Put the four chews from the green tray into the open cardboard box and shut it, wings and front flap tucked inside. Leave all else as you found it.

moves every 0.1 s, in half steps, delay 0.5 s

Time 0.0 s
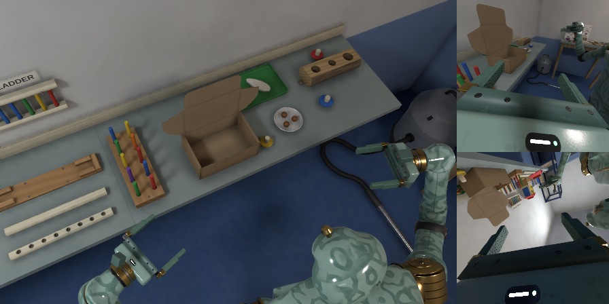C561 R609743371401507486513485402110e681801346 L476755327569507572570514430110e466808252

hold
R500494498e508492496 L500494498
R502482496e524472489 L502482496e497478486
R502468494502500500500e531450481 L502468494502500500500e497460476
R502456494e531436479 L502456494e495446474
R502448496e527430483 L500448496e491440480
R500446500e523432487 L500446498e489442484
R500456500e515442485 L500456500e495450486
R502458500e511446486 L500458500e497450486
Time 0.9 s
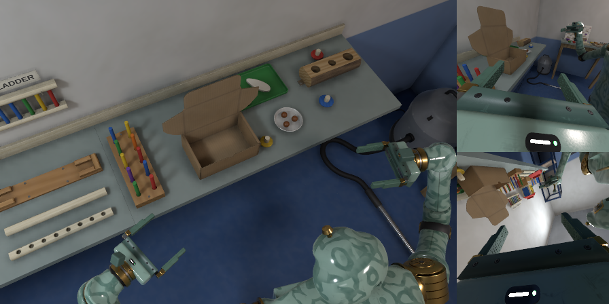C561 R609740371401507486513485402110e683799345 L476753327570507571570514430110e466806251

R502458498e511446486 L502458500e497450486
R500458500e511446488 L500458500e498450488
R500460500e509448488 L500460500e498452488
R500462500e507448488 L500462500e500452488
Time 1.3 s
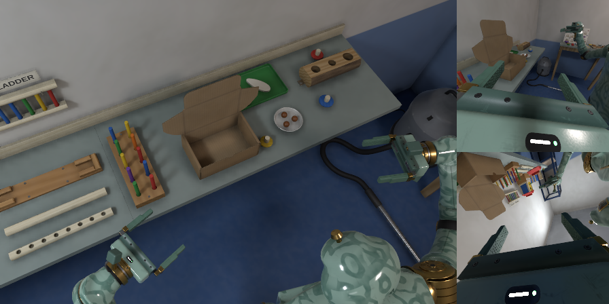C561 R609729371401507486513486402110e689784342 L476741326570507572570514430110e464794247

R500460500e509446488 L500460500e498450488
R500462500e509446488 L500460500e498452488
R500464502e507448488 L500462500e498452488
R500468502e507450486 L500468500e499454486
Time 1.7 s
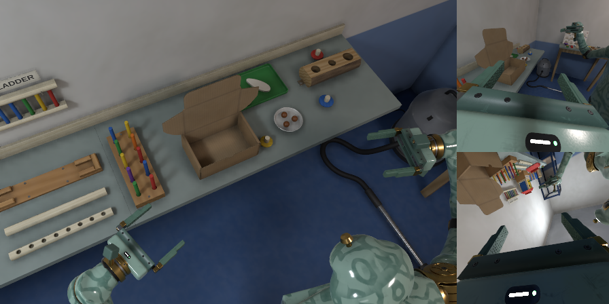C561 R609720370401507485513486402110e691772339 L476733326570507572570514430110e464783244

R500476502e509456486 L500476502e501458486
R500492502498500500500e510472490 L500490502498500500500e500476490
hold
hold
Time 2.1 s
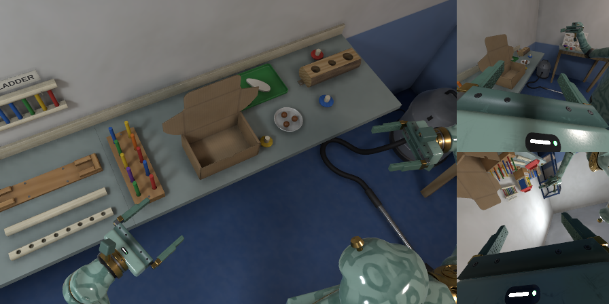C561 R609712371401507486513486402110e693761336 L476724326569507572570514430110e463772242

R500496500
hold
hold
R500496500
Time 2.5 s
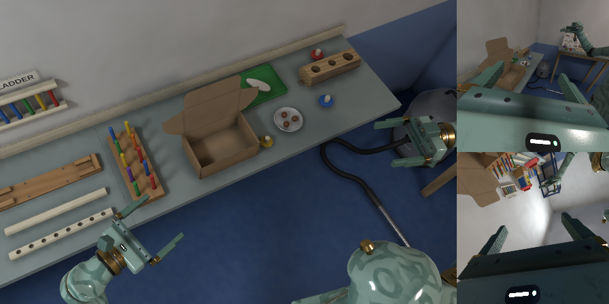C561 R609709371401507485513485402110e695752334 L476721327570507571570514430110e463764239

R496490498496500504500
R492480498490500508500e500496502
R490468500487500515500e502492502
R488458502481500519500e500492504
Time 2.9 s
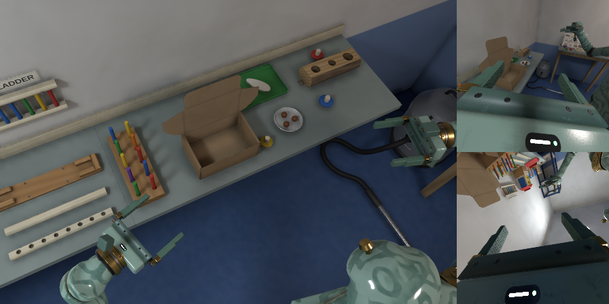C561 R609708371401507486513485402110e695752334 L476721327570507571570514430110e463764239

R486450505473498523500e496494506
R486440509467498527500e496492508
R489432516459500532500e494492510
R491430526449500534500e496492510
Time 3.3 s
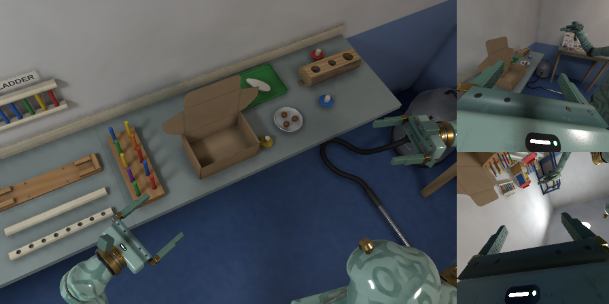C561 R608705371401502485514481403110e694752334 L476721327570507571570514430110e463764239

R494430538441498536500e496488510
R498432550433498537500e494486510
R501440564425498537500e494486510
R501456580417498537500e495486512
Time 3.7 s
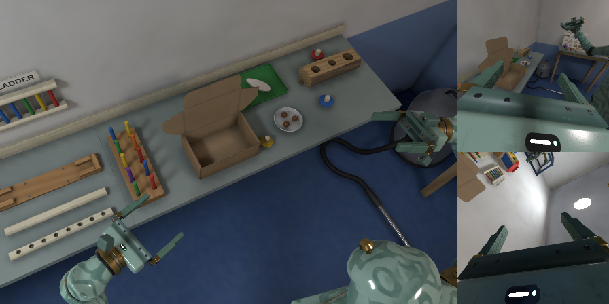C561 R605694373403481486520464409110e694750336 L476721327570508572570514430110e463764239

R502478596409500536500e495486512
R502502606403500532500e496484510
R500528608399502528500
R496558606397504524500
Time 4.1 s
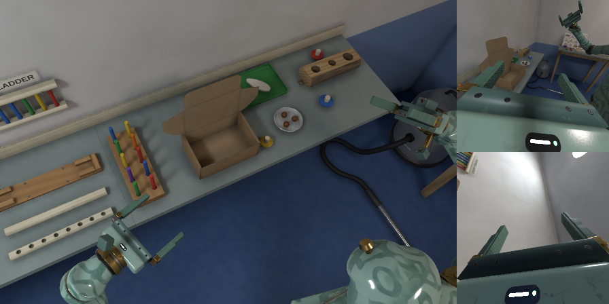C561 R603679382412453499535434433110e693747338 L476720327570507571570514430110e463764239

R492588598393504522500
R491612584393508518500e494482510
R493630564394510510500e494484510
R494644540398510504500e496480508
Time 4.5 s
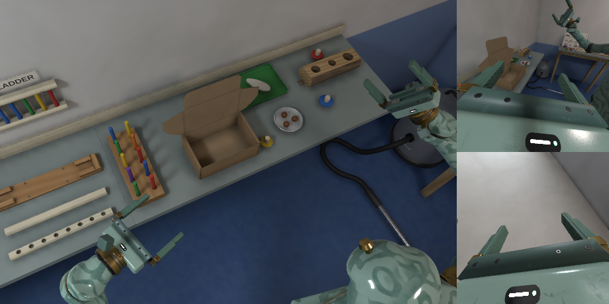C561 R603676403424444534555417487110e692743341 L476721327570507572570514430110e463764239

R497652518402514500500e498478508
R508650496408516494500
R525646481417518485500
R545636470429518479500
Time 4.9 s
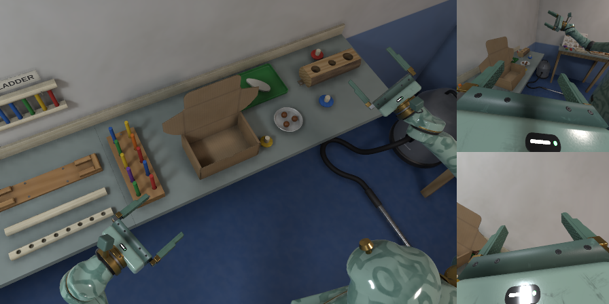C561 R602696423433476570567440543110e691739343 L476721327569508572570514430110e463764239

R556624462437518475500
R556606456443516474500
R554588454451514476500
R550570456459510478500
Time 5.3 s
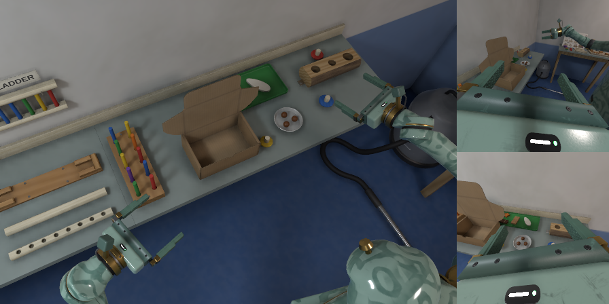C561 R602728426440529575572480566110e690736345 L476721327570507572570514430110e463764239

R544552460467508481500
R535540467473506485500
R525528473482504489500
R515514483488502493500
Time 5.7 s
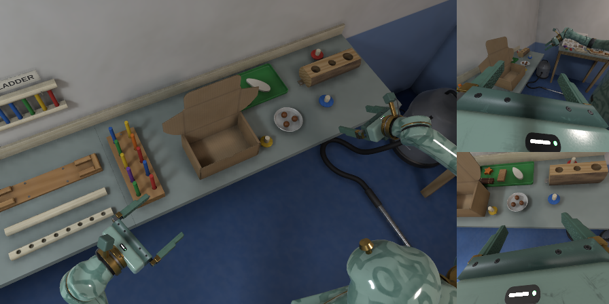C561 R613753418458569559579496562110e692733343 L476721327570507571570514430110e463764239

R508506492
hold
hold
hold
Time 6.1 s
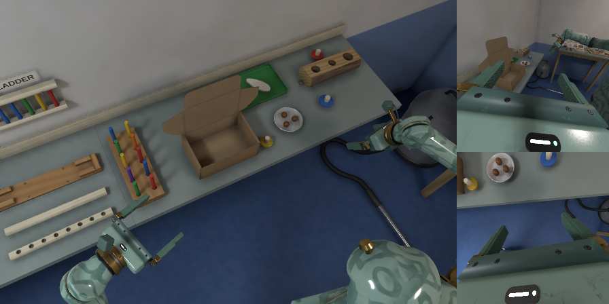C561 R622765411470585543582500557110e694731343 L476721327570507571570514430110e463764239

hold
hold
R500496500
hold
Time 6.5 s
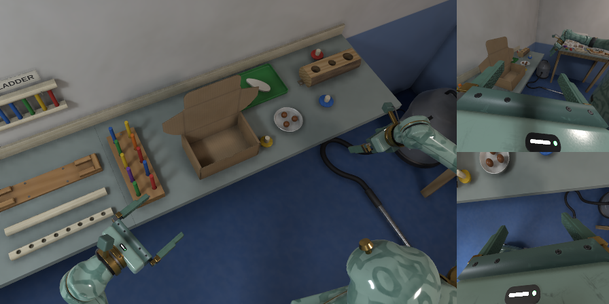C561 R623766409472587540582500557110e694731342 L476721327570507571570514430110e463764239

R500498498
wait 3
B502499502
B505497505
B508494509
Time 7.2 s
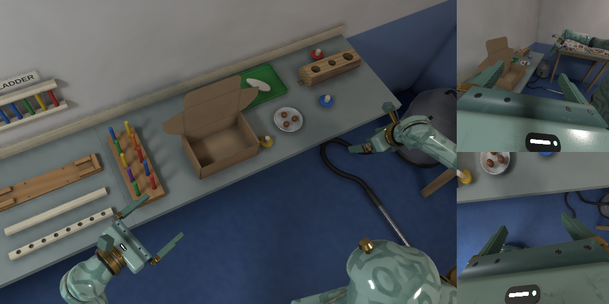C561 R623766409472587540582500557110e694731342 L476721327570507571570514430110e463764239

L500500502 B510492513
B513490516
B517489519
B519487522
B521485524
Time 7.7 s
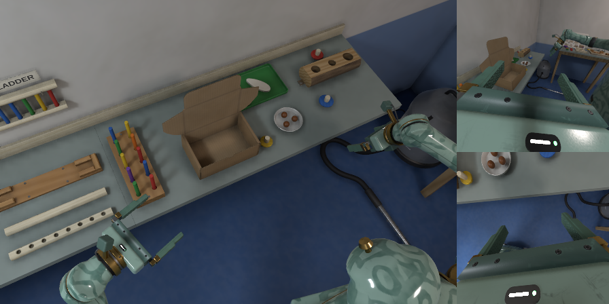C561 R622766410472587540582500558110e694731344 L475720327569507572571514431110e463764239

B524484527
B526483529
B527482531
B529481533
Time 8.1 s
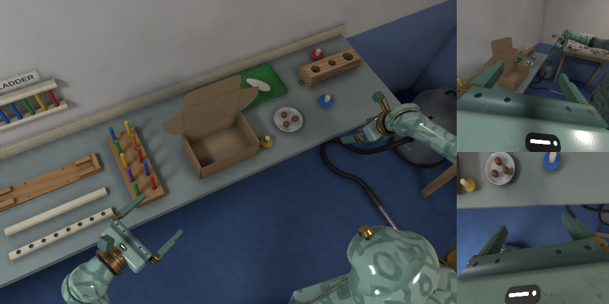C561 R618766418470587538579500561110e692731355 L475720328566507575574514434110e466764240

B530480534
B530479535
B531479535
B531479535
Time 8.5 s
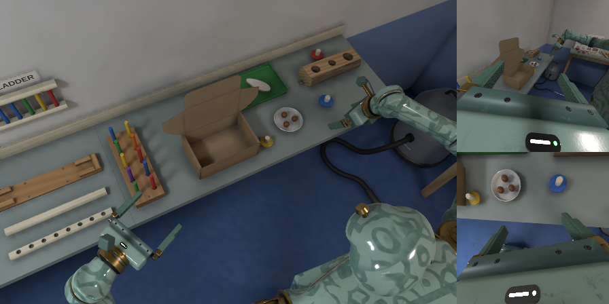C561 R607766433467587535573500568110e687731375 L472721331559507581580514441110e472764241

B531480535
B530480534
B529480533
B528481532
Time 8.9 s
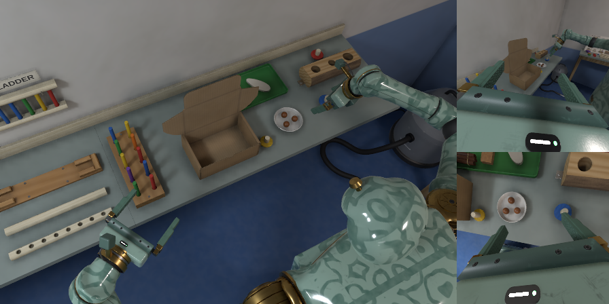C561 R593766449463587532566500575110e679731398 L470721333550508586585514450110e478764244

B526482530
B524483528
B523485526
B521486524
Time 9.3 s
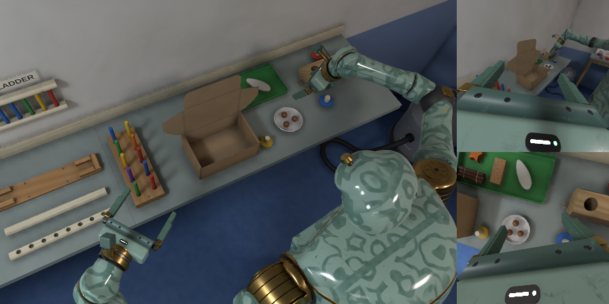C561 R577766463460588528557500582110e668731422 L467721335541507591590514459110e485764248

B518488521
B515490517
B512491514
B509493511
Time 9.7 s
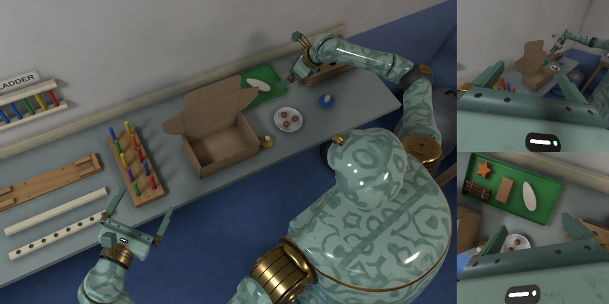C561 R563766474458587524550500587110e657731442 L465721337532507594593514467110e490764251

B506496507
B503498503
hold
hold
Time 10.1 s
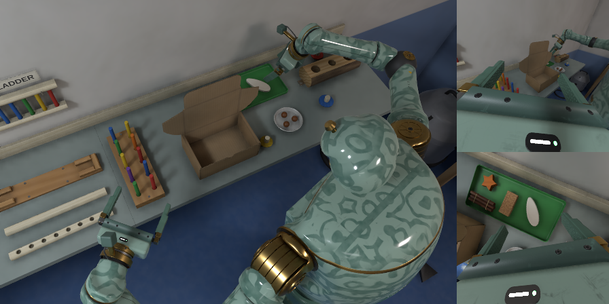C561 R553766480457588522545500589110e648731455 L463721337527507596595514472110e493764254

hold
hold
R500500500500500500460
R498506500500500500460
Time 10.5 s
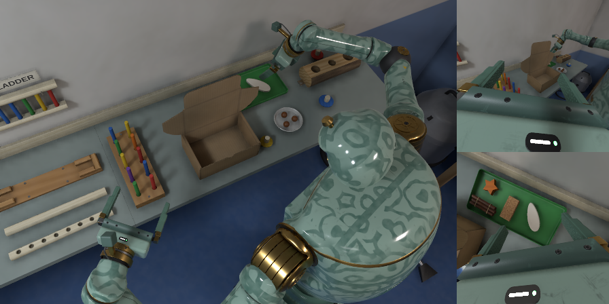C561 R549766482456588521543500590110e644731460 L462721338525507597596514474110e495764255

R494516500500502498460
R488532502498502498485
R482546505498502498500
R480552503500504496500
R482550503500504496500
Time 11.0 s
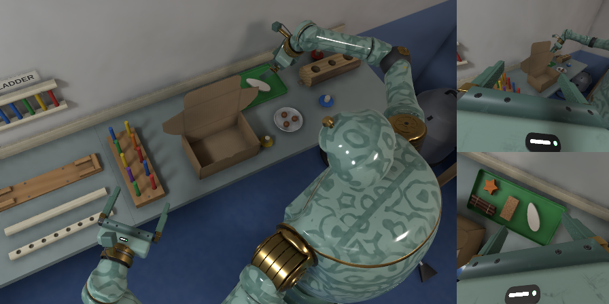C561 R550766482456587521543500590105e644731460 L462721338525507597596514474110e495764255

R486538503
R492524502500502498500
hold
R500502500
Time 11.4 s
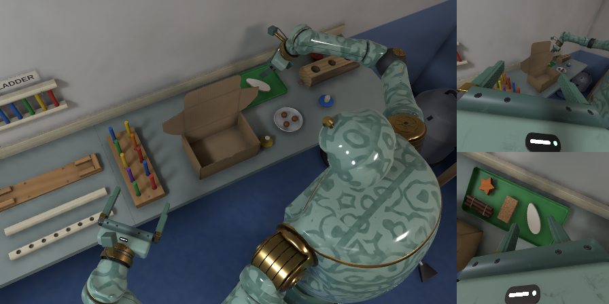C561 R547772483458588520544501590059e641734460 L462721338525507597596514474110e495764255

hold
hold
R498510500500500500497
R496522502
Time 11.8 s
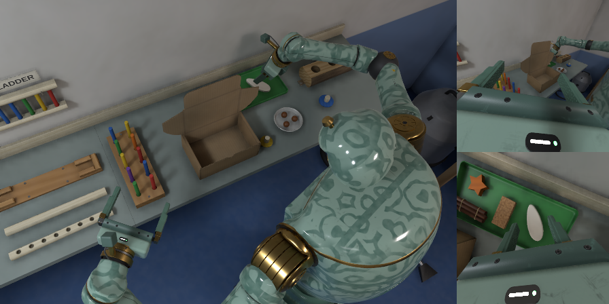C561 R544781483460589521546500589059e637737460 L462721338525508597596514474110e495764255

R494540502
R494548502
R496542502
R498528502500502502500
R500514500
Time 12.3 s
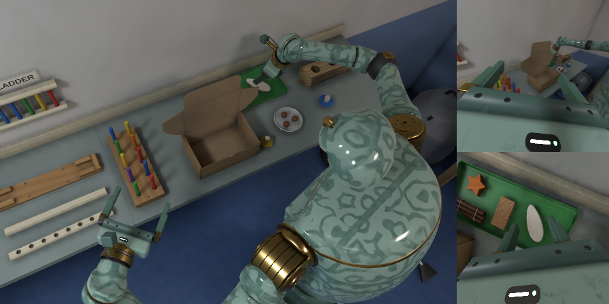C561 R543782484461589521546500589057e637738459 L462721338525507597596514474110e495764255

R502504498500500500500
hold
R500498500500500500480
R500498500
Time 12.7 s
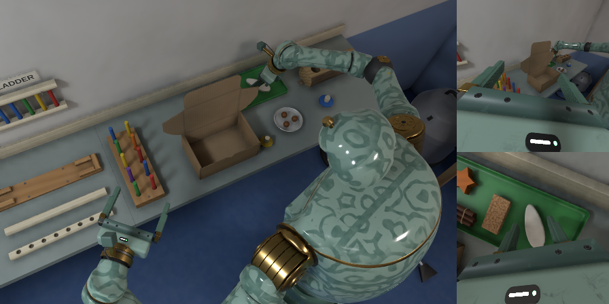C561 R542791484461590521546500589056e635742459 L462721338525508597596514474110e495764255

hold
hold
R502496500500500500495
R502486498
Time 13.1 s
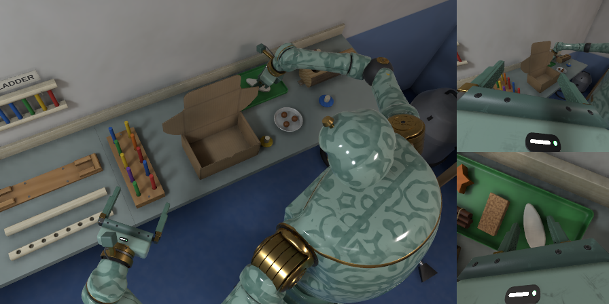C561 R542793484460589521547500588056e635743458 L462721338525507597596514474110e495764255

R504472490
R507454470500502500500
R512444447500506500500
R519450423500508500500
R524460405500510500500
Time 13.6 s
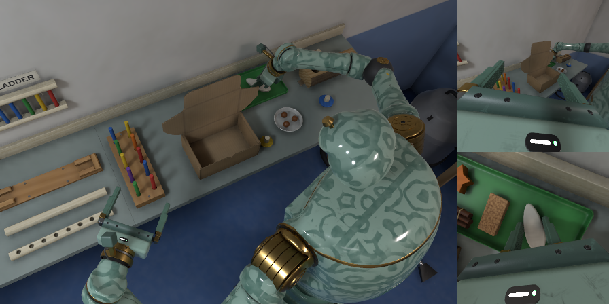C561 R542793484460589521547500588039e635743458 L462721338525507597596514474110e495764255

R526466397500514500500
R524468395500516498500
R514468393498516498500
R502468394498516500500
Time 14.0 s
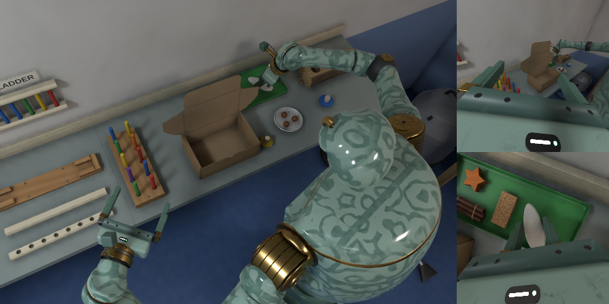C561 R543786480460589522548500588039e638739459 L462721338525507597596514474110e495764255

R478474397500516500500
R454478404500514500500
R432482415500510500500
R417486427500508500500
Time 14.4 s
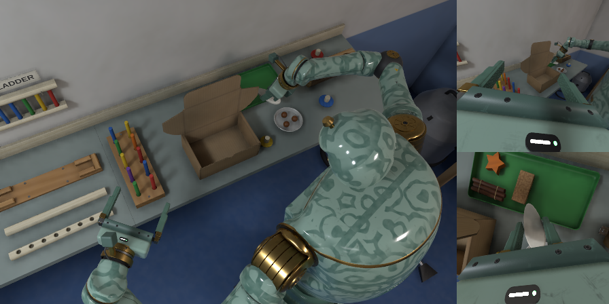C561 R549777457463589526557500582039e639735460 L462721338525507597596514474110e495764255

R409490436500508500500
R406494442498508500500
R402498444498506502500
R402502448500504502500
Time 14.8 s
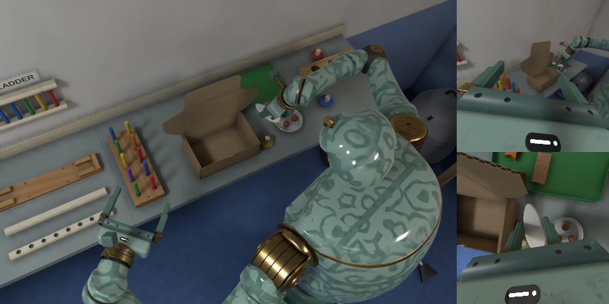C561 R546772438466589529565500576039e622731461 L462720338525507597596514474110e495764255

R408504452500504502500e418508441
R418504459500504502500e432514443
R441504470
R465504481
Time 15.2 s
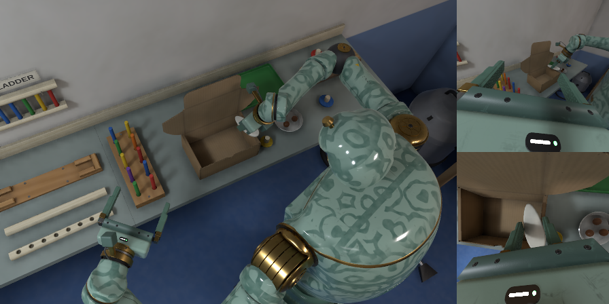C561 R526769421469590532571499570039e595725454 L462721338525508597596514474110e495764255

R484502493
hold
hold
hold
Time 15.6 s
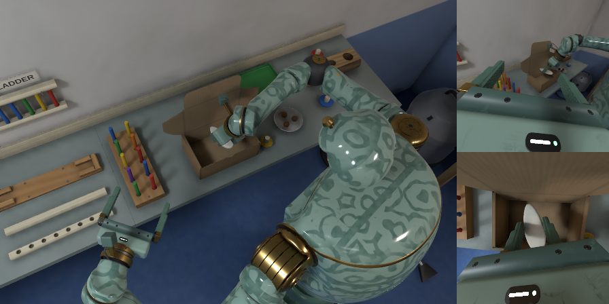C561 R506770411470590533574499568039e576725441 L462721338525508597596514474110e495764255

R502498500500502500500
R500500500
R498510502
R496526506
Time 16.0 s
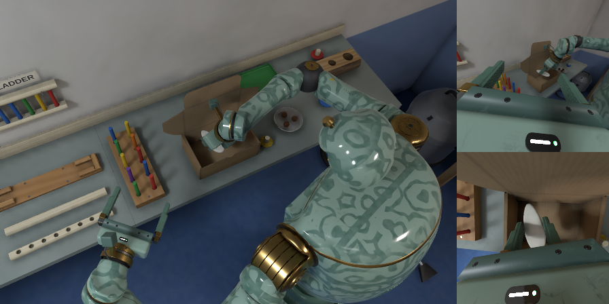C561 R501771408470589533574500568039e573726437 L462721338525508597596514474110e495764255

R492550510
R491570512
R492580510
R494578506
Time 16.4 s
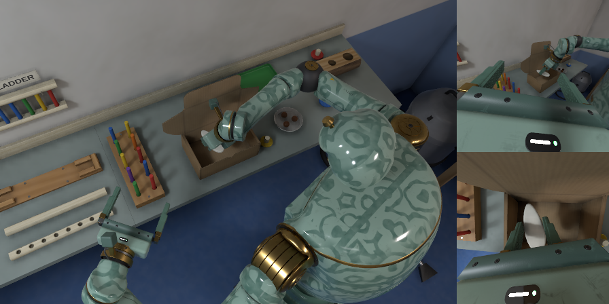C561 R501771408470589533574500567039e572726437 L462721338525507597596514474110e495764255

R498558502
R500534500500500500511
R502516500
hold
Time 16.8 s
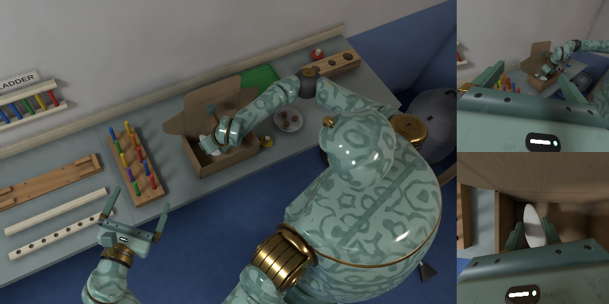C561 R499783411470589533574500567039e573733436 L462721338525508597596514474110e495764255

hold
hold
hold
R500486500
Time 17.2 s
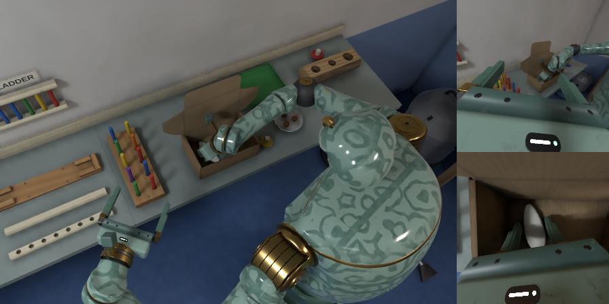C561 R498794411470589534574500567050e574741435 L462721338525508597596514474110e495764255

R502470500
R510448504500496500500
R520430511500492500503
R539424522500486500500
R557428530500478500500
R576446537500472500500
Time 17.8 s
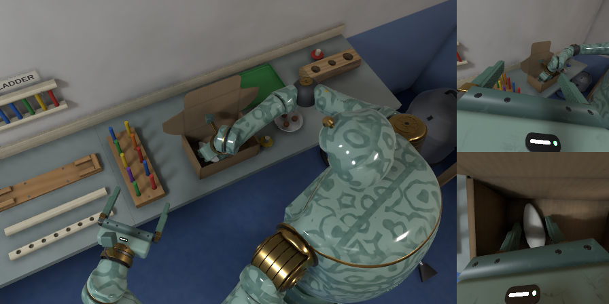C561 R498793411470589533574500567050e574741435 L462721338525507597596514474110e495764255

R588464542500470500500
R594478544500468500500e612512557
R596488546500466500500
R592496552500466500500
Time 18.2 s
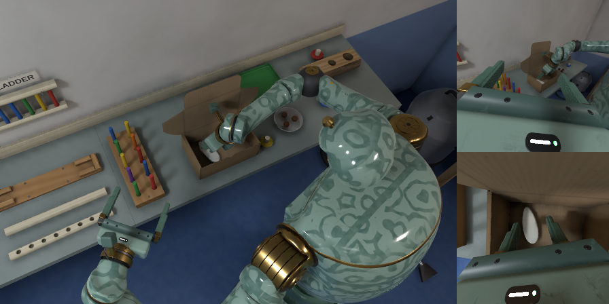C561 R503780414468589532570500571053e578734441 L462721338525507597596514474110e495764255

R586500558500466500500
R573504571500464500500
R557506582500464500500
R534506593500464500500
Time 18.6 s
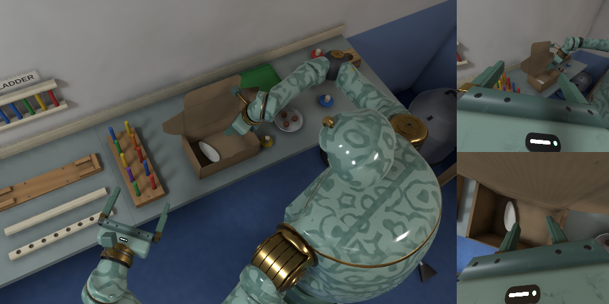C561 R520771422461589524553500585053e598732454 L462721338525507597596514474110e495764255

R510506598500462500500
R486508595500462500500
R465512583500462502500
R438516561500462502500
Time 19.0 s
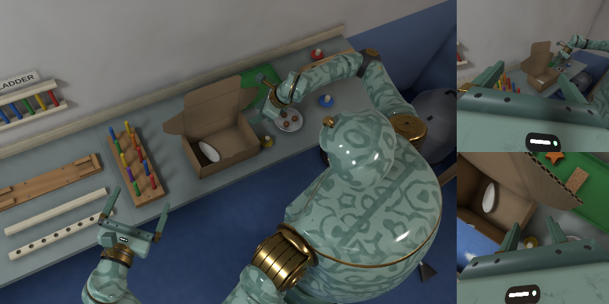C561 R538771435455588513529500596053e626736460 L462721338525507597596514474110e495764255

R417520533502464502500
R404524502502468502500
R401524476502472502500
R410524462502478500500
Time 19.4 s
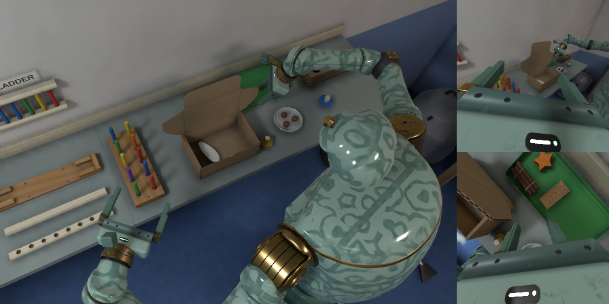C561 R541772455453588500502501600053e638737459 L462721338525507597596514474110e495764255

R426520457502482500500
R448514464502486500500
R467508475502490502500
R484502489
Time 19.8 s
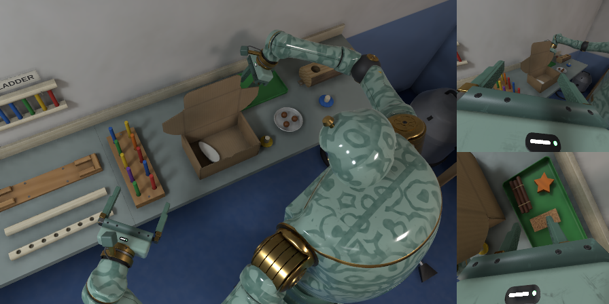C561 R525776464453587487476501597053e622741459 L462721338525508597596514474110e495764255

R496500496
hold
hold
R500508496500500498491
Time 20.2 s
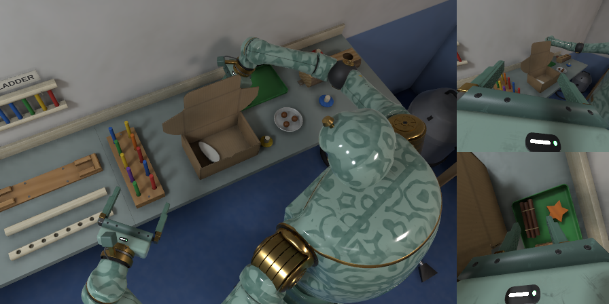C561 R509781457455588481463501593053e605743454 L462721338525508597596514474110e495764255

R498516494
R496526490
R496534488
R496536490
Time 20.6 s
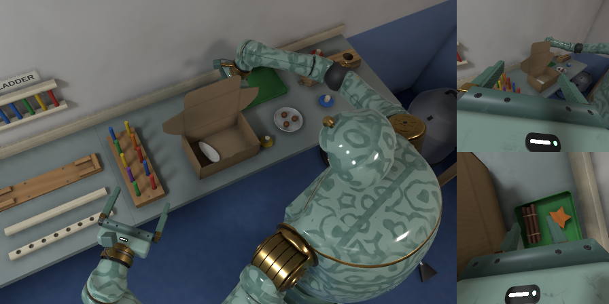C561 R507781455455587481461500592053e603743453 L462721338525508597596514474110e495764255

R498532494
R500526496
R500520498
hold
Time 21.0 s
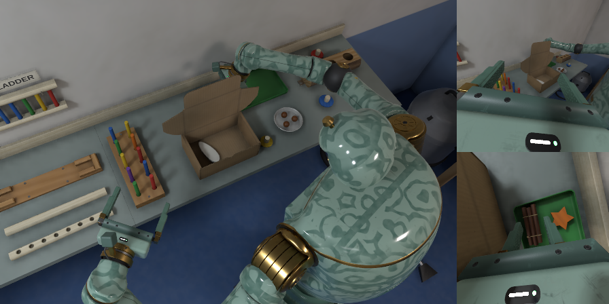C561 R506785454456588481461500592044e602745453 L462721338525507597596514474110e495764255

R502504500
hold
R502498500502500500488
R500498500
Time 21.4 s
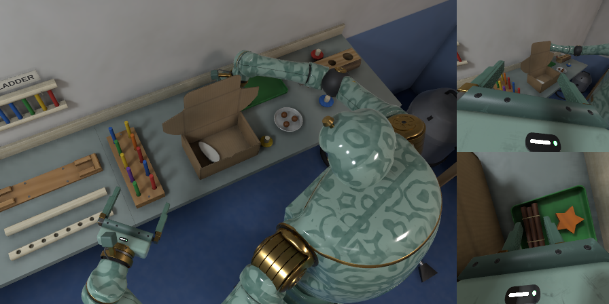C561 R506792453456588481461500592044e602749451 L462721338525507597596514474110e495764255

R500498500500500500495
hold
R502492500
R502482500
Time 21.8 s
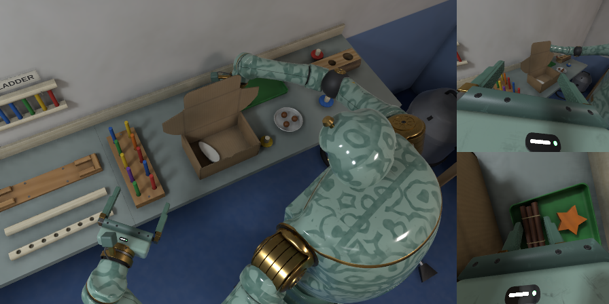C561 R506793453456588481461500592044e602749451 L462721338525507597596514474110e495764255

R512468509500504500500
R531458527500508500500
R554454542500514500500
R572458551500520500500
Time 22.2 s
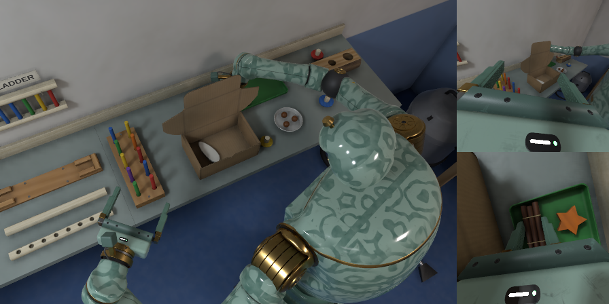C561 R505793453456588481461500592035e601749451 L462721338525507597596514474110e495764255

R586466544500526500500
R595474530500530498500
R598478506498532498500
R595480476498536500500
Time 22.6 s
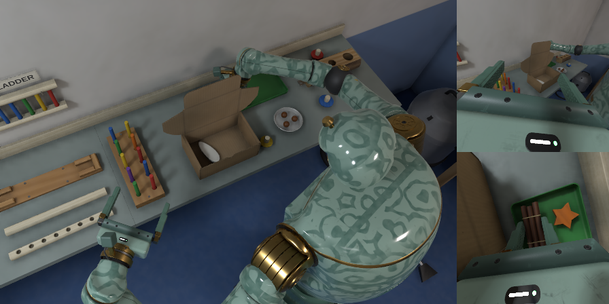C561 R509787455455588483463500593035e605747453 L462721338525507597596514474110e495764255

R582482449500538500500
R567482427500536498500
R544480414500536498500
R524478409500538500500
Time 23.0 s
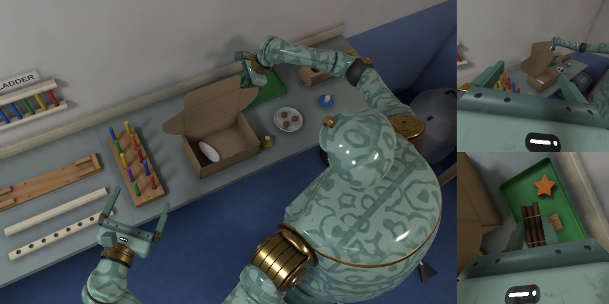C561 R526780464453588492481499598035e623743458 L462721338525507597596514474110e495764255

R502478410500538500500
R480480413500536500500
R457484420500536500500
R437488429500538500500
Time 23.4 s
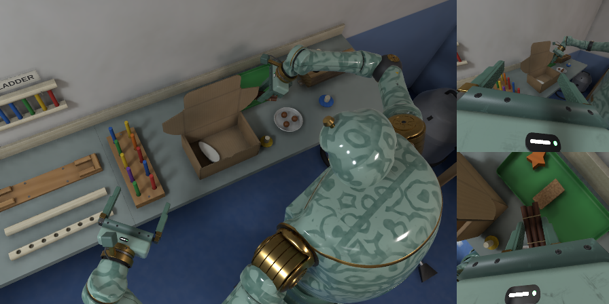C561 R544776455452588504508500600035e642739458 L462721338525507597596514474110e495764255

R423494437498538500500
R414498446498536500500
R414500452500534502500
R420504457500530502500
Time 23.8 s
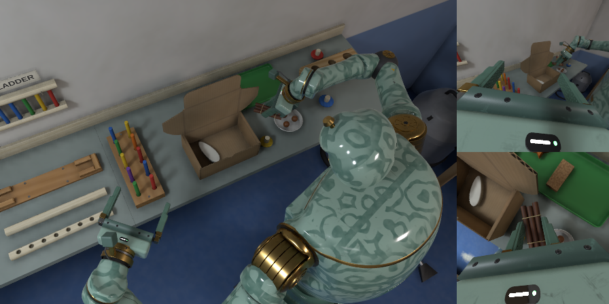C561 R545772436455588517535500594035e633736460 L462720338525507597596514474110e495764255

R437504467500524502500
R459502480500516502500e449498468
R480502489498508502500
hold
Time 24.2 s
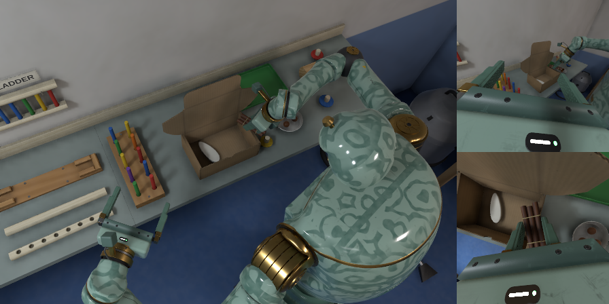C561 R530770423462588528560500580035e603730457 L462721338525508597596514474110e495764255

R500500500500502500500
R500498500
R500498500500500500500
R498504502
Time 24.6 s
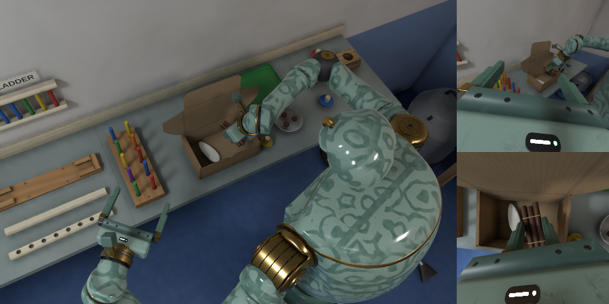C561 R516771415468588536573499568035e585727448 L462721338525508597596514474110e495764255

R496514506
R490534510500502500500
R487558515
R489574512500502500500
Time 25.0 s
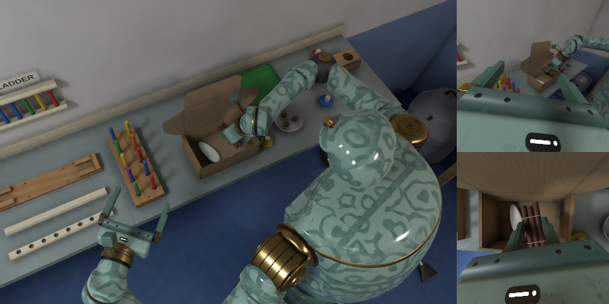C561 R515771415468588536575500567035e584727447 L462721338525507597596514474110e495764255

R492578508
R496566504
R500546500
R502526500500500502510
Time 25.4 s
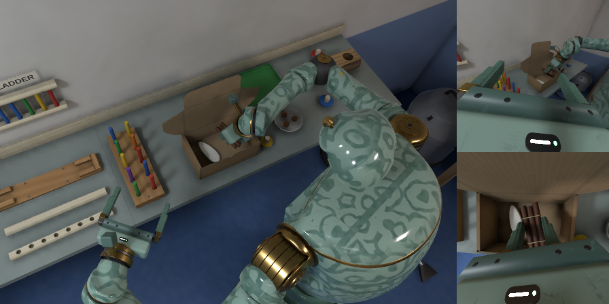C561 R514775416469588536575500566035e584730447 L462721338525507597596514474110e495764255

hold
R502500500500500500500
hold
hold
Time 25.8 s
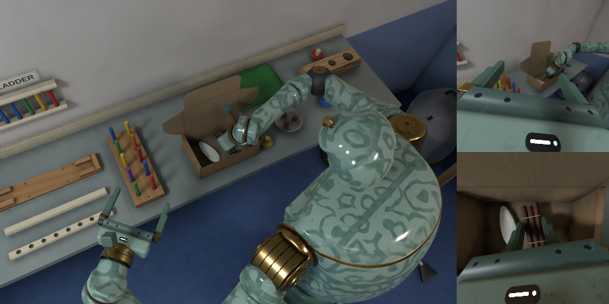C561 R511791419469588536575500566035e585741445 L462721338525508597596514474110e495764255

hold
R500486500
R500472500
R502448500500496500500
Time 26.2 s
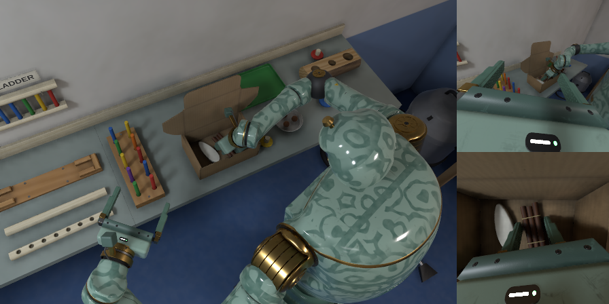C561 R512794419469588536575500566045e585743444 L462721338525507597596514474110e495764255

R506426500500492500540
R516414501500484500540
R530418503500474500540e531462529
R548440506500468500514
R563468513500464498500
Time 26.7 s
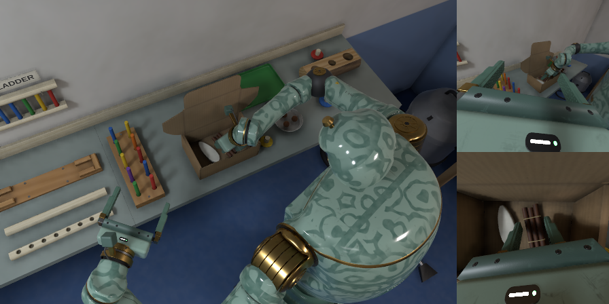C561 R511791419469588536575500566045e585741445 L462721338525507597596514474110e495764255

R575486525498464498500
R584496537498464498500
R580504551500462498500
R571510563500462498500
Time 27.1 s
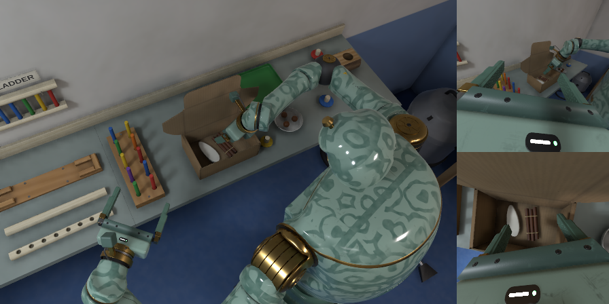C561 R516773419463588531565500576097e589732450 L462721338525507597596514474110e495764255

R555512570500462498500
R541514572500462498500
R525516575500462500500
R511516576500464500500
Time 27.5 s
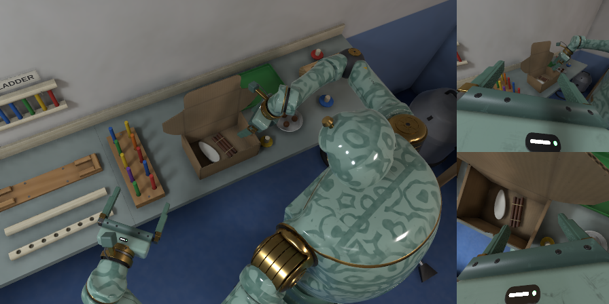C561 R532770425457588520542500591097e609733458 L462721338525507597596514474110e495764255

R493518574500464500500
R477522573500462500500
R461522572500462500500
R451522568500462500500
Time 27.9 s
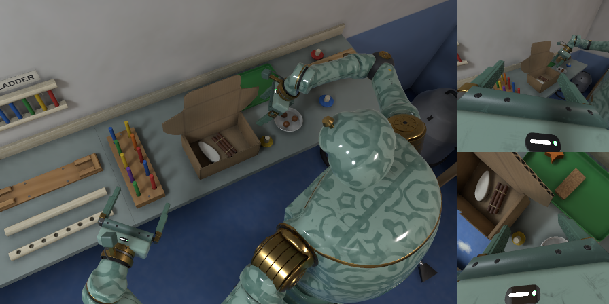C561 R543772440453588507514500599097e634737460 L462721338525507597596514474110e495764255

R444520560502464500500
R446518552502470500500
R457512536502478500500
R473506521502486500500
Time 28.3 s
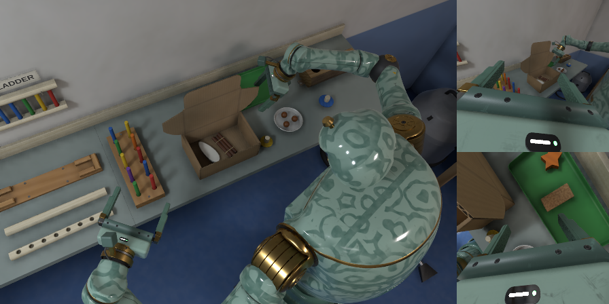C561 R540776457453588493487500599097e639740459 L462721338525507597596514474110e495764255

R486502509
R496500502
hold
hold
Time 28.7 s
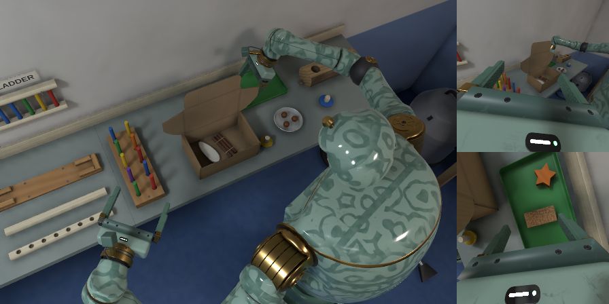C561 R529781469456588482464501593097e624742458 L462721338525508597596514474110e495764255

R498512500500500500497
R494526498
R492542498500498500500
R492550498
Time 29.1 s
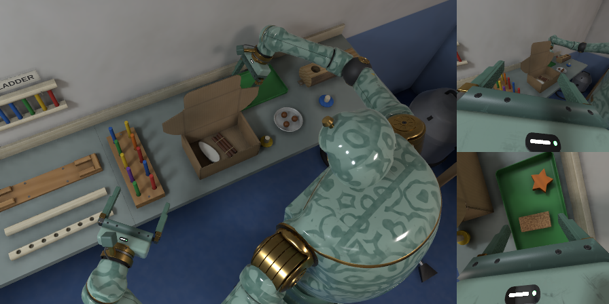C561 R526781471457588481460500592097e618743458 L462721338525508597596514474110e495764255

R496542500502500498500
R498528498
R502514500
hold
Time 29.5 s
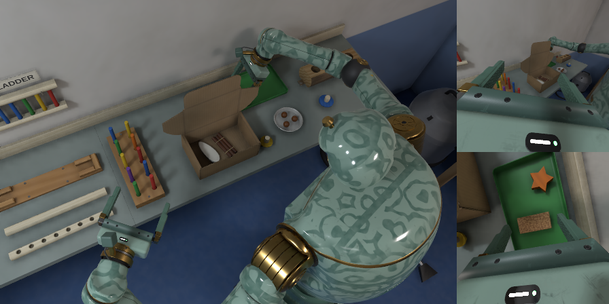C561 R525785471457588481459500591094e617744457 L462721338525507597596514474110e495764255

hold
R500498498500500500481
hold
hold
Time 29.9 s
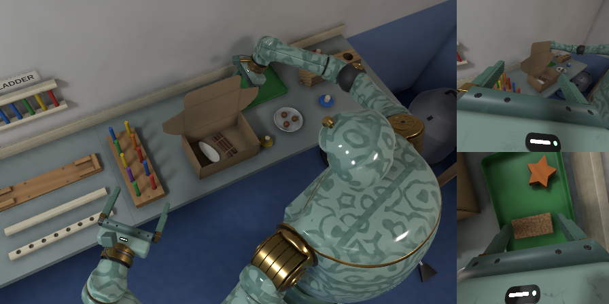C561 R524793471458589481459500591094e615748456 L462721338525507597596514474110e495764255

hold
R500498500
R500486500500500500495
R504472498500502500500
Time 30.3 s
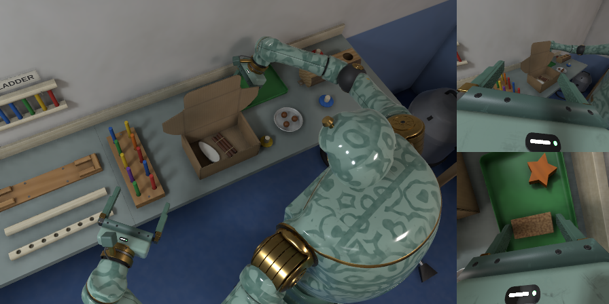C561 R524794471458589481459500591079e615748455 L462721338525507597596514474110e495764255

R521458487500512500500
R543452472500522500500
R560456457500530500500
R566464447500536500500
R562466439498538500500
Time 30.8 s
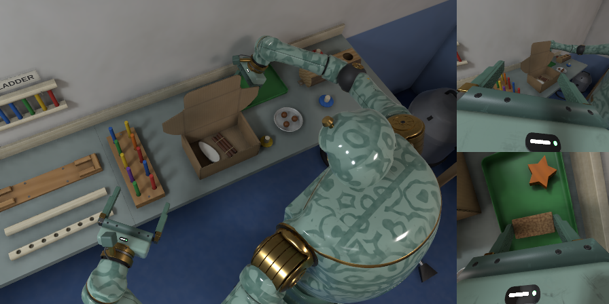C561 R524792471458589481459500591079e615748456 L462721338525507597596514474110e495764255

R553464434498538500500
R539464428500538500500
R523464425500540500500
R505468422500540500500
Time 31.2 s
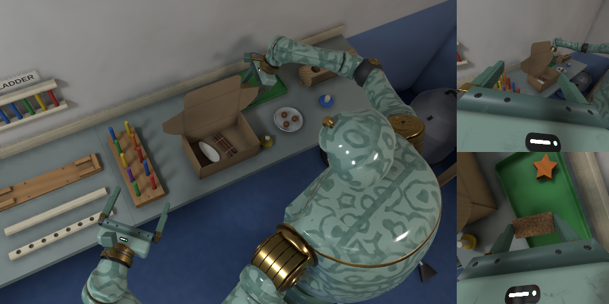C561 R534783464455589490476499597079e627744458 L462721338525507597596514474110e495764255

R487472420500538500500
R469478421500538500500
R453484424500538500500
R439490430500538500500
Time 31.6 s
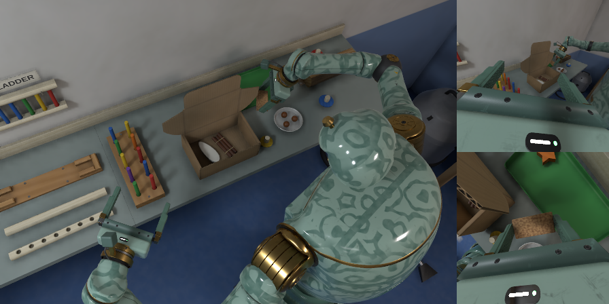C561 R544775450453588503505499600079e640739459 L462721338525507597596514474110e495764255

R427494437498538500500e365478476
R418498441498540500500e364478462
R414502444500540502500
R418504449500536502500
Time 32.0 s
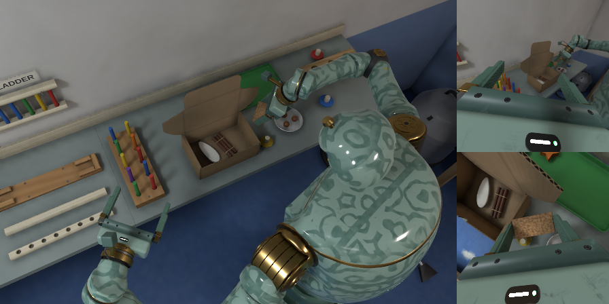C561 R540770433456589516533500594079e629736460 L462721338525508597596514474110e495764255

R426506455500530502500
R447504468500522502500
R467502481500514502500
R488500493
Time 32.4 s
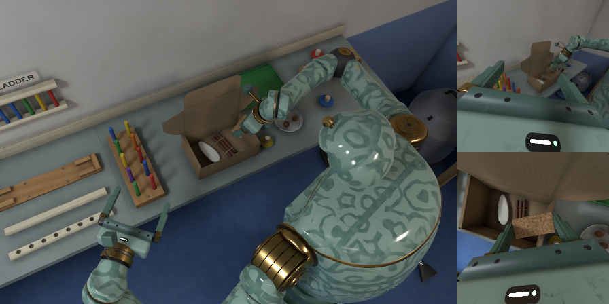C561 R524770420464589527559500581079e600730456 L462721338525508597596514474110e495764255

R498500498
hold
hold
R498510504
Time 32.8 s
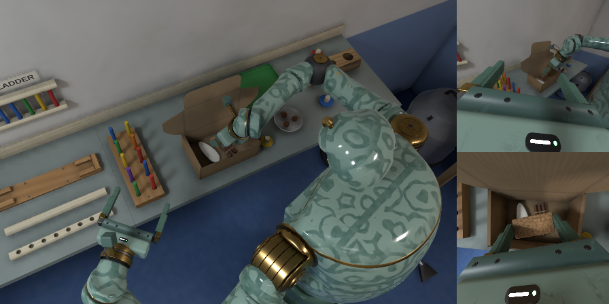C561 R510771411469589535574499567079e579725444 L462721338525507597596514474110e495764255

R494522508
R491542512
R489558514e506554496
R491568512
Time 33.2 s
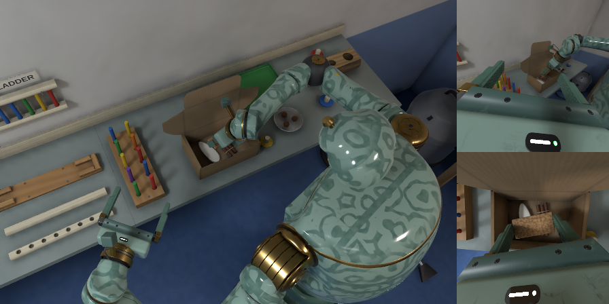C561 R509771411469589535575500566079e578725442 L462721338525507597596514474110e495764255

R494566508
R498550504
R500530500500498500510
R500514500
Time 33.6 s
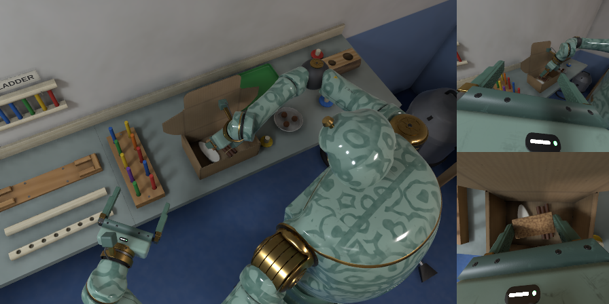C561 R507778413470589535575500566079e578729442 L462721338525507597596514474110e495764255

hold
hold
hold
hold
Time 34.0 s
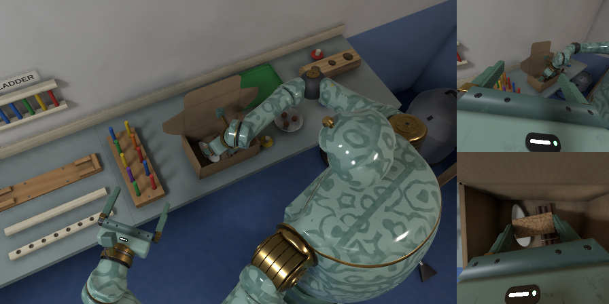C561 R506790415469589535575500566079e579740441 L462721338525508597596514474110e495764255

R502486500
R504470500
R512448504
R522430509500496500477
R543426520500492500500
R565432529500488500500
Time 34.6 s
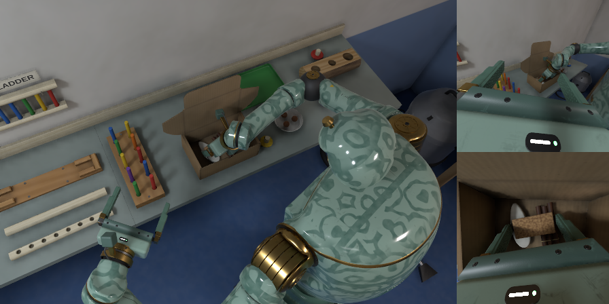C561 R505791415469589535574500567089e579741440 L462721338525507597596514474110e495764255

R582450541498484500500
R588470548498480498500
R588486556500478498500e612512545
R585496563500478498500e622522537
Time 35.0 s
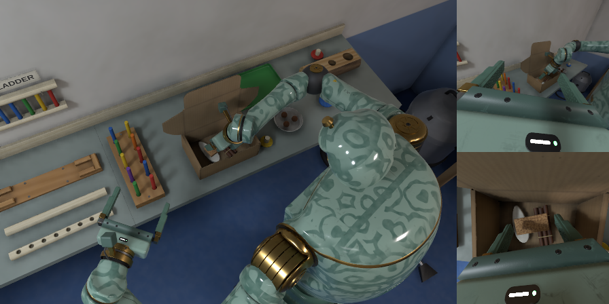C561 R508781415469589534574500568069e581734444 L462721338525507597596514474110e495764255

R577502573500476498500e627526525
R567506581500474496500
R556510588498474496500
R542512594498474498500
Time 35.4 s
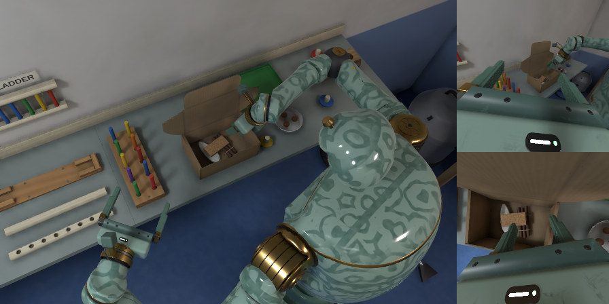C561 R524770423464589530565501576066e598728455 L462721338525507597596514474110e495764255

R522514599500474498500
R500516598500474498500
R468518587500478500500
R439520575502482500500
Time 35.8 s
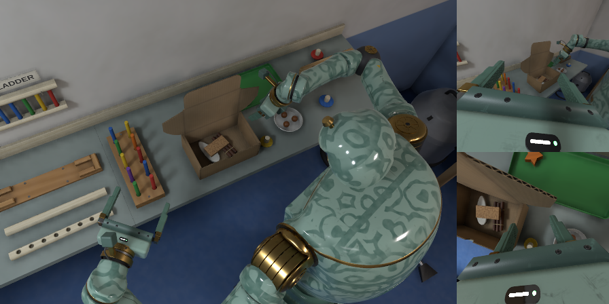C561 R540770439461589523550500586066e624733461 L462720338525507597596514474110e495764255

R416520552502488500500
R401518532500492500500
R395516514
R394516502502498500500
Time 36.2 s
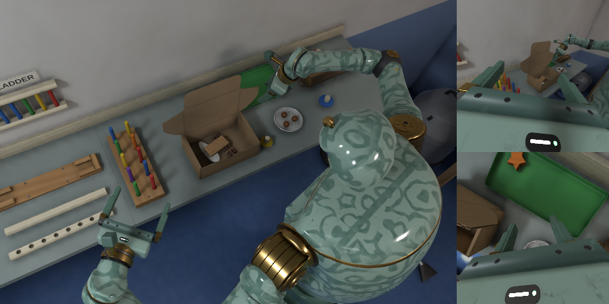C561 R545773460458590514533501594066e639736460 L462720338525507597596514474110e495764255

R402514492
R413512488
R435506489
R460504490
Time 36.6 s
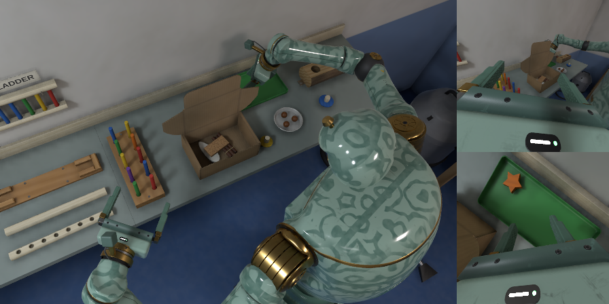C561 R529777472457590509523501597066e624739459 L462721338525508597596514474110e495764255

R480500493
hold
hold
hold
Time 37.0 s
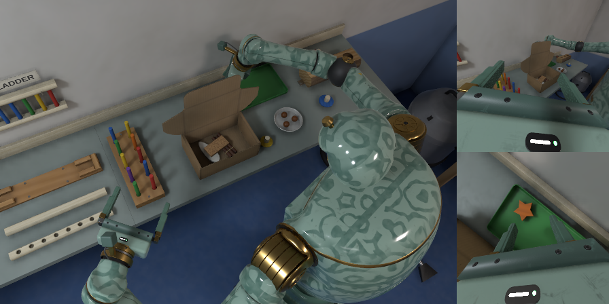C561 R508780472458590509522501597066e603740454 L462721338525508597596514474110e495764255

R498508496500502498494
R494516494500504496500
R488528489500506496500
R485536487498508494500
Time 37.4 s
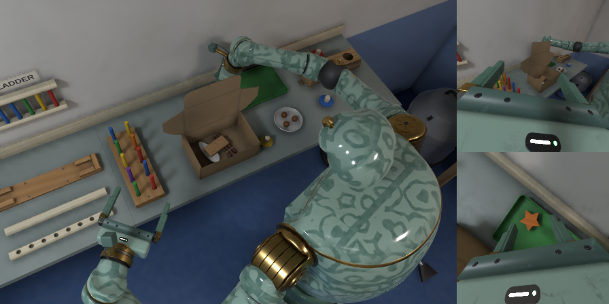C561 R503781471457590510523500597066e597740452 L462721338525508597596514474110e495764255

R490538488498506494500
R494534492500504496500
R498526496
R500518498
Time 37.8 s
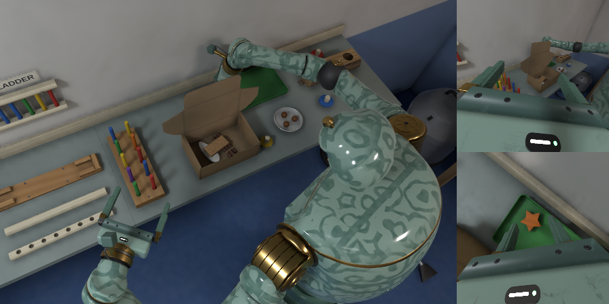C561 R502783471459591510524500597060e596741451 L462721338525507597596514474110e495764255

R500510500
hold
hold
R502498500500500500485
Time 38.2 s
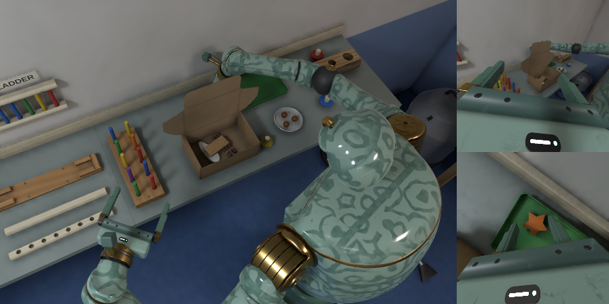C561 R499791468463592511528500596060e591743448 L462721338525507597596514474110e495764255

hold
hold
R500500498500500500494
R500498498
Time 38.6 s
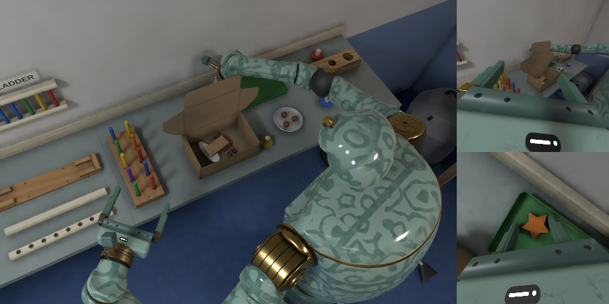C561 R499794468463592511528500596060e591744448 L462721338525507597596514474110e495764255

R500488500
R506474502
R528460505500494500500
R552454508500484500500
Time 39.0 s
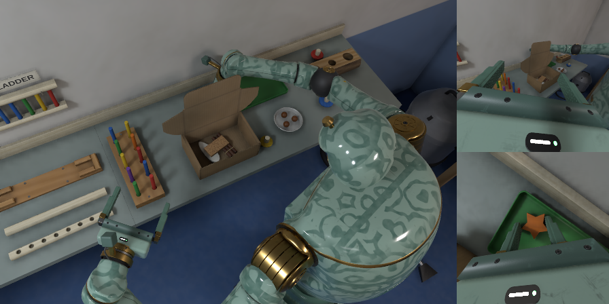C561 R499793468463592511528500596049e591744448 L462721338525507597596514474110e495764255

R577454511500480500500
R592460510498478500500
R602468506498482500500
R606474498498488500500
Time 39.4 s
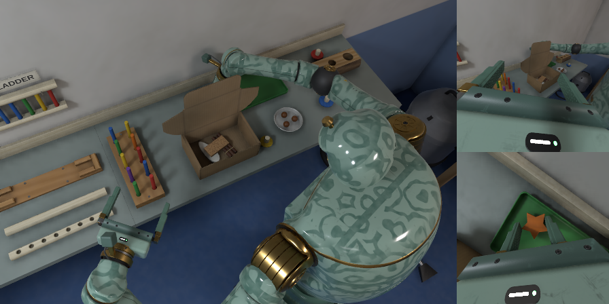C561 R499791468463592511528500596048e591743448 L462721338525507597596514474110e495764255

R605476484498498498500
R601478472500506498500
R588480452500516498500
R573480433498524498500
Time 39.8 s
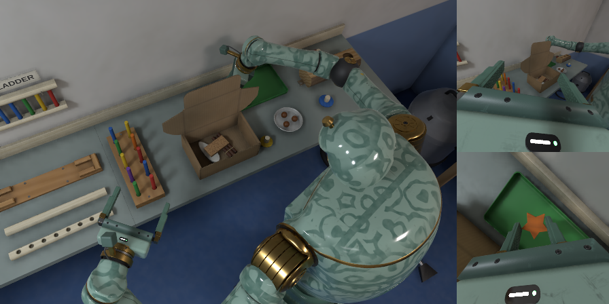C561 R517781471461592506514500599048e607741456 L462721338525507597596514474110e495764255

R550480414498528498500
R524480403500528500500
R498480400500528500500
R476482401498526500500
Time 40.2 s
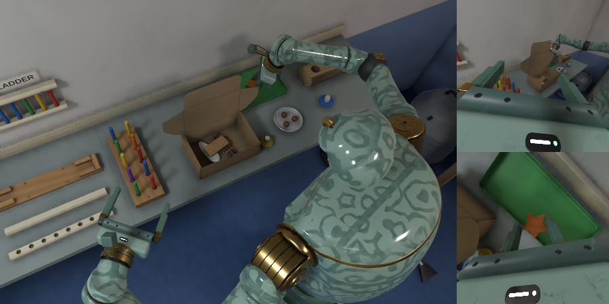C561 R539776467461592507515499599048e629739460 L462721338525507597596514474110e495764255

R458486406498526500500
R442490412500526500500
R429494423500526500500
R419496433500526500500
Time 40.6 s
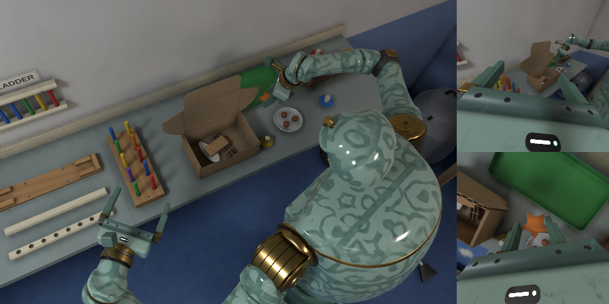C561 R547772448463592514535499594048e638735460 L462721338525507597596514474110e495764255

R416500441500526500500
R414504446500526502500
R418506453500522502500
R428506459498520502500
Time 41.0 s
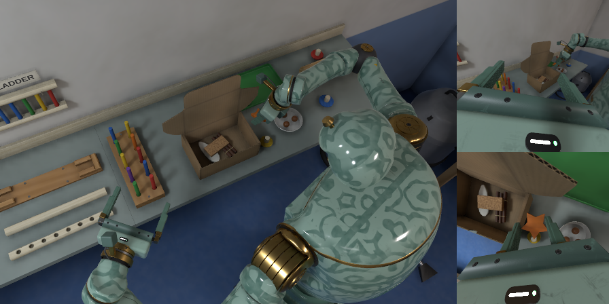C561 R537770428467592521552500585048e617730460 L462721338525508597596514474110e495764255

R449504470498514502500e446502460
R469504481500508502500e469506475
R488502493500504502500e488506489
hold
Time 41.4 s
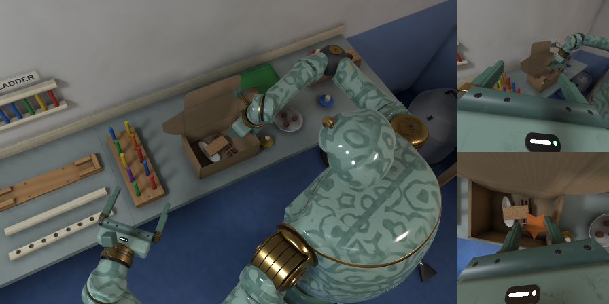C561 R519770416472592527568499573048e591724452 L462721338525508597596514474110e495764255

hold
hold
hold
hold
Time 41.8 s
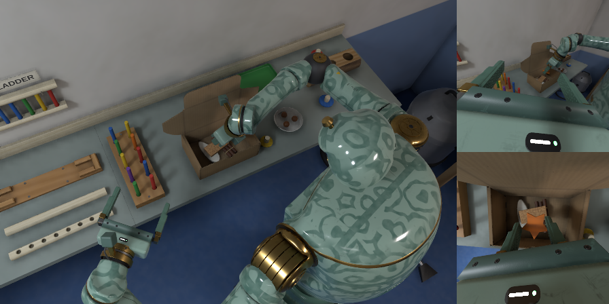C561 R509771410474592529574500567048e578723443 L462721338525508597596514474110e495764255

hold
R500500502
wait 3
R498506500
R494516504
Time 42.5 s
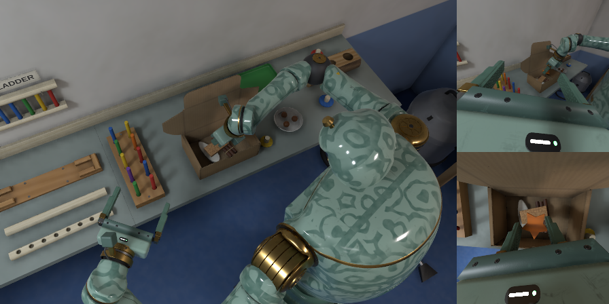C561 R509771410474592529574500567048e578724443 L462721338525507597596514474110e495764255

R488534506
R484550509
R486556509
R492554506
R498542502
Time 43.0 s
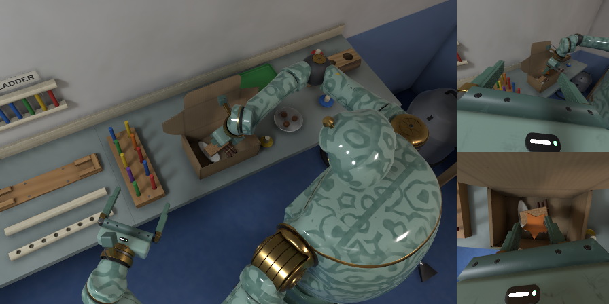C561 R509773411474592529575500567048e578724443 L462721338525507597596514474110e495764255

R500526500500500500510
hold
R502502500
hold
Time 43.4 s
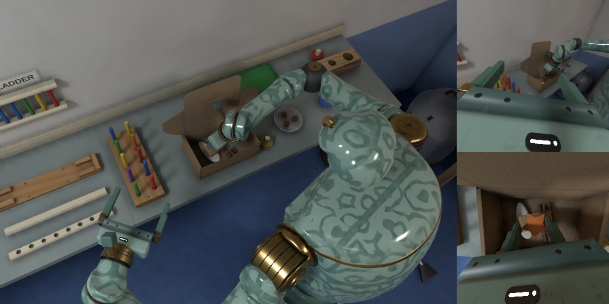C561 R505783413474592529575500567048e577731441 L462721338525508597596514474110e495764255

hold
hold
R500486498
R502468498
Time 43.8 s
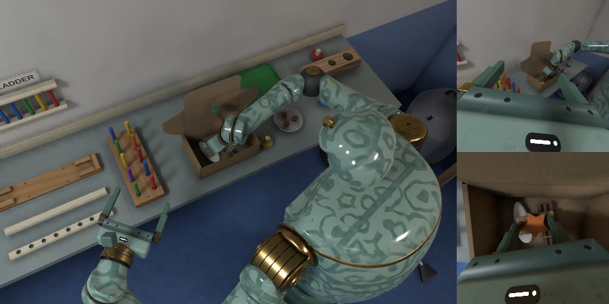C561 R505788413474592529575500567058e578736440 L462721338525508597596514474110e495764255

R508444498
R518422499
R528414495
R534420493
R528440495e512456511
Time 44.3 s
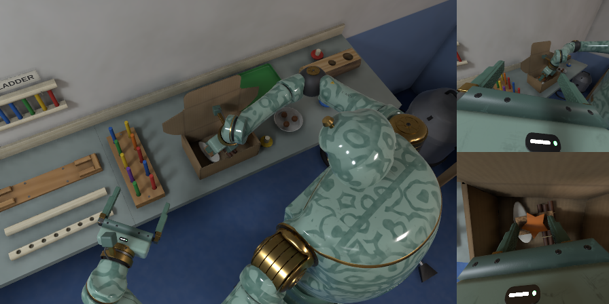C561 R505787413474592529575500567058e578735441 L462721338525507597596514474110e495764255

R518462497e506474506
R510482500
hold
hold
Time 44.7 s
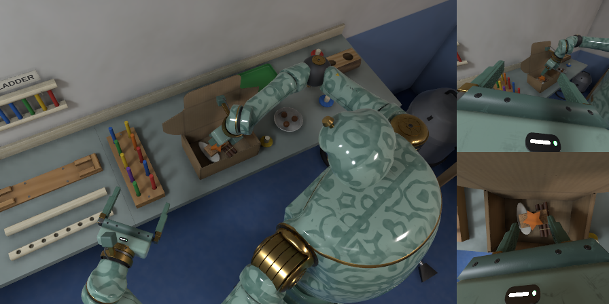C561 R509773412474592529574500567058e579724443 L462721338525507597596514474110e495764255

hold
hold
hold
R500498498 B499502499
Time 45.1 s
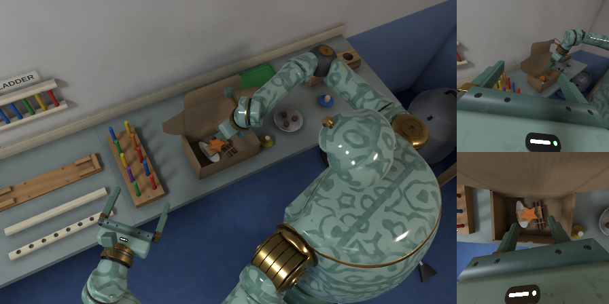C561 R513764412474592529574500567058e581717445 L462721338525507597596514474110e495764255

B498506495
B495513490
B492520484
B490527480
B488532476
R500500500 B486536472
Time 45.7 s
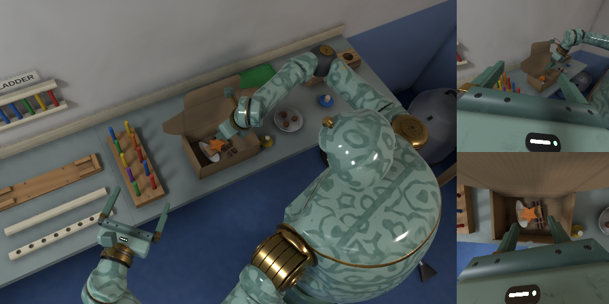C561 R513763411474592529575500566058e580717445 L462721338525508596596514474110e494764255

B486539470
B485541469
B485542469
B485541469
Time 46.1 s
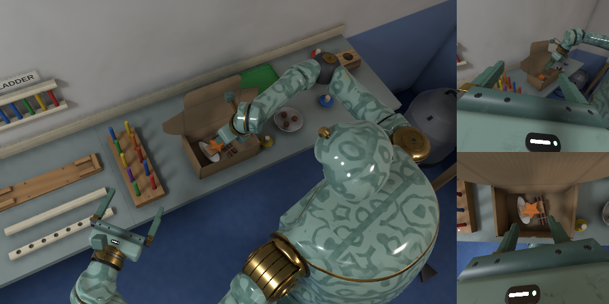C561 R513763406476592530578500563058e582717438 L458720335530508595594514469110e488764252

B486538470
B487534473
B489530477
B491525482
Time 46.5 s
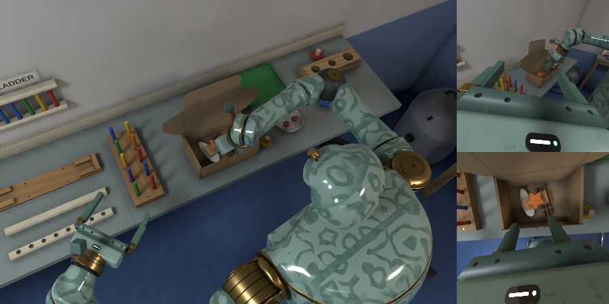C561 R512763398479592533583500555058e584717423 L451721332539508592591514461110e473764246

B493518487
B496511491
hold
hold
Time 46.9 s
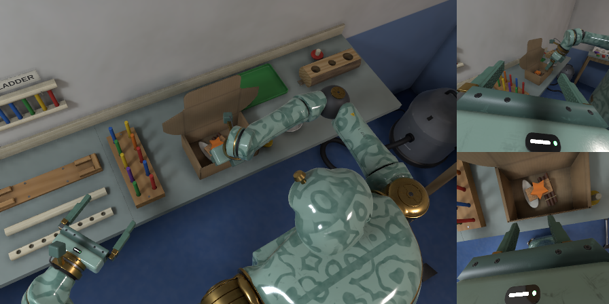C561 R511763390481592534587500549058e584717408 L445721329546507589588514454110e459764242

hold
hold
hold
Le500492490
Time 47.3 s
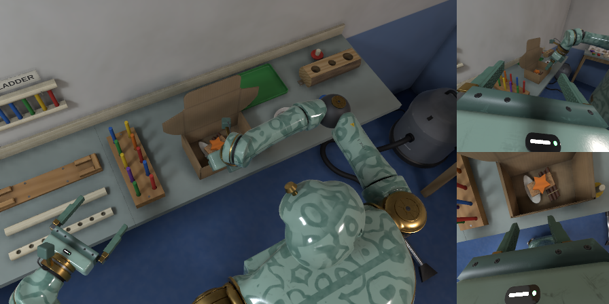C561 R510763386483592535589500545058e583717401 L441721328550507587585514450110e451764240

Le499478474
Le499470466
Le499466466
R502498502500500500481 L502498500500500498460e499470472
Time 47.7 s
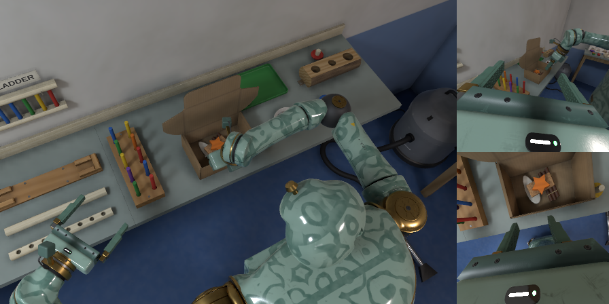C561 R510763386483592535589500545058e584717401 L441721328549507587586514450110e451764240

R506496510500496500500 L504496504502500496460e499484486
R515492519500490500500 L506492510504502490460
R528484537500480502500 L511482520507504482463
R538476552500472502500 L515476527509504474500
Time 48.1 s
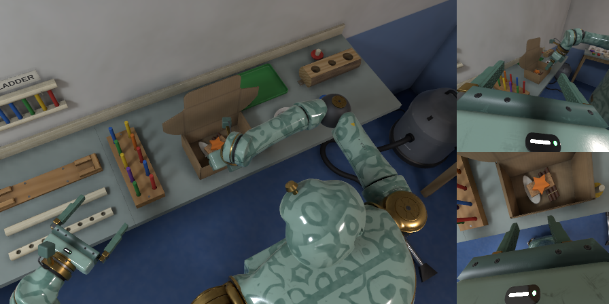C561 R510763386483592535589500545058e584717401 L441721329549508587586514450110e451760236

R547472566500468502500 L521472531511504468500
R551470572500464502500 L521470533513504465500
R553470574500462502500e587532510 L518472537513504463500
R553470574502462502500e578530505 L516478539511504464500
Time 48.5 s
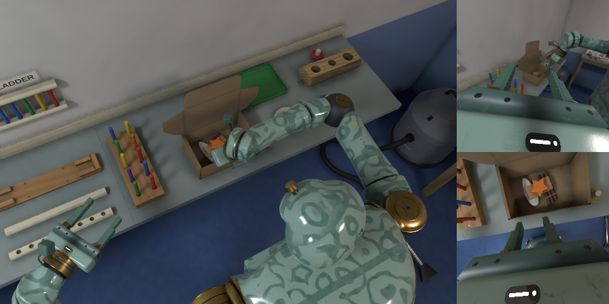C561 R512762390481592534587500550039e586718402 L442719330551503586586510449054e450757233

R553470572502464502500e570522501 L512484540509502464500
R551470570502464502500e560516498 L510488542506502462500
R545472564500462502500 L510492544506502462500
R539474560500462502500 L508498546504500462500
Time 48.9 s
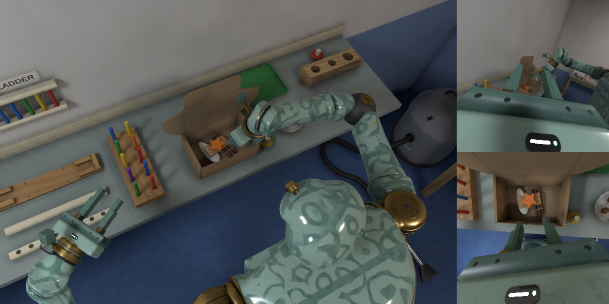C561 R522756404471592528572501570039e604722407 L446714337552484584584494447040e450761238

R528480553502462502500 L504506548502498462500
R520482545502462502500 L502510548500498462500
R511486536500462502500 L504516548500496462500
R507488532500462502500 L504520548500494462500
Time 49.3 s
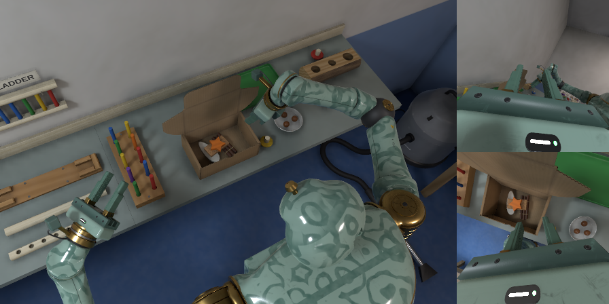C561 R533749419463591520550502587039e619728407 L448711347546465582579474444040e450767245

R505488532502462502500 L504524546500494462500
R505488532502464502500 L504526544498492462500
R505488530502464502500 L506528542498490462500
R505490530502462502500 L506530538501490464500
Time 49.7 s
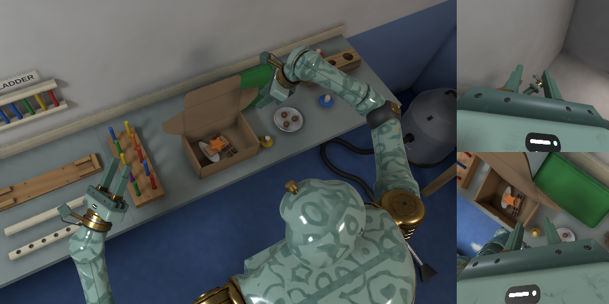C561 R538745431457590508524502597039e624729406 L449712357533452581569453444040e453773253

R499498528500462502500 L505528532503488464500
R495506524500464502500 L505524526503488464500
R491512518502468502500 L503520522503488464500
R489514514502472502500 L501516518503488464500
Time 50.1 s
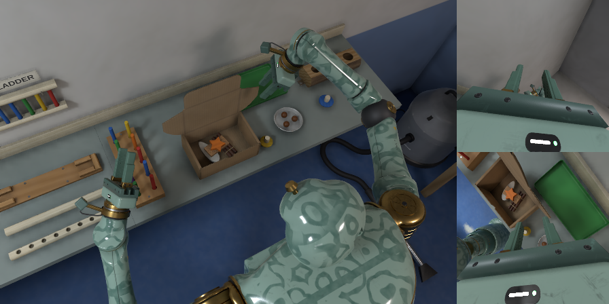C561 R540743438455589496496502600039e620729407 L450718368514445583556435448040e459781260

R490514508502480502500 L499512516502490462500
R494510504500488502500 L497508516502494462500
R498504500500494500500 L495506520498496462500
R500500500 L493508526494498462500
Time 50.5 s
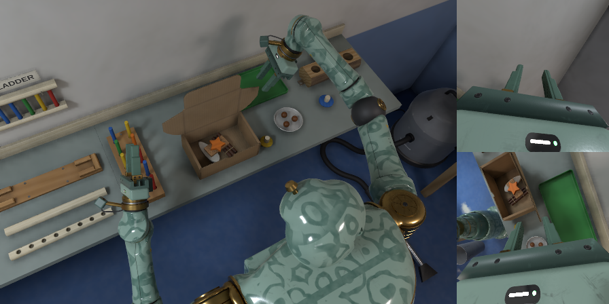C561 R539743443456589484468501595039e612726407 L451724375492443582541423451040e470789267

L491512532491502464500
L493516536487504467500
L496520542481506469500
L498522544477508471500
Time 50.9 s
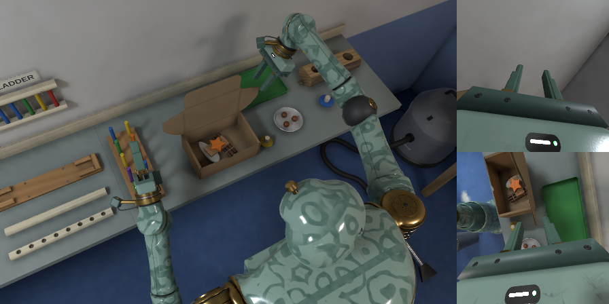C561 R537746445458588479456500590039e605726407 L451727379471447580521415451040e480794274

L498526544473510473500
L500528542471512475500
L504530540469514477500e463470532
L504530538469514479500
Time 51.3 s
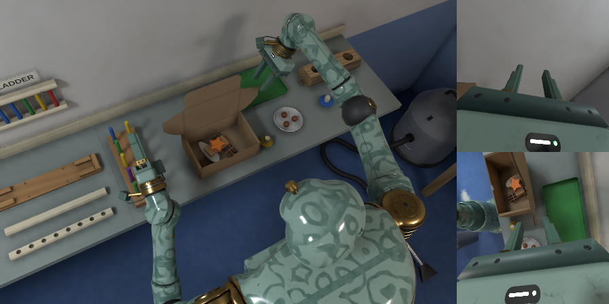C561 R537746445458588479455500589039e605725407 L449730386460463584497409458040e478792281

L505530536469514481500
L505528530467514483500
L505528526467514483500
L507528522467514483500
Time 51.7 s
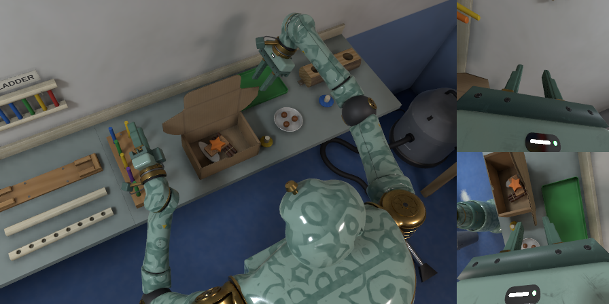C561 R537746445458588479455500589039e605725407 L449736396461488591476405478040e469787288

L507526520467514483500
L507522516469516483500
L506520512469516481500
L506518508469516481500
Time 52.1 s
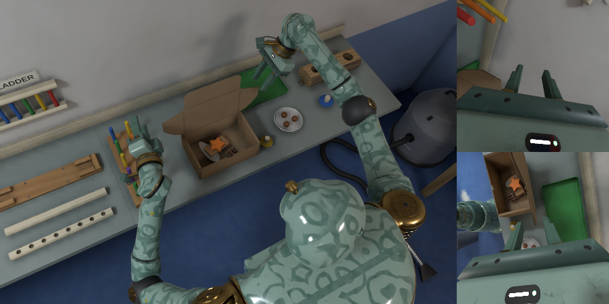C561 R537746445458588479455500589039e605725407 L449742403470515594462407503040e462780294

L508516506469518481500
L510512504471518481500
L510508502471518479500e491462532
L510506502473518479500
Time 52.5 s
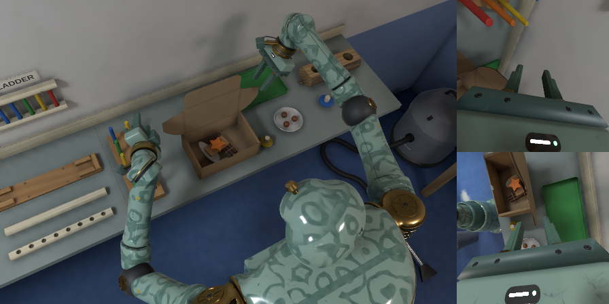C561 R537746445458588479455500589039e605725407 L450748407484540590452417528040e456772300

L510504500475518479500
L510502498475518477500
L512500498475518475500
L514500497477518475500
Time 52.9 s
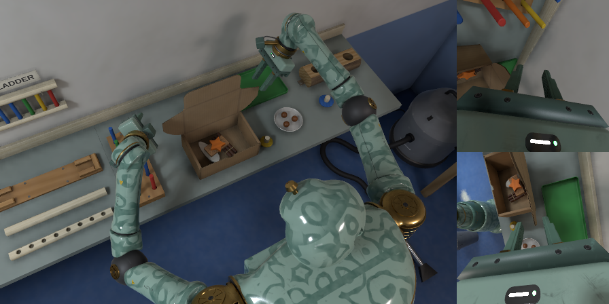C561 R537746445458588479455500589039e605725407 L452751408502560580446433551040e452763306

L516502497479518473500
L516504495481516473500
L516504495481516473500
L518504497481516471500
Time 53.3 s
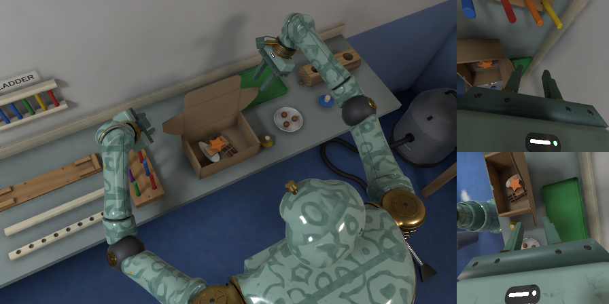C561 R537746445458588479455500589039e605725407 L454752408523572566445454569040e450755313

L518504499483514473500
L514504499485512477500
L510504498489508484500
L506502498494506490500
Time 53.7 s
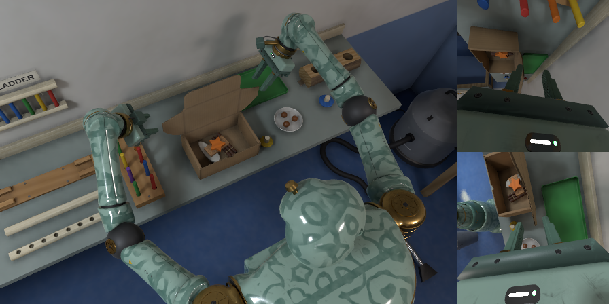C561 R537746445458588479455500589039e605725407 L457753408545574550447477582040e451747318

L502500498
hold
hold
hold
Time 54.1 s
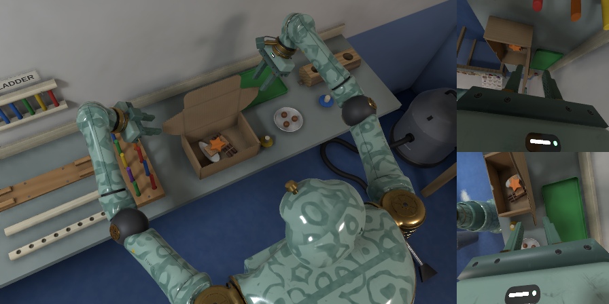C561 R537746445458588479455500589039e605725407 L460754408564568536453497588040e453739325

hold
R494510496500500500486 L510508502500500500486
R488522495 L518520503
R480536491 L528532507500498500500
R473544487 L532538511
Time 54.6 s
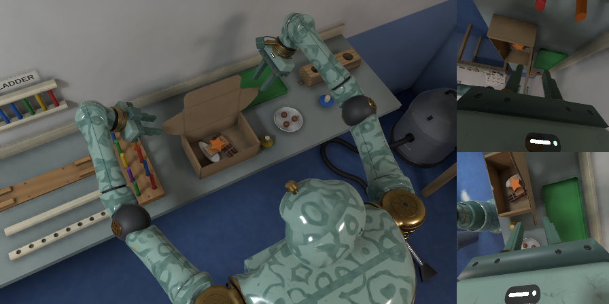C561 R537746445458588479455500589039e605725407 L461754408566567534455500589040e455737327

R475540487 L530534509
R484528493500498500500 L522524505
R492514496 L512512502
hold
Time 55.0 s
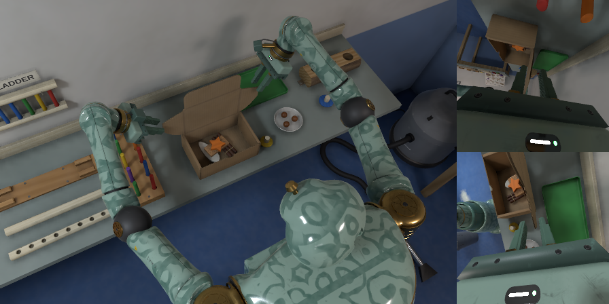C561 R535749445458588479455500590025e604727406 L463757408566567534455500589026e455739327

hold
R502498498502500500474 L502498498500500500474
hold
hold
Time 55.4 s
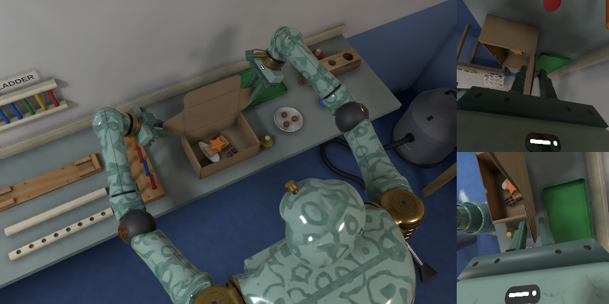C561 R531757443459588478454500589025e602732406 L469764410566567534454500589026e457745326

L500498500
hold
R502500498498506500500 L502498498502496500500
R502500496500510500500 L504498496502490500500
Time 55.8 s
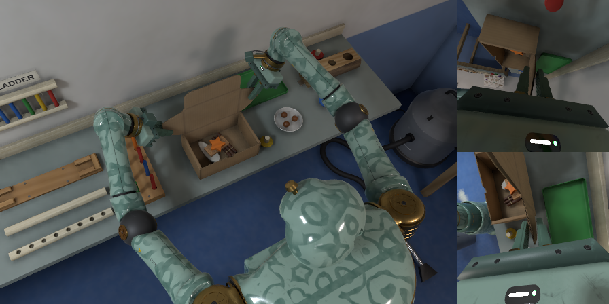C561 R531757443459589479454500589003e602732405 L469764410566567534454500589003e458746326

R502500492500518500500 L506498492500480500500
R502500490500528500500 L508498490500472500500
R504500488500534500500e532524499 L511498486502466498500
R504500488500538500500 L513498485502464498500
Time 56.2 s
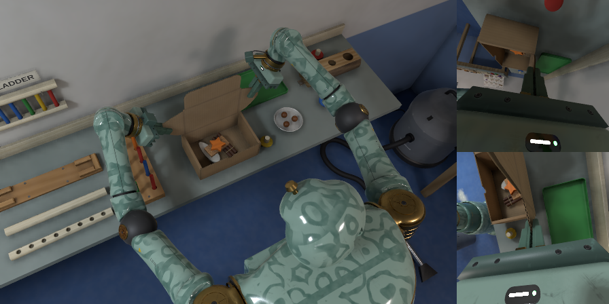C561 R531757443458589479455500589002e602733405 L469764410566567534454500589002e458746326

R502500488498538500500 L513498487500462498500
R501500486498538500500 L514498489500462498500e501536466
R499500486500538500500 L514498489502462498500
R500498488500538500500 L514498491502462498500
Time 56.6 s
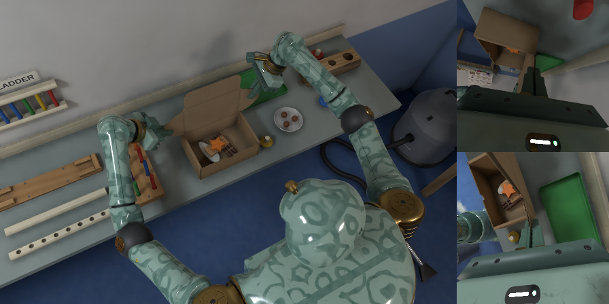C561 R531757442455588487470499595002e607735406 L470764409559567545439500579002e455752320

R500500488500538498500 L516498493500464498500
R500500488500538498500 L516498493500464498500
R498500488500538500500 L518498493500462500500
R496500488500538500500 L518498495500462500500
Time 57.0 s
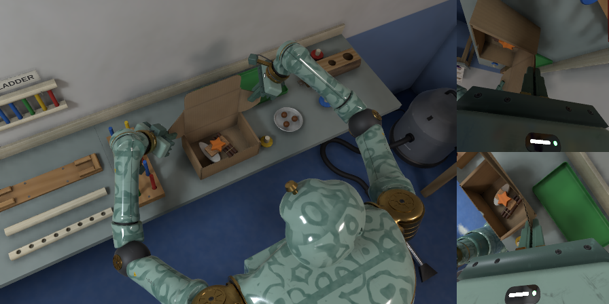C561 R532757439453588500498500600002e614739405 L472764406543567560419500559002e453761311

R496498488500538498500 L516498497500464498500e520516507
R496498488502538498500 L516500497500464498500
R494500488502538500500 L516500497502462500500
R494500490502538500500 L518500499502462500500
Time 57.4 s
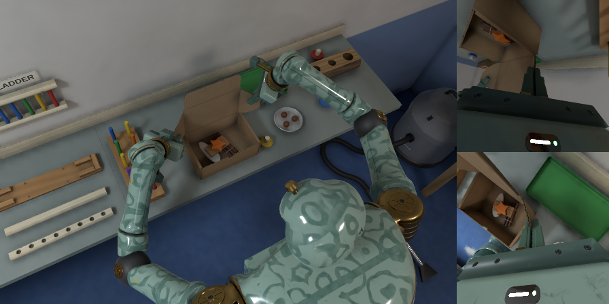C561 R531757437455588513527500596002e618739405 L475764405525567570406500534002e454766306

R494500490502538500500 L518500501502464500500
R494502490504538502500 L516500501502464500500
R494502488506536502500 L516502501504464500500
R496502488508536504500 L516502499508464500500
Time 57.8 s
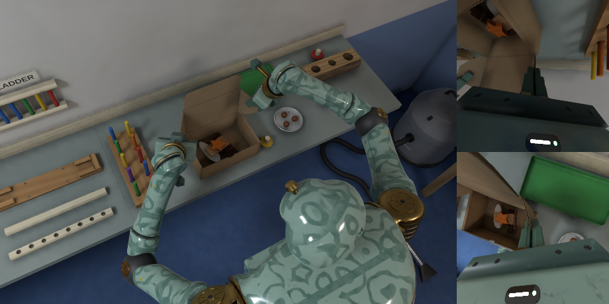C561 R530757434460588525554500584002e618737405 L479764404504567575400500505002e457769307

R495504486512534507500 L518504499512464502500
R497504484516532509500 L516506497516468503500
R501508480523526513500e498518498 L516510493522476507500
R505512480527518517500 L514514489528484511500
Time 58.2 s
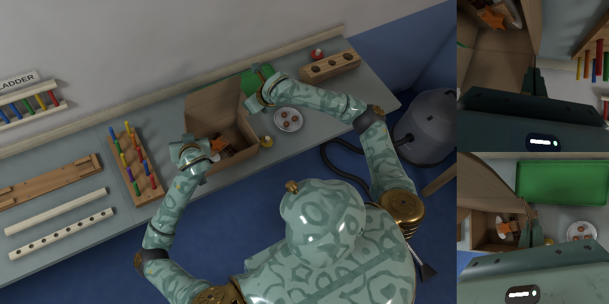C561 R529757432468587537576500565002e615735406 L482765404482565574403499477002e465772312

R507518480533508517500 L509518488531494513500e474512461
R511518482535498515500 L505520486531502515500e458502454
R511518486532492511500 L501518486527508517500e452496456
R512516490528490507500 L500516488521512515500
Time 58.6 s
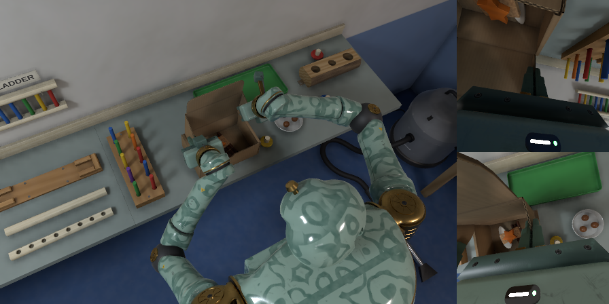C561 R528758429474581552589501545002e612734406 L486766404461556573412500453002e475777315

R508510494520490503500 L500512492514510511500
R506506496514494499500 L500506494508506506500
L502504496504504502500
L502502498500502500500
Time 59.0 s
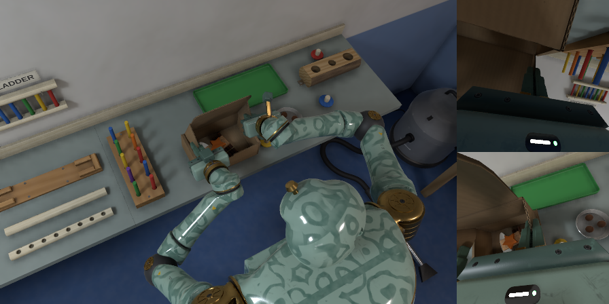C561 R530761425467566568591503541002e617741405 L488769402453535581414501450002e470779308

hold
R500500500502500500500
hold
hold
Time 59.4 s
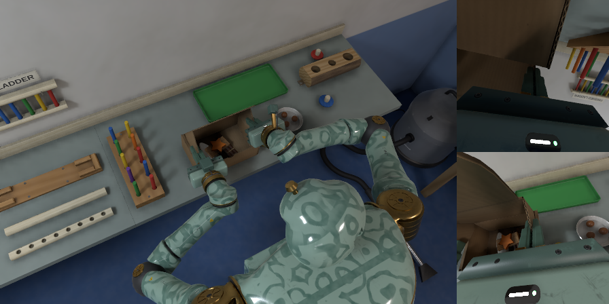C561 R531764423460553574588499548002e622745403 L487772400457521588410498456002e463778302

R500498500502500500516 L500498498
hold
hold
hold
R500498498
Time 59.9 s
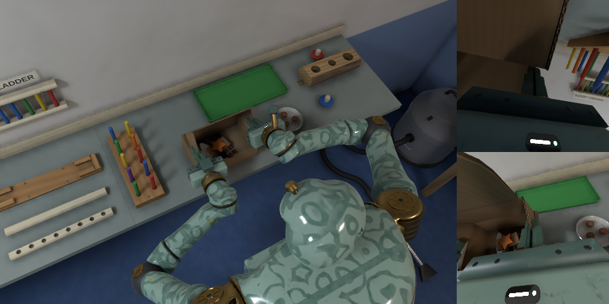C561 R531764423460553574588499548002e623745403 L487772400457520588410498456002e463778301

R504494490
R511484482
R523466469500496496500
R529450467498490494500
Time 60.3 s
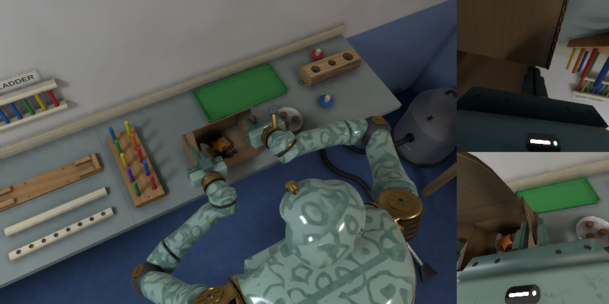C561 R531764424460553575588498548018e623745403 L487772400457521588410498457002e463778301

R528444489498480490500
R523444515497470486500
R519444529497466486500
R517446531495466486500
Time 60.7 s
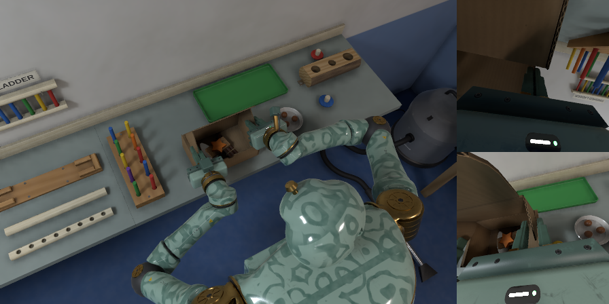C561 R533762421460553575587498549018e623745403 L487772400457521588410498457002e463778301

R509452530495466484500
R501458526497466486500
R489466520497464486500
R481474517497464486500
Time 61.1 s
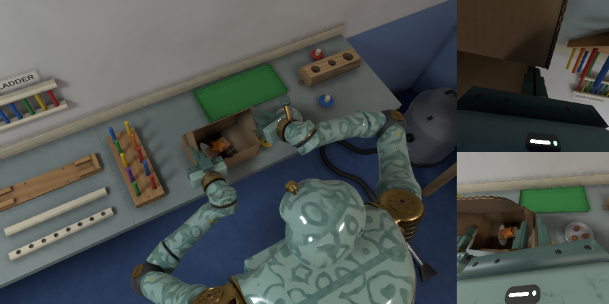C561 R538750420452557566577492563018e631737404 L487772400457521588410498457002e463778301

R473478513497466486500
R466482511497466486500
R464484511497466484500
R464486511497466484500
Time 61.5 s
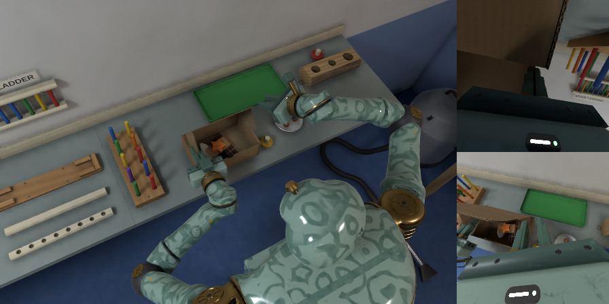C561 R540741425444564553561487578018e639729403 L487772400457521588410498457002e463778301

R464486509497466486500
R466486509497466486540
R468486505497466486540
R466488499497464486537
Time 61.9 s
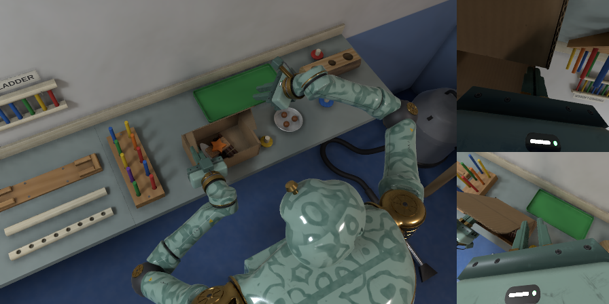C561 R533736429440572535534484593018e634726405 L487772400457521588410498457002e463778301

R466492491499466486500
R467496483499466486500
R467498479497466486500
R467500477497466486500
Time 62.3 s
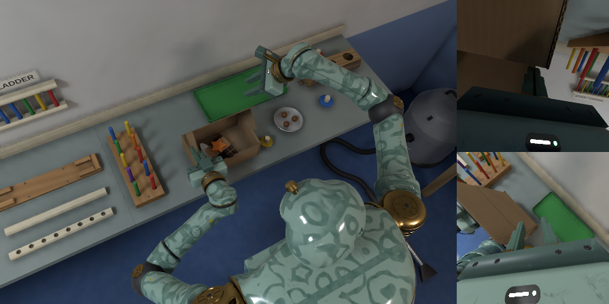C561 R527733431441578520511483598033e623723407 L487772400457521588410498457002e463778301

R471500477498470488500
R475498481498474490500
R483500487500482492500
R490500490500488494500
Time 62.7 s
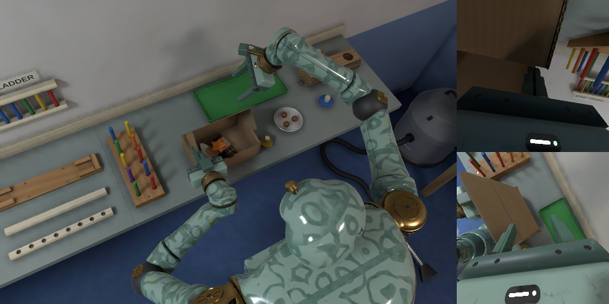C561 R519732429448585502479486597070e610718407 L487772400457521588410498457002e463778301

hold
R498498498
hold
hold
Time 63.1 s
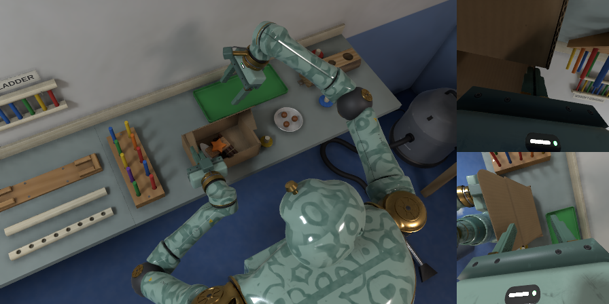C561 R512732425457589489458490590070e598715405 L487772400457521588410498457002e463778301

R504504488
R509512476
R515520465
R518528457
R518538459
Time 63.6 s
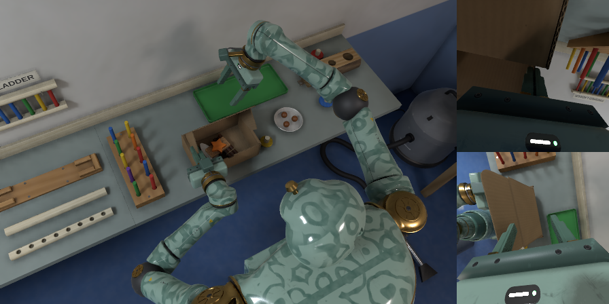C561 R511732424459590488455491589070e594713404 L487772400457521588410498457002e463778301

R517550465
R511560478
R506562490500500498496
R500556498496500498500
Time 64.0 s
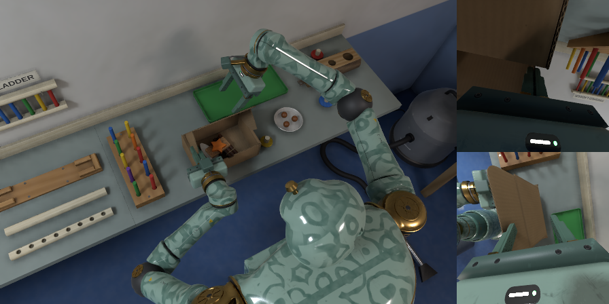C561 R514735419459590488455491589069e598716406 L487772400457521588410498457002e463778301

R498550504494500496485
R496544508494498496500
R494536510496498496492
R494526510502500500500
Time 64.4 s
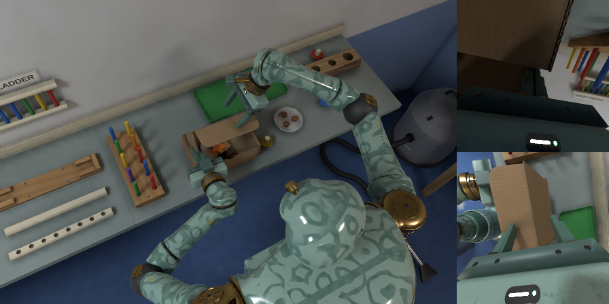C561 R516745413458590488455491589069e605723407 L488772400457520588410498457002e463778301

R496526506506500502500
hold
hold
hold
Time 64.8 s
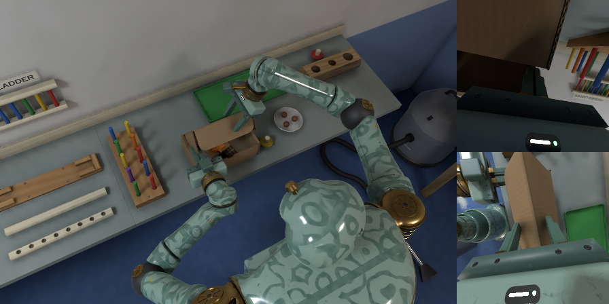C561 R516754414460590484455495589044e605728406 L487772400457521588410498456002e463778301

hold
L502498500500502498512
hold
hold
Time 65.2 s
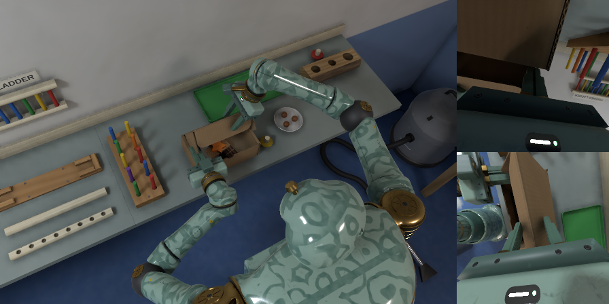C561 R515756415459590487455492589043e605730406 L487772400457521588410498456002e463778301

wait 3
L502500498
L504498490500500500500
L511494476
L520488453e507514480
R502508498502500500500 L523484437e507516472
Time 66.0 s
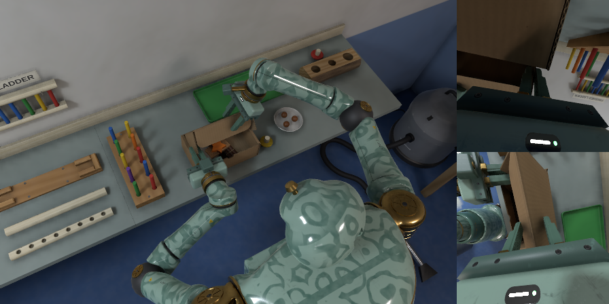C561 R515757415459590487455492589043e605731406 L487772400457521588410498456014e463778301

R506518492514500505500 L504476442494504498500e491506470
R509526486526502511500 L480472457488508496500e471488471
R509532482531500515500 L463472472486510495500e457474474
R509532484533500517500 L455472480486510495500e451466476
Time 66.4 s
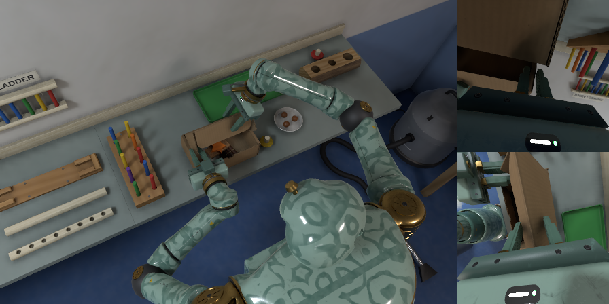C561 R515757415459590487455492589043e605731406 L488772398457521588410498457014e463779300

R507534484533500515500 L453474484486510495500e449460478
R507534486533500515500 L453474486486510495540e449454476
R505536488533500517500 L455474484486510495540e451450474
R506534490531500515500 L455474484486510495540
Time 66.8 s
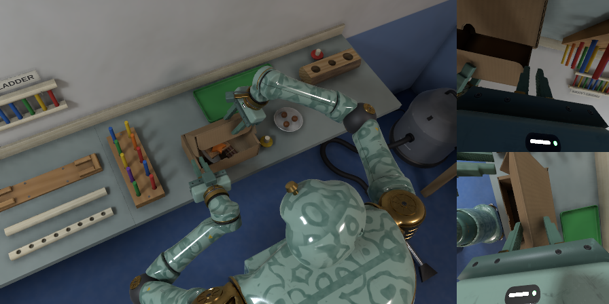C561 R516759413455589497456481588043e609734406 L490767386461525588408498460014e461780294

R510526490514500507500 L463478487488508496540
R511514488496500498500 L474484491492506498540
R512504490480500489500 L486490495496502498522
R508496494469502483500
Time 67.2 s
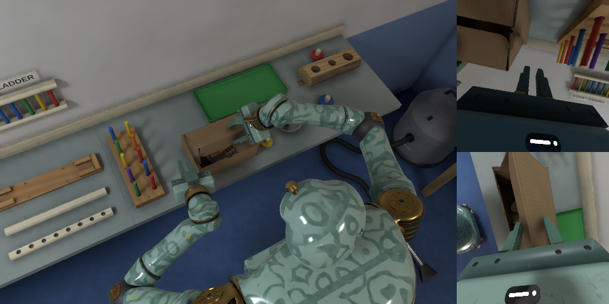C561 R518765410444581518460455579043e618743404 L480761382469536588406498467019e450771288

R504494496465502483500
R504496496465500483500
R504498496465500481500
R502500494465500481500
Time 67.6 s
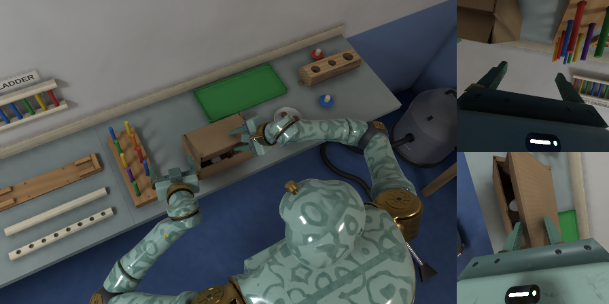C561 R519770407439574527463443574044e623749402 L472756379475545586404498473099e442762283

R502508494467500483500
R504518492469500485500
R504530492475500487500
R504538494482500491500
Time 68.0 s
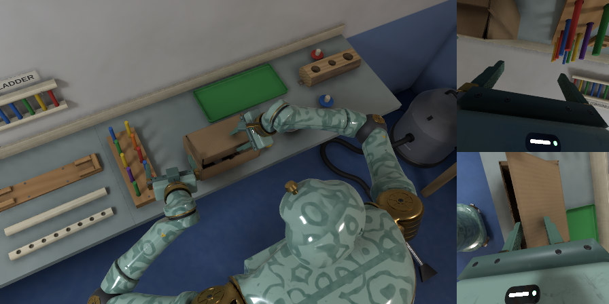C561 R521769406448585509458466584044e619743404 L471756379475545586404499473110e441761283

R502538496488500493500
R502534496490500492500
R502524498
hold
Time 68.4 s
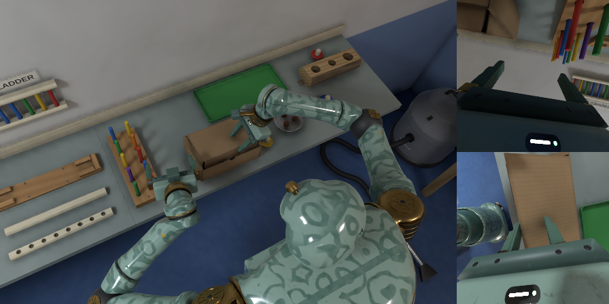C561 R521770405458590488456492589046e614739405 L471756379475545586404499473110e442761283

R500498498500500500500
hold
R500500500
hold
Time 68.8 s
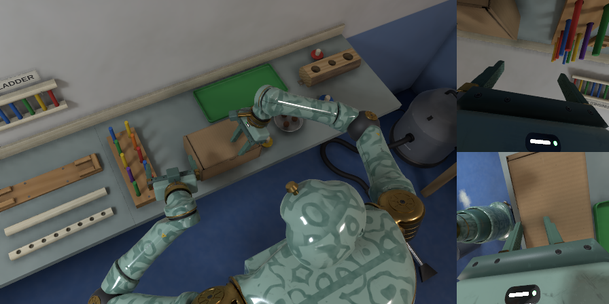C561 R522774404462590481455500590043e613741405 L471756379475545586404499473110e442761283

hold
R500486500
R502468500500500500540
R510442496500500500540
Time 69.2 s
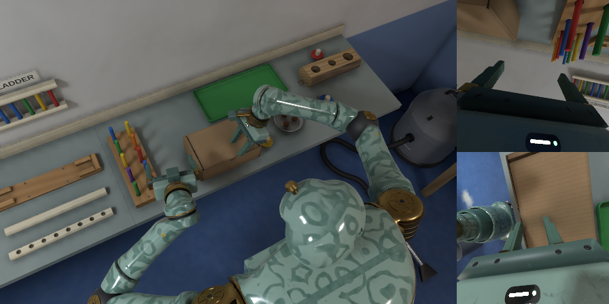C561 R522775404463590479455502589042e613741405 L471756379475545586404499473110e441761283

R522424493502500500540
R543416486502500500538
R563420477
R571428475
R567440477
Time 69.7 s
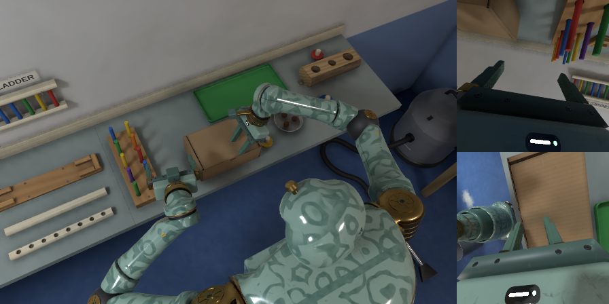C561 R522772404463590479455502589042e613739405 L471756379475545586404499473110e441761283

R549456482
R530474489
R514488493
hold
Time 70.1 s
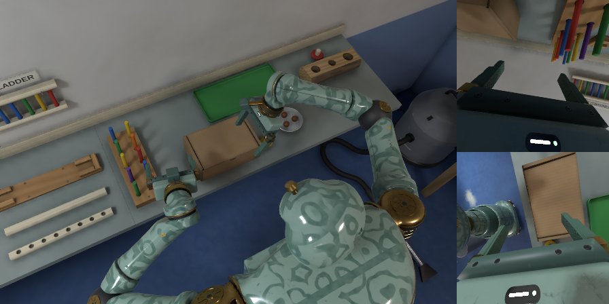C561 R530756401463591480456501590110e620729407 L471756379475545586404499473110e441761283

hold
hold
hold
hold
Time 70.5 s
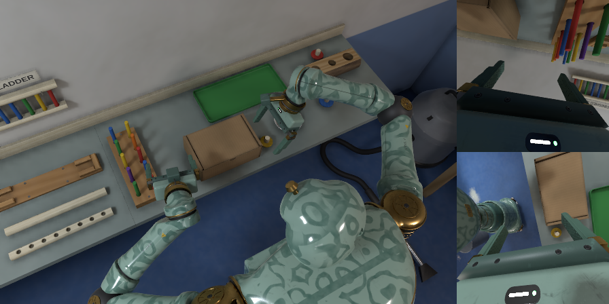C561 R541746397462591480456501590110e630723406 L471756379475545586404499473110e441761283

hold
hold
hold
hold
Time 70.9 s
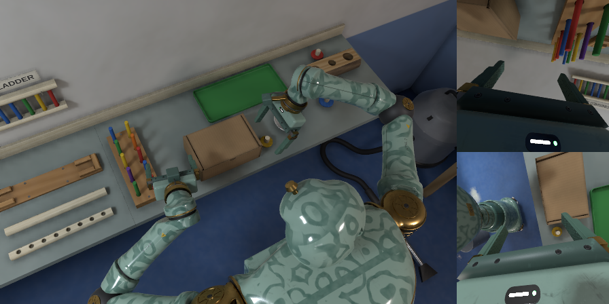C561 R542746397463591480455502589110e630722406 L471756379475545586404499473110e441761283

hold
hold
hold
hold
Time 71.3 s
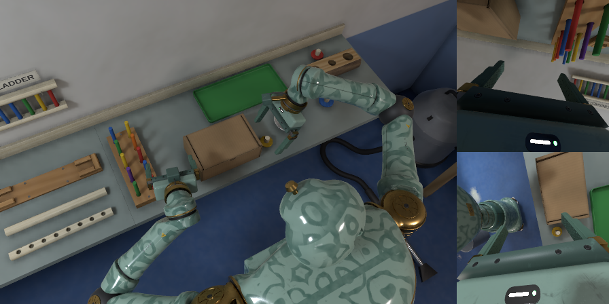C561 R542746397463591480455502589110e630722406 L471756379475545586404499473110e441761283

done
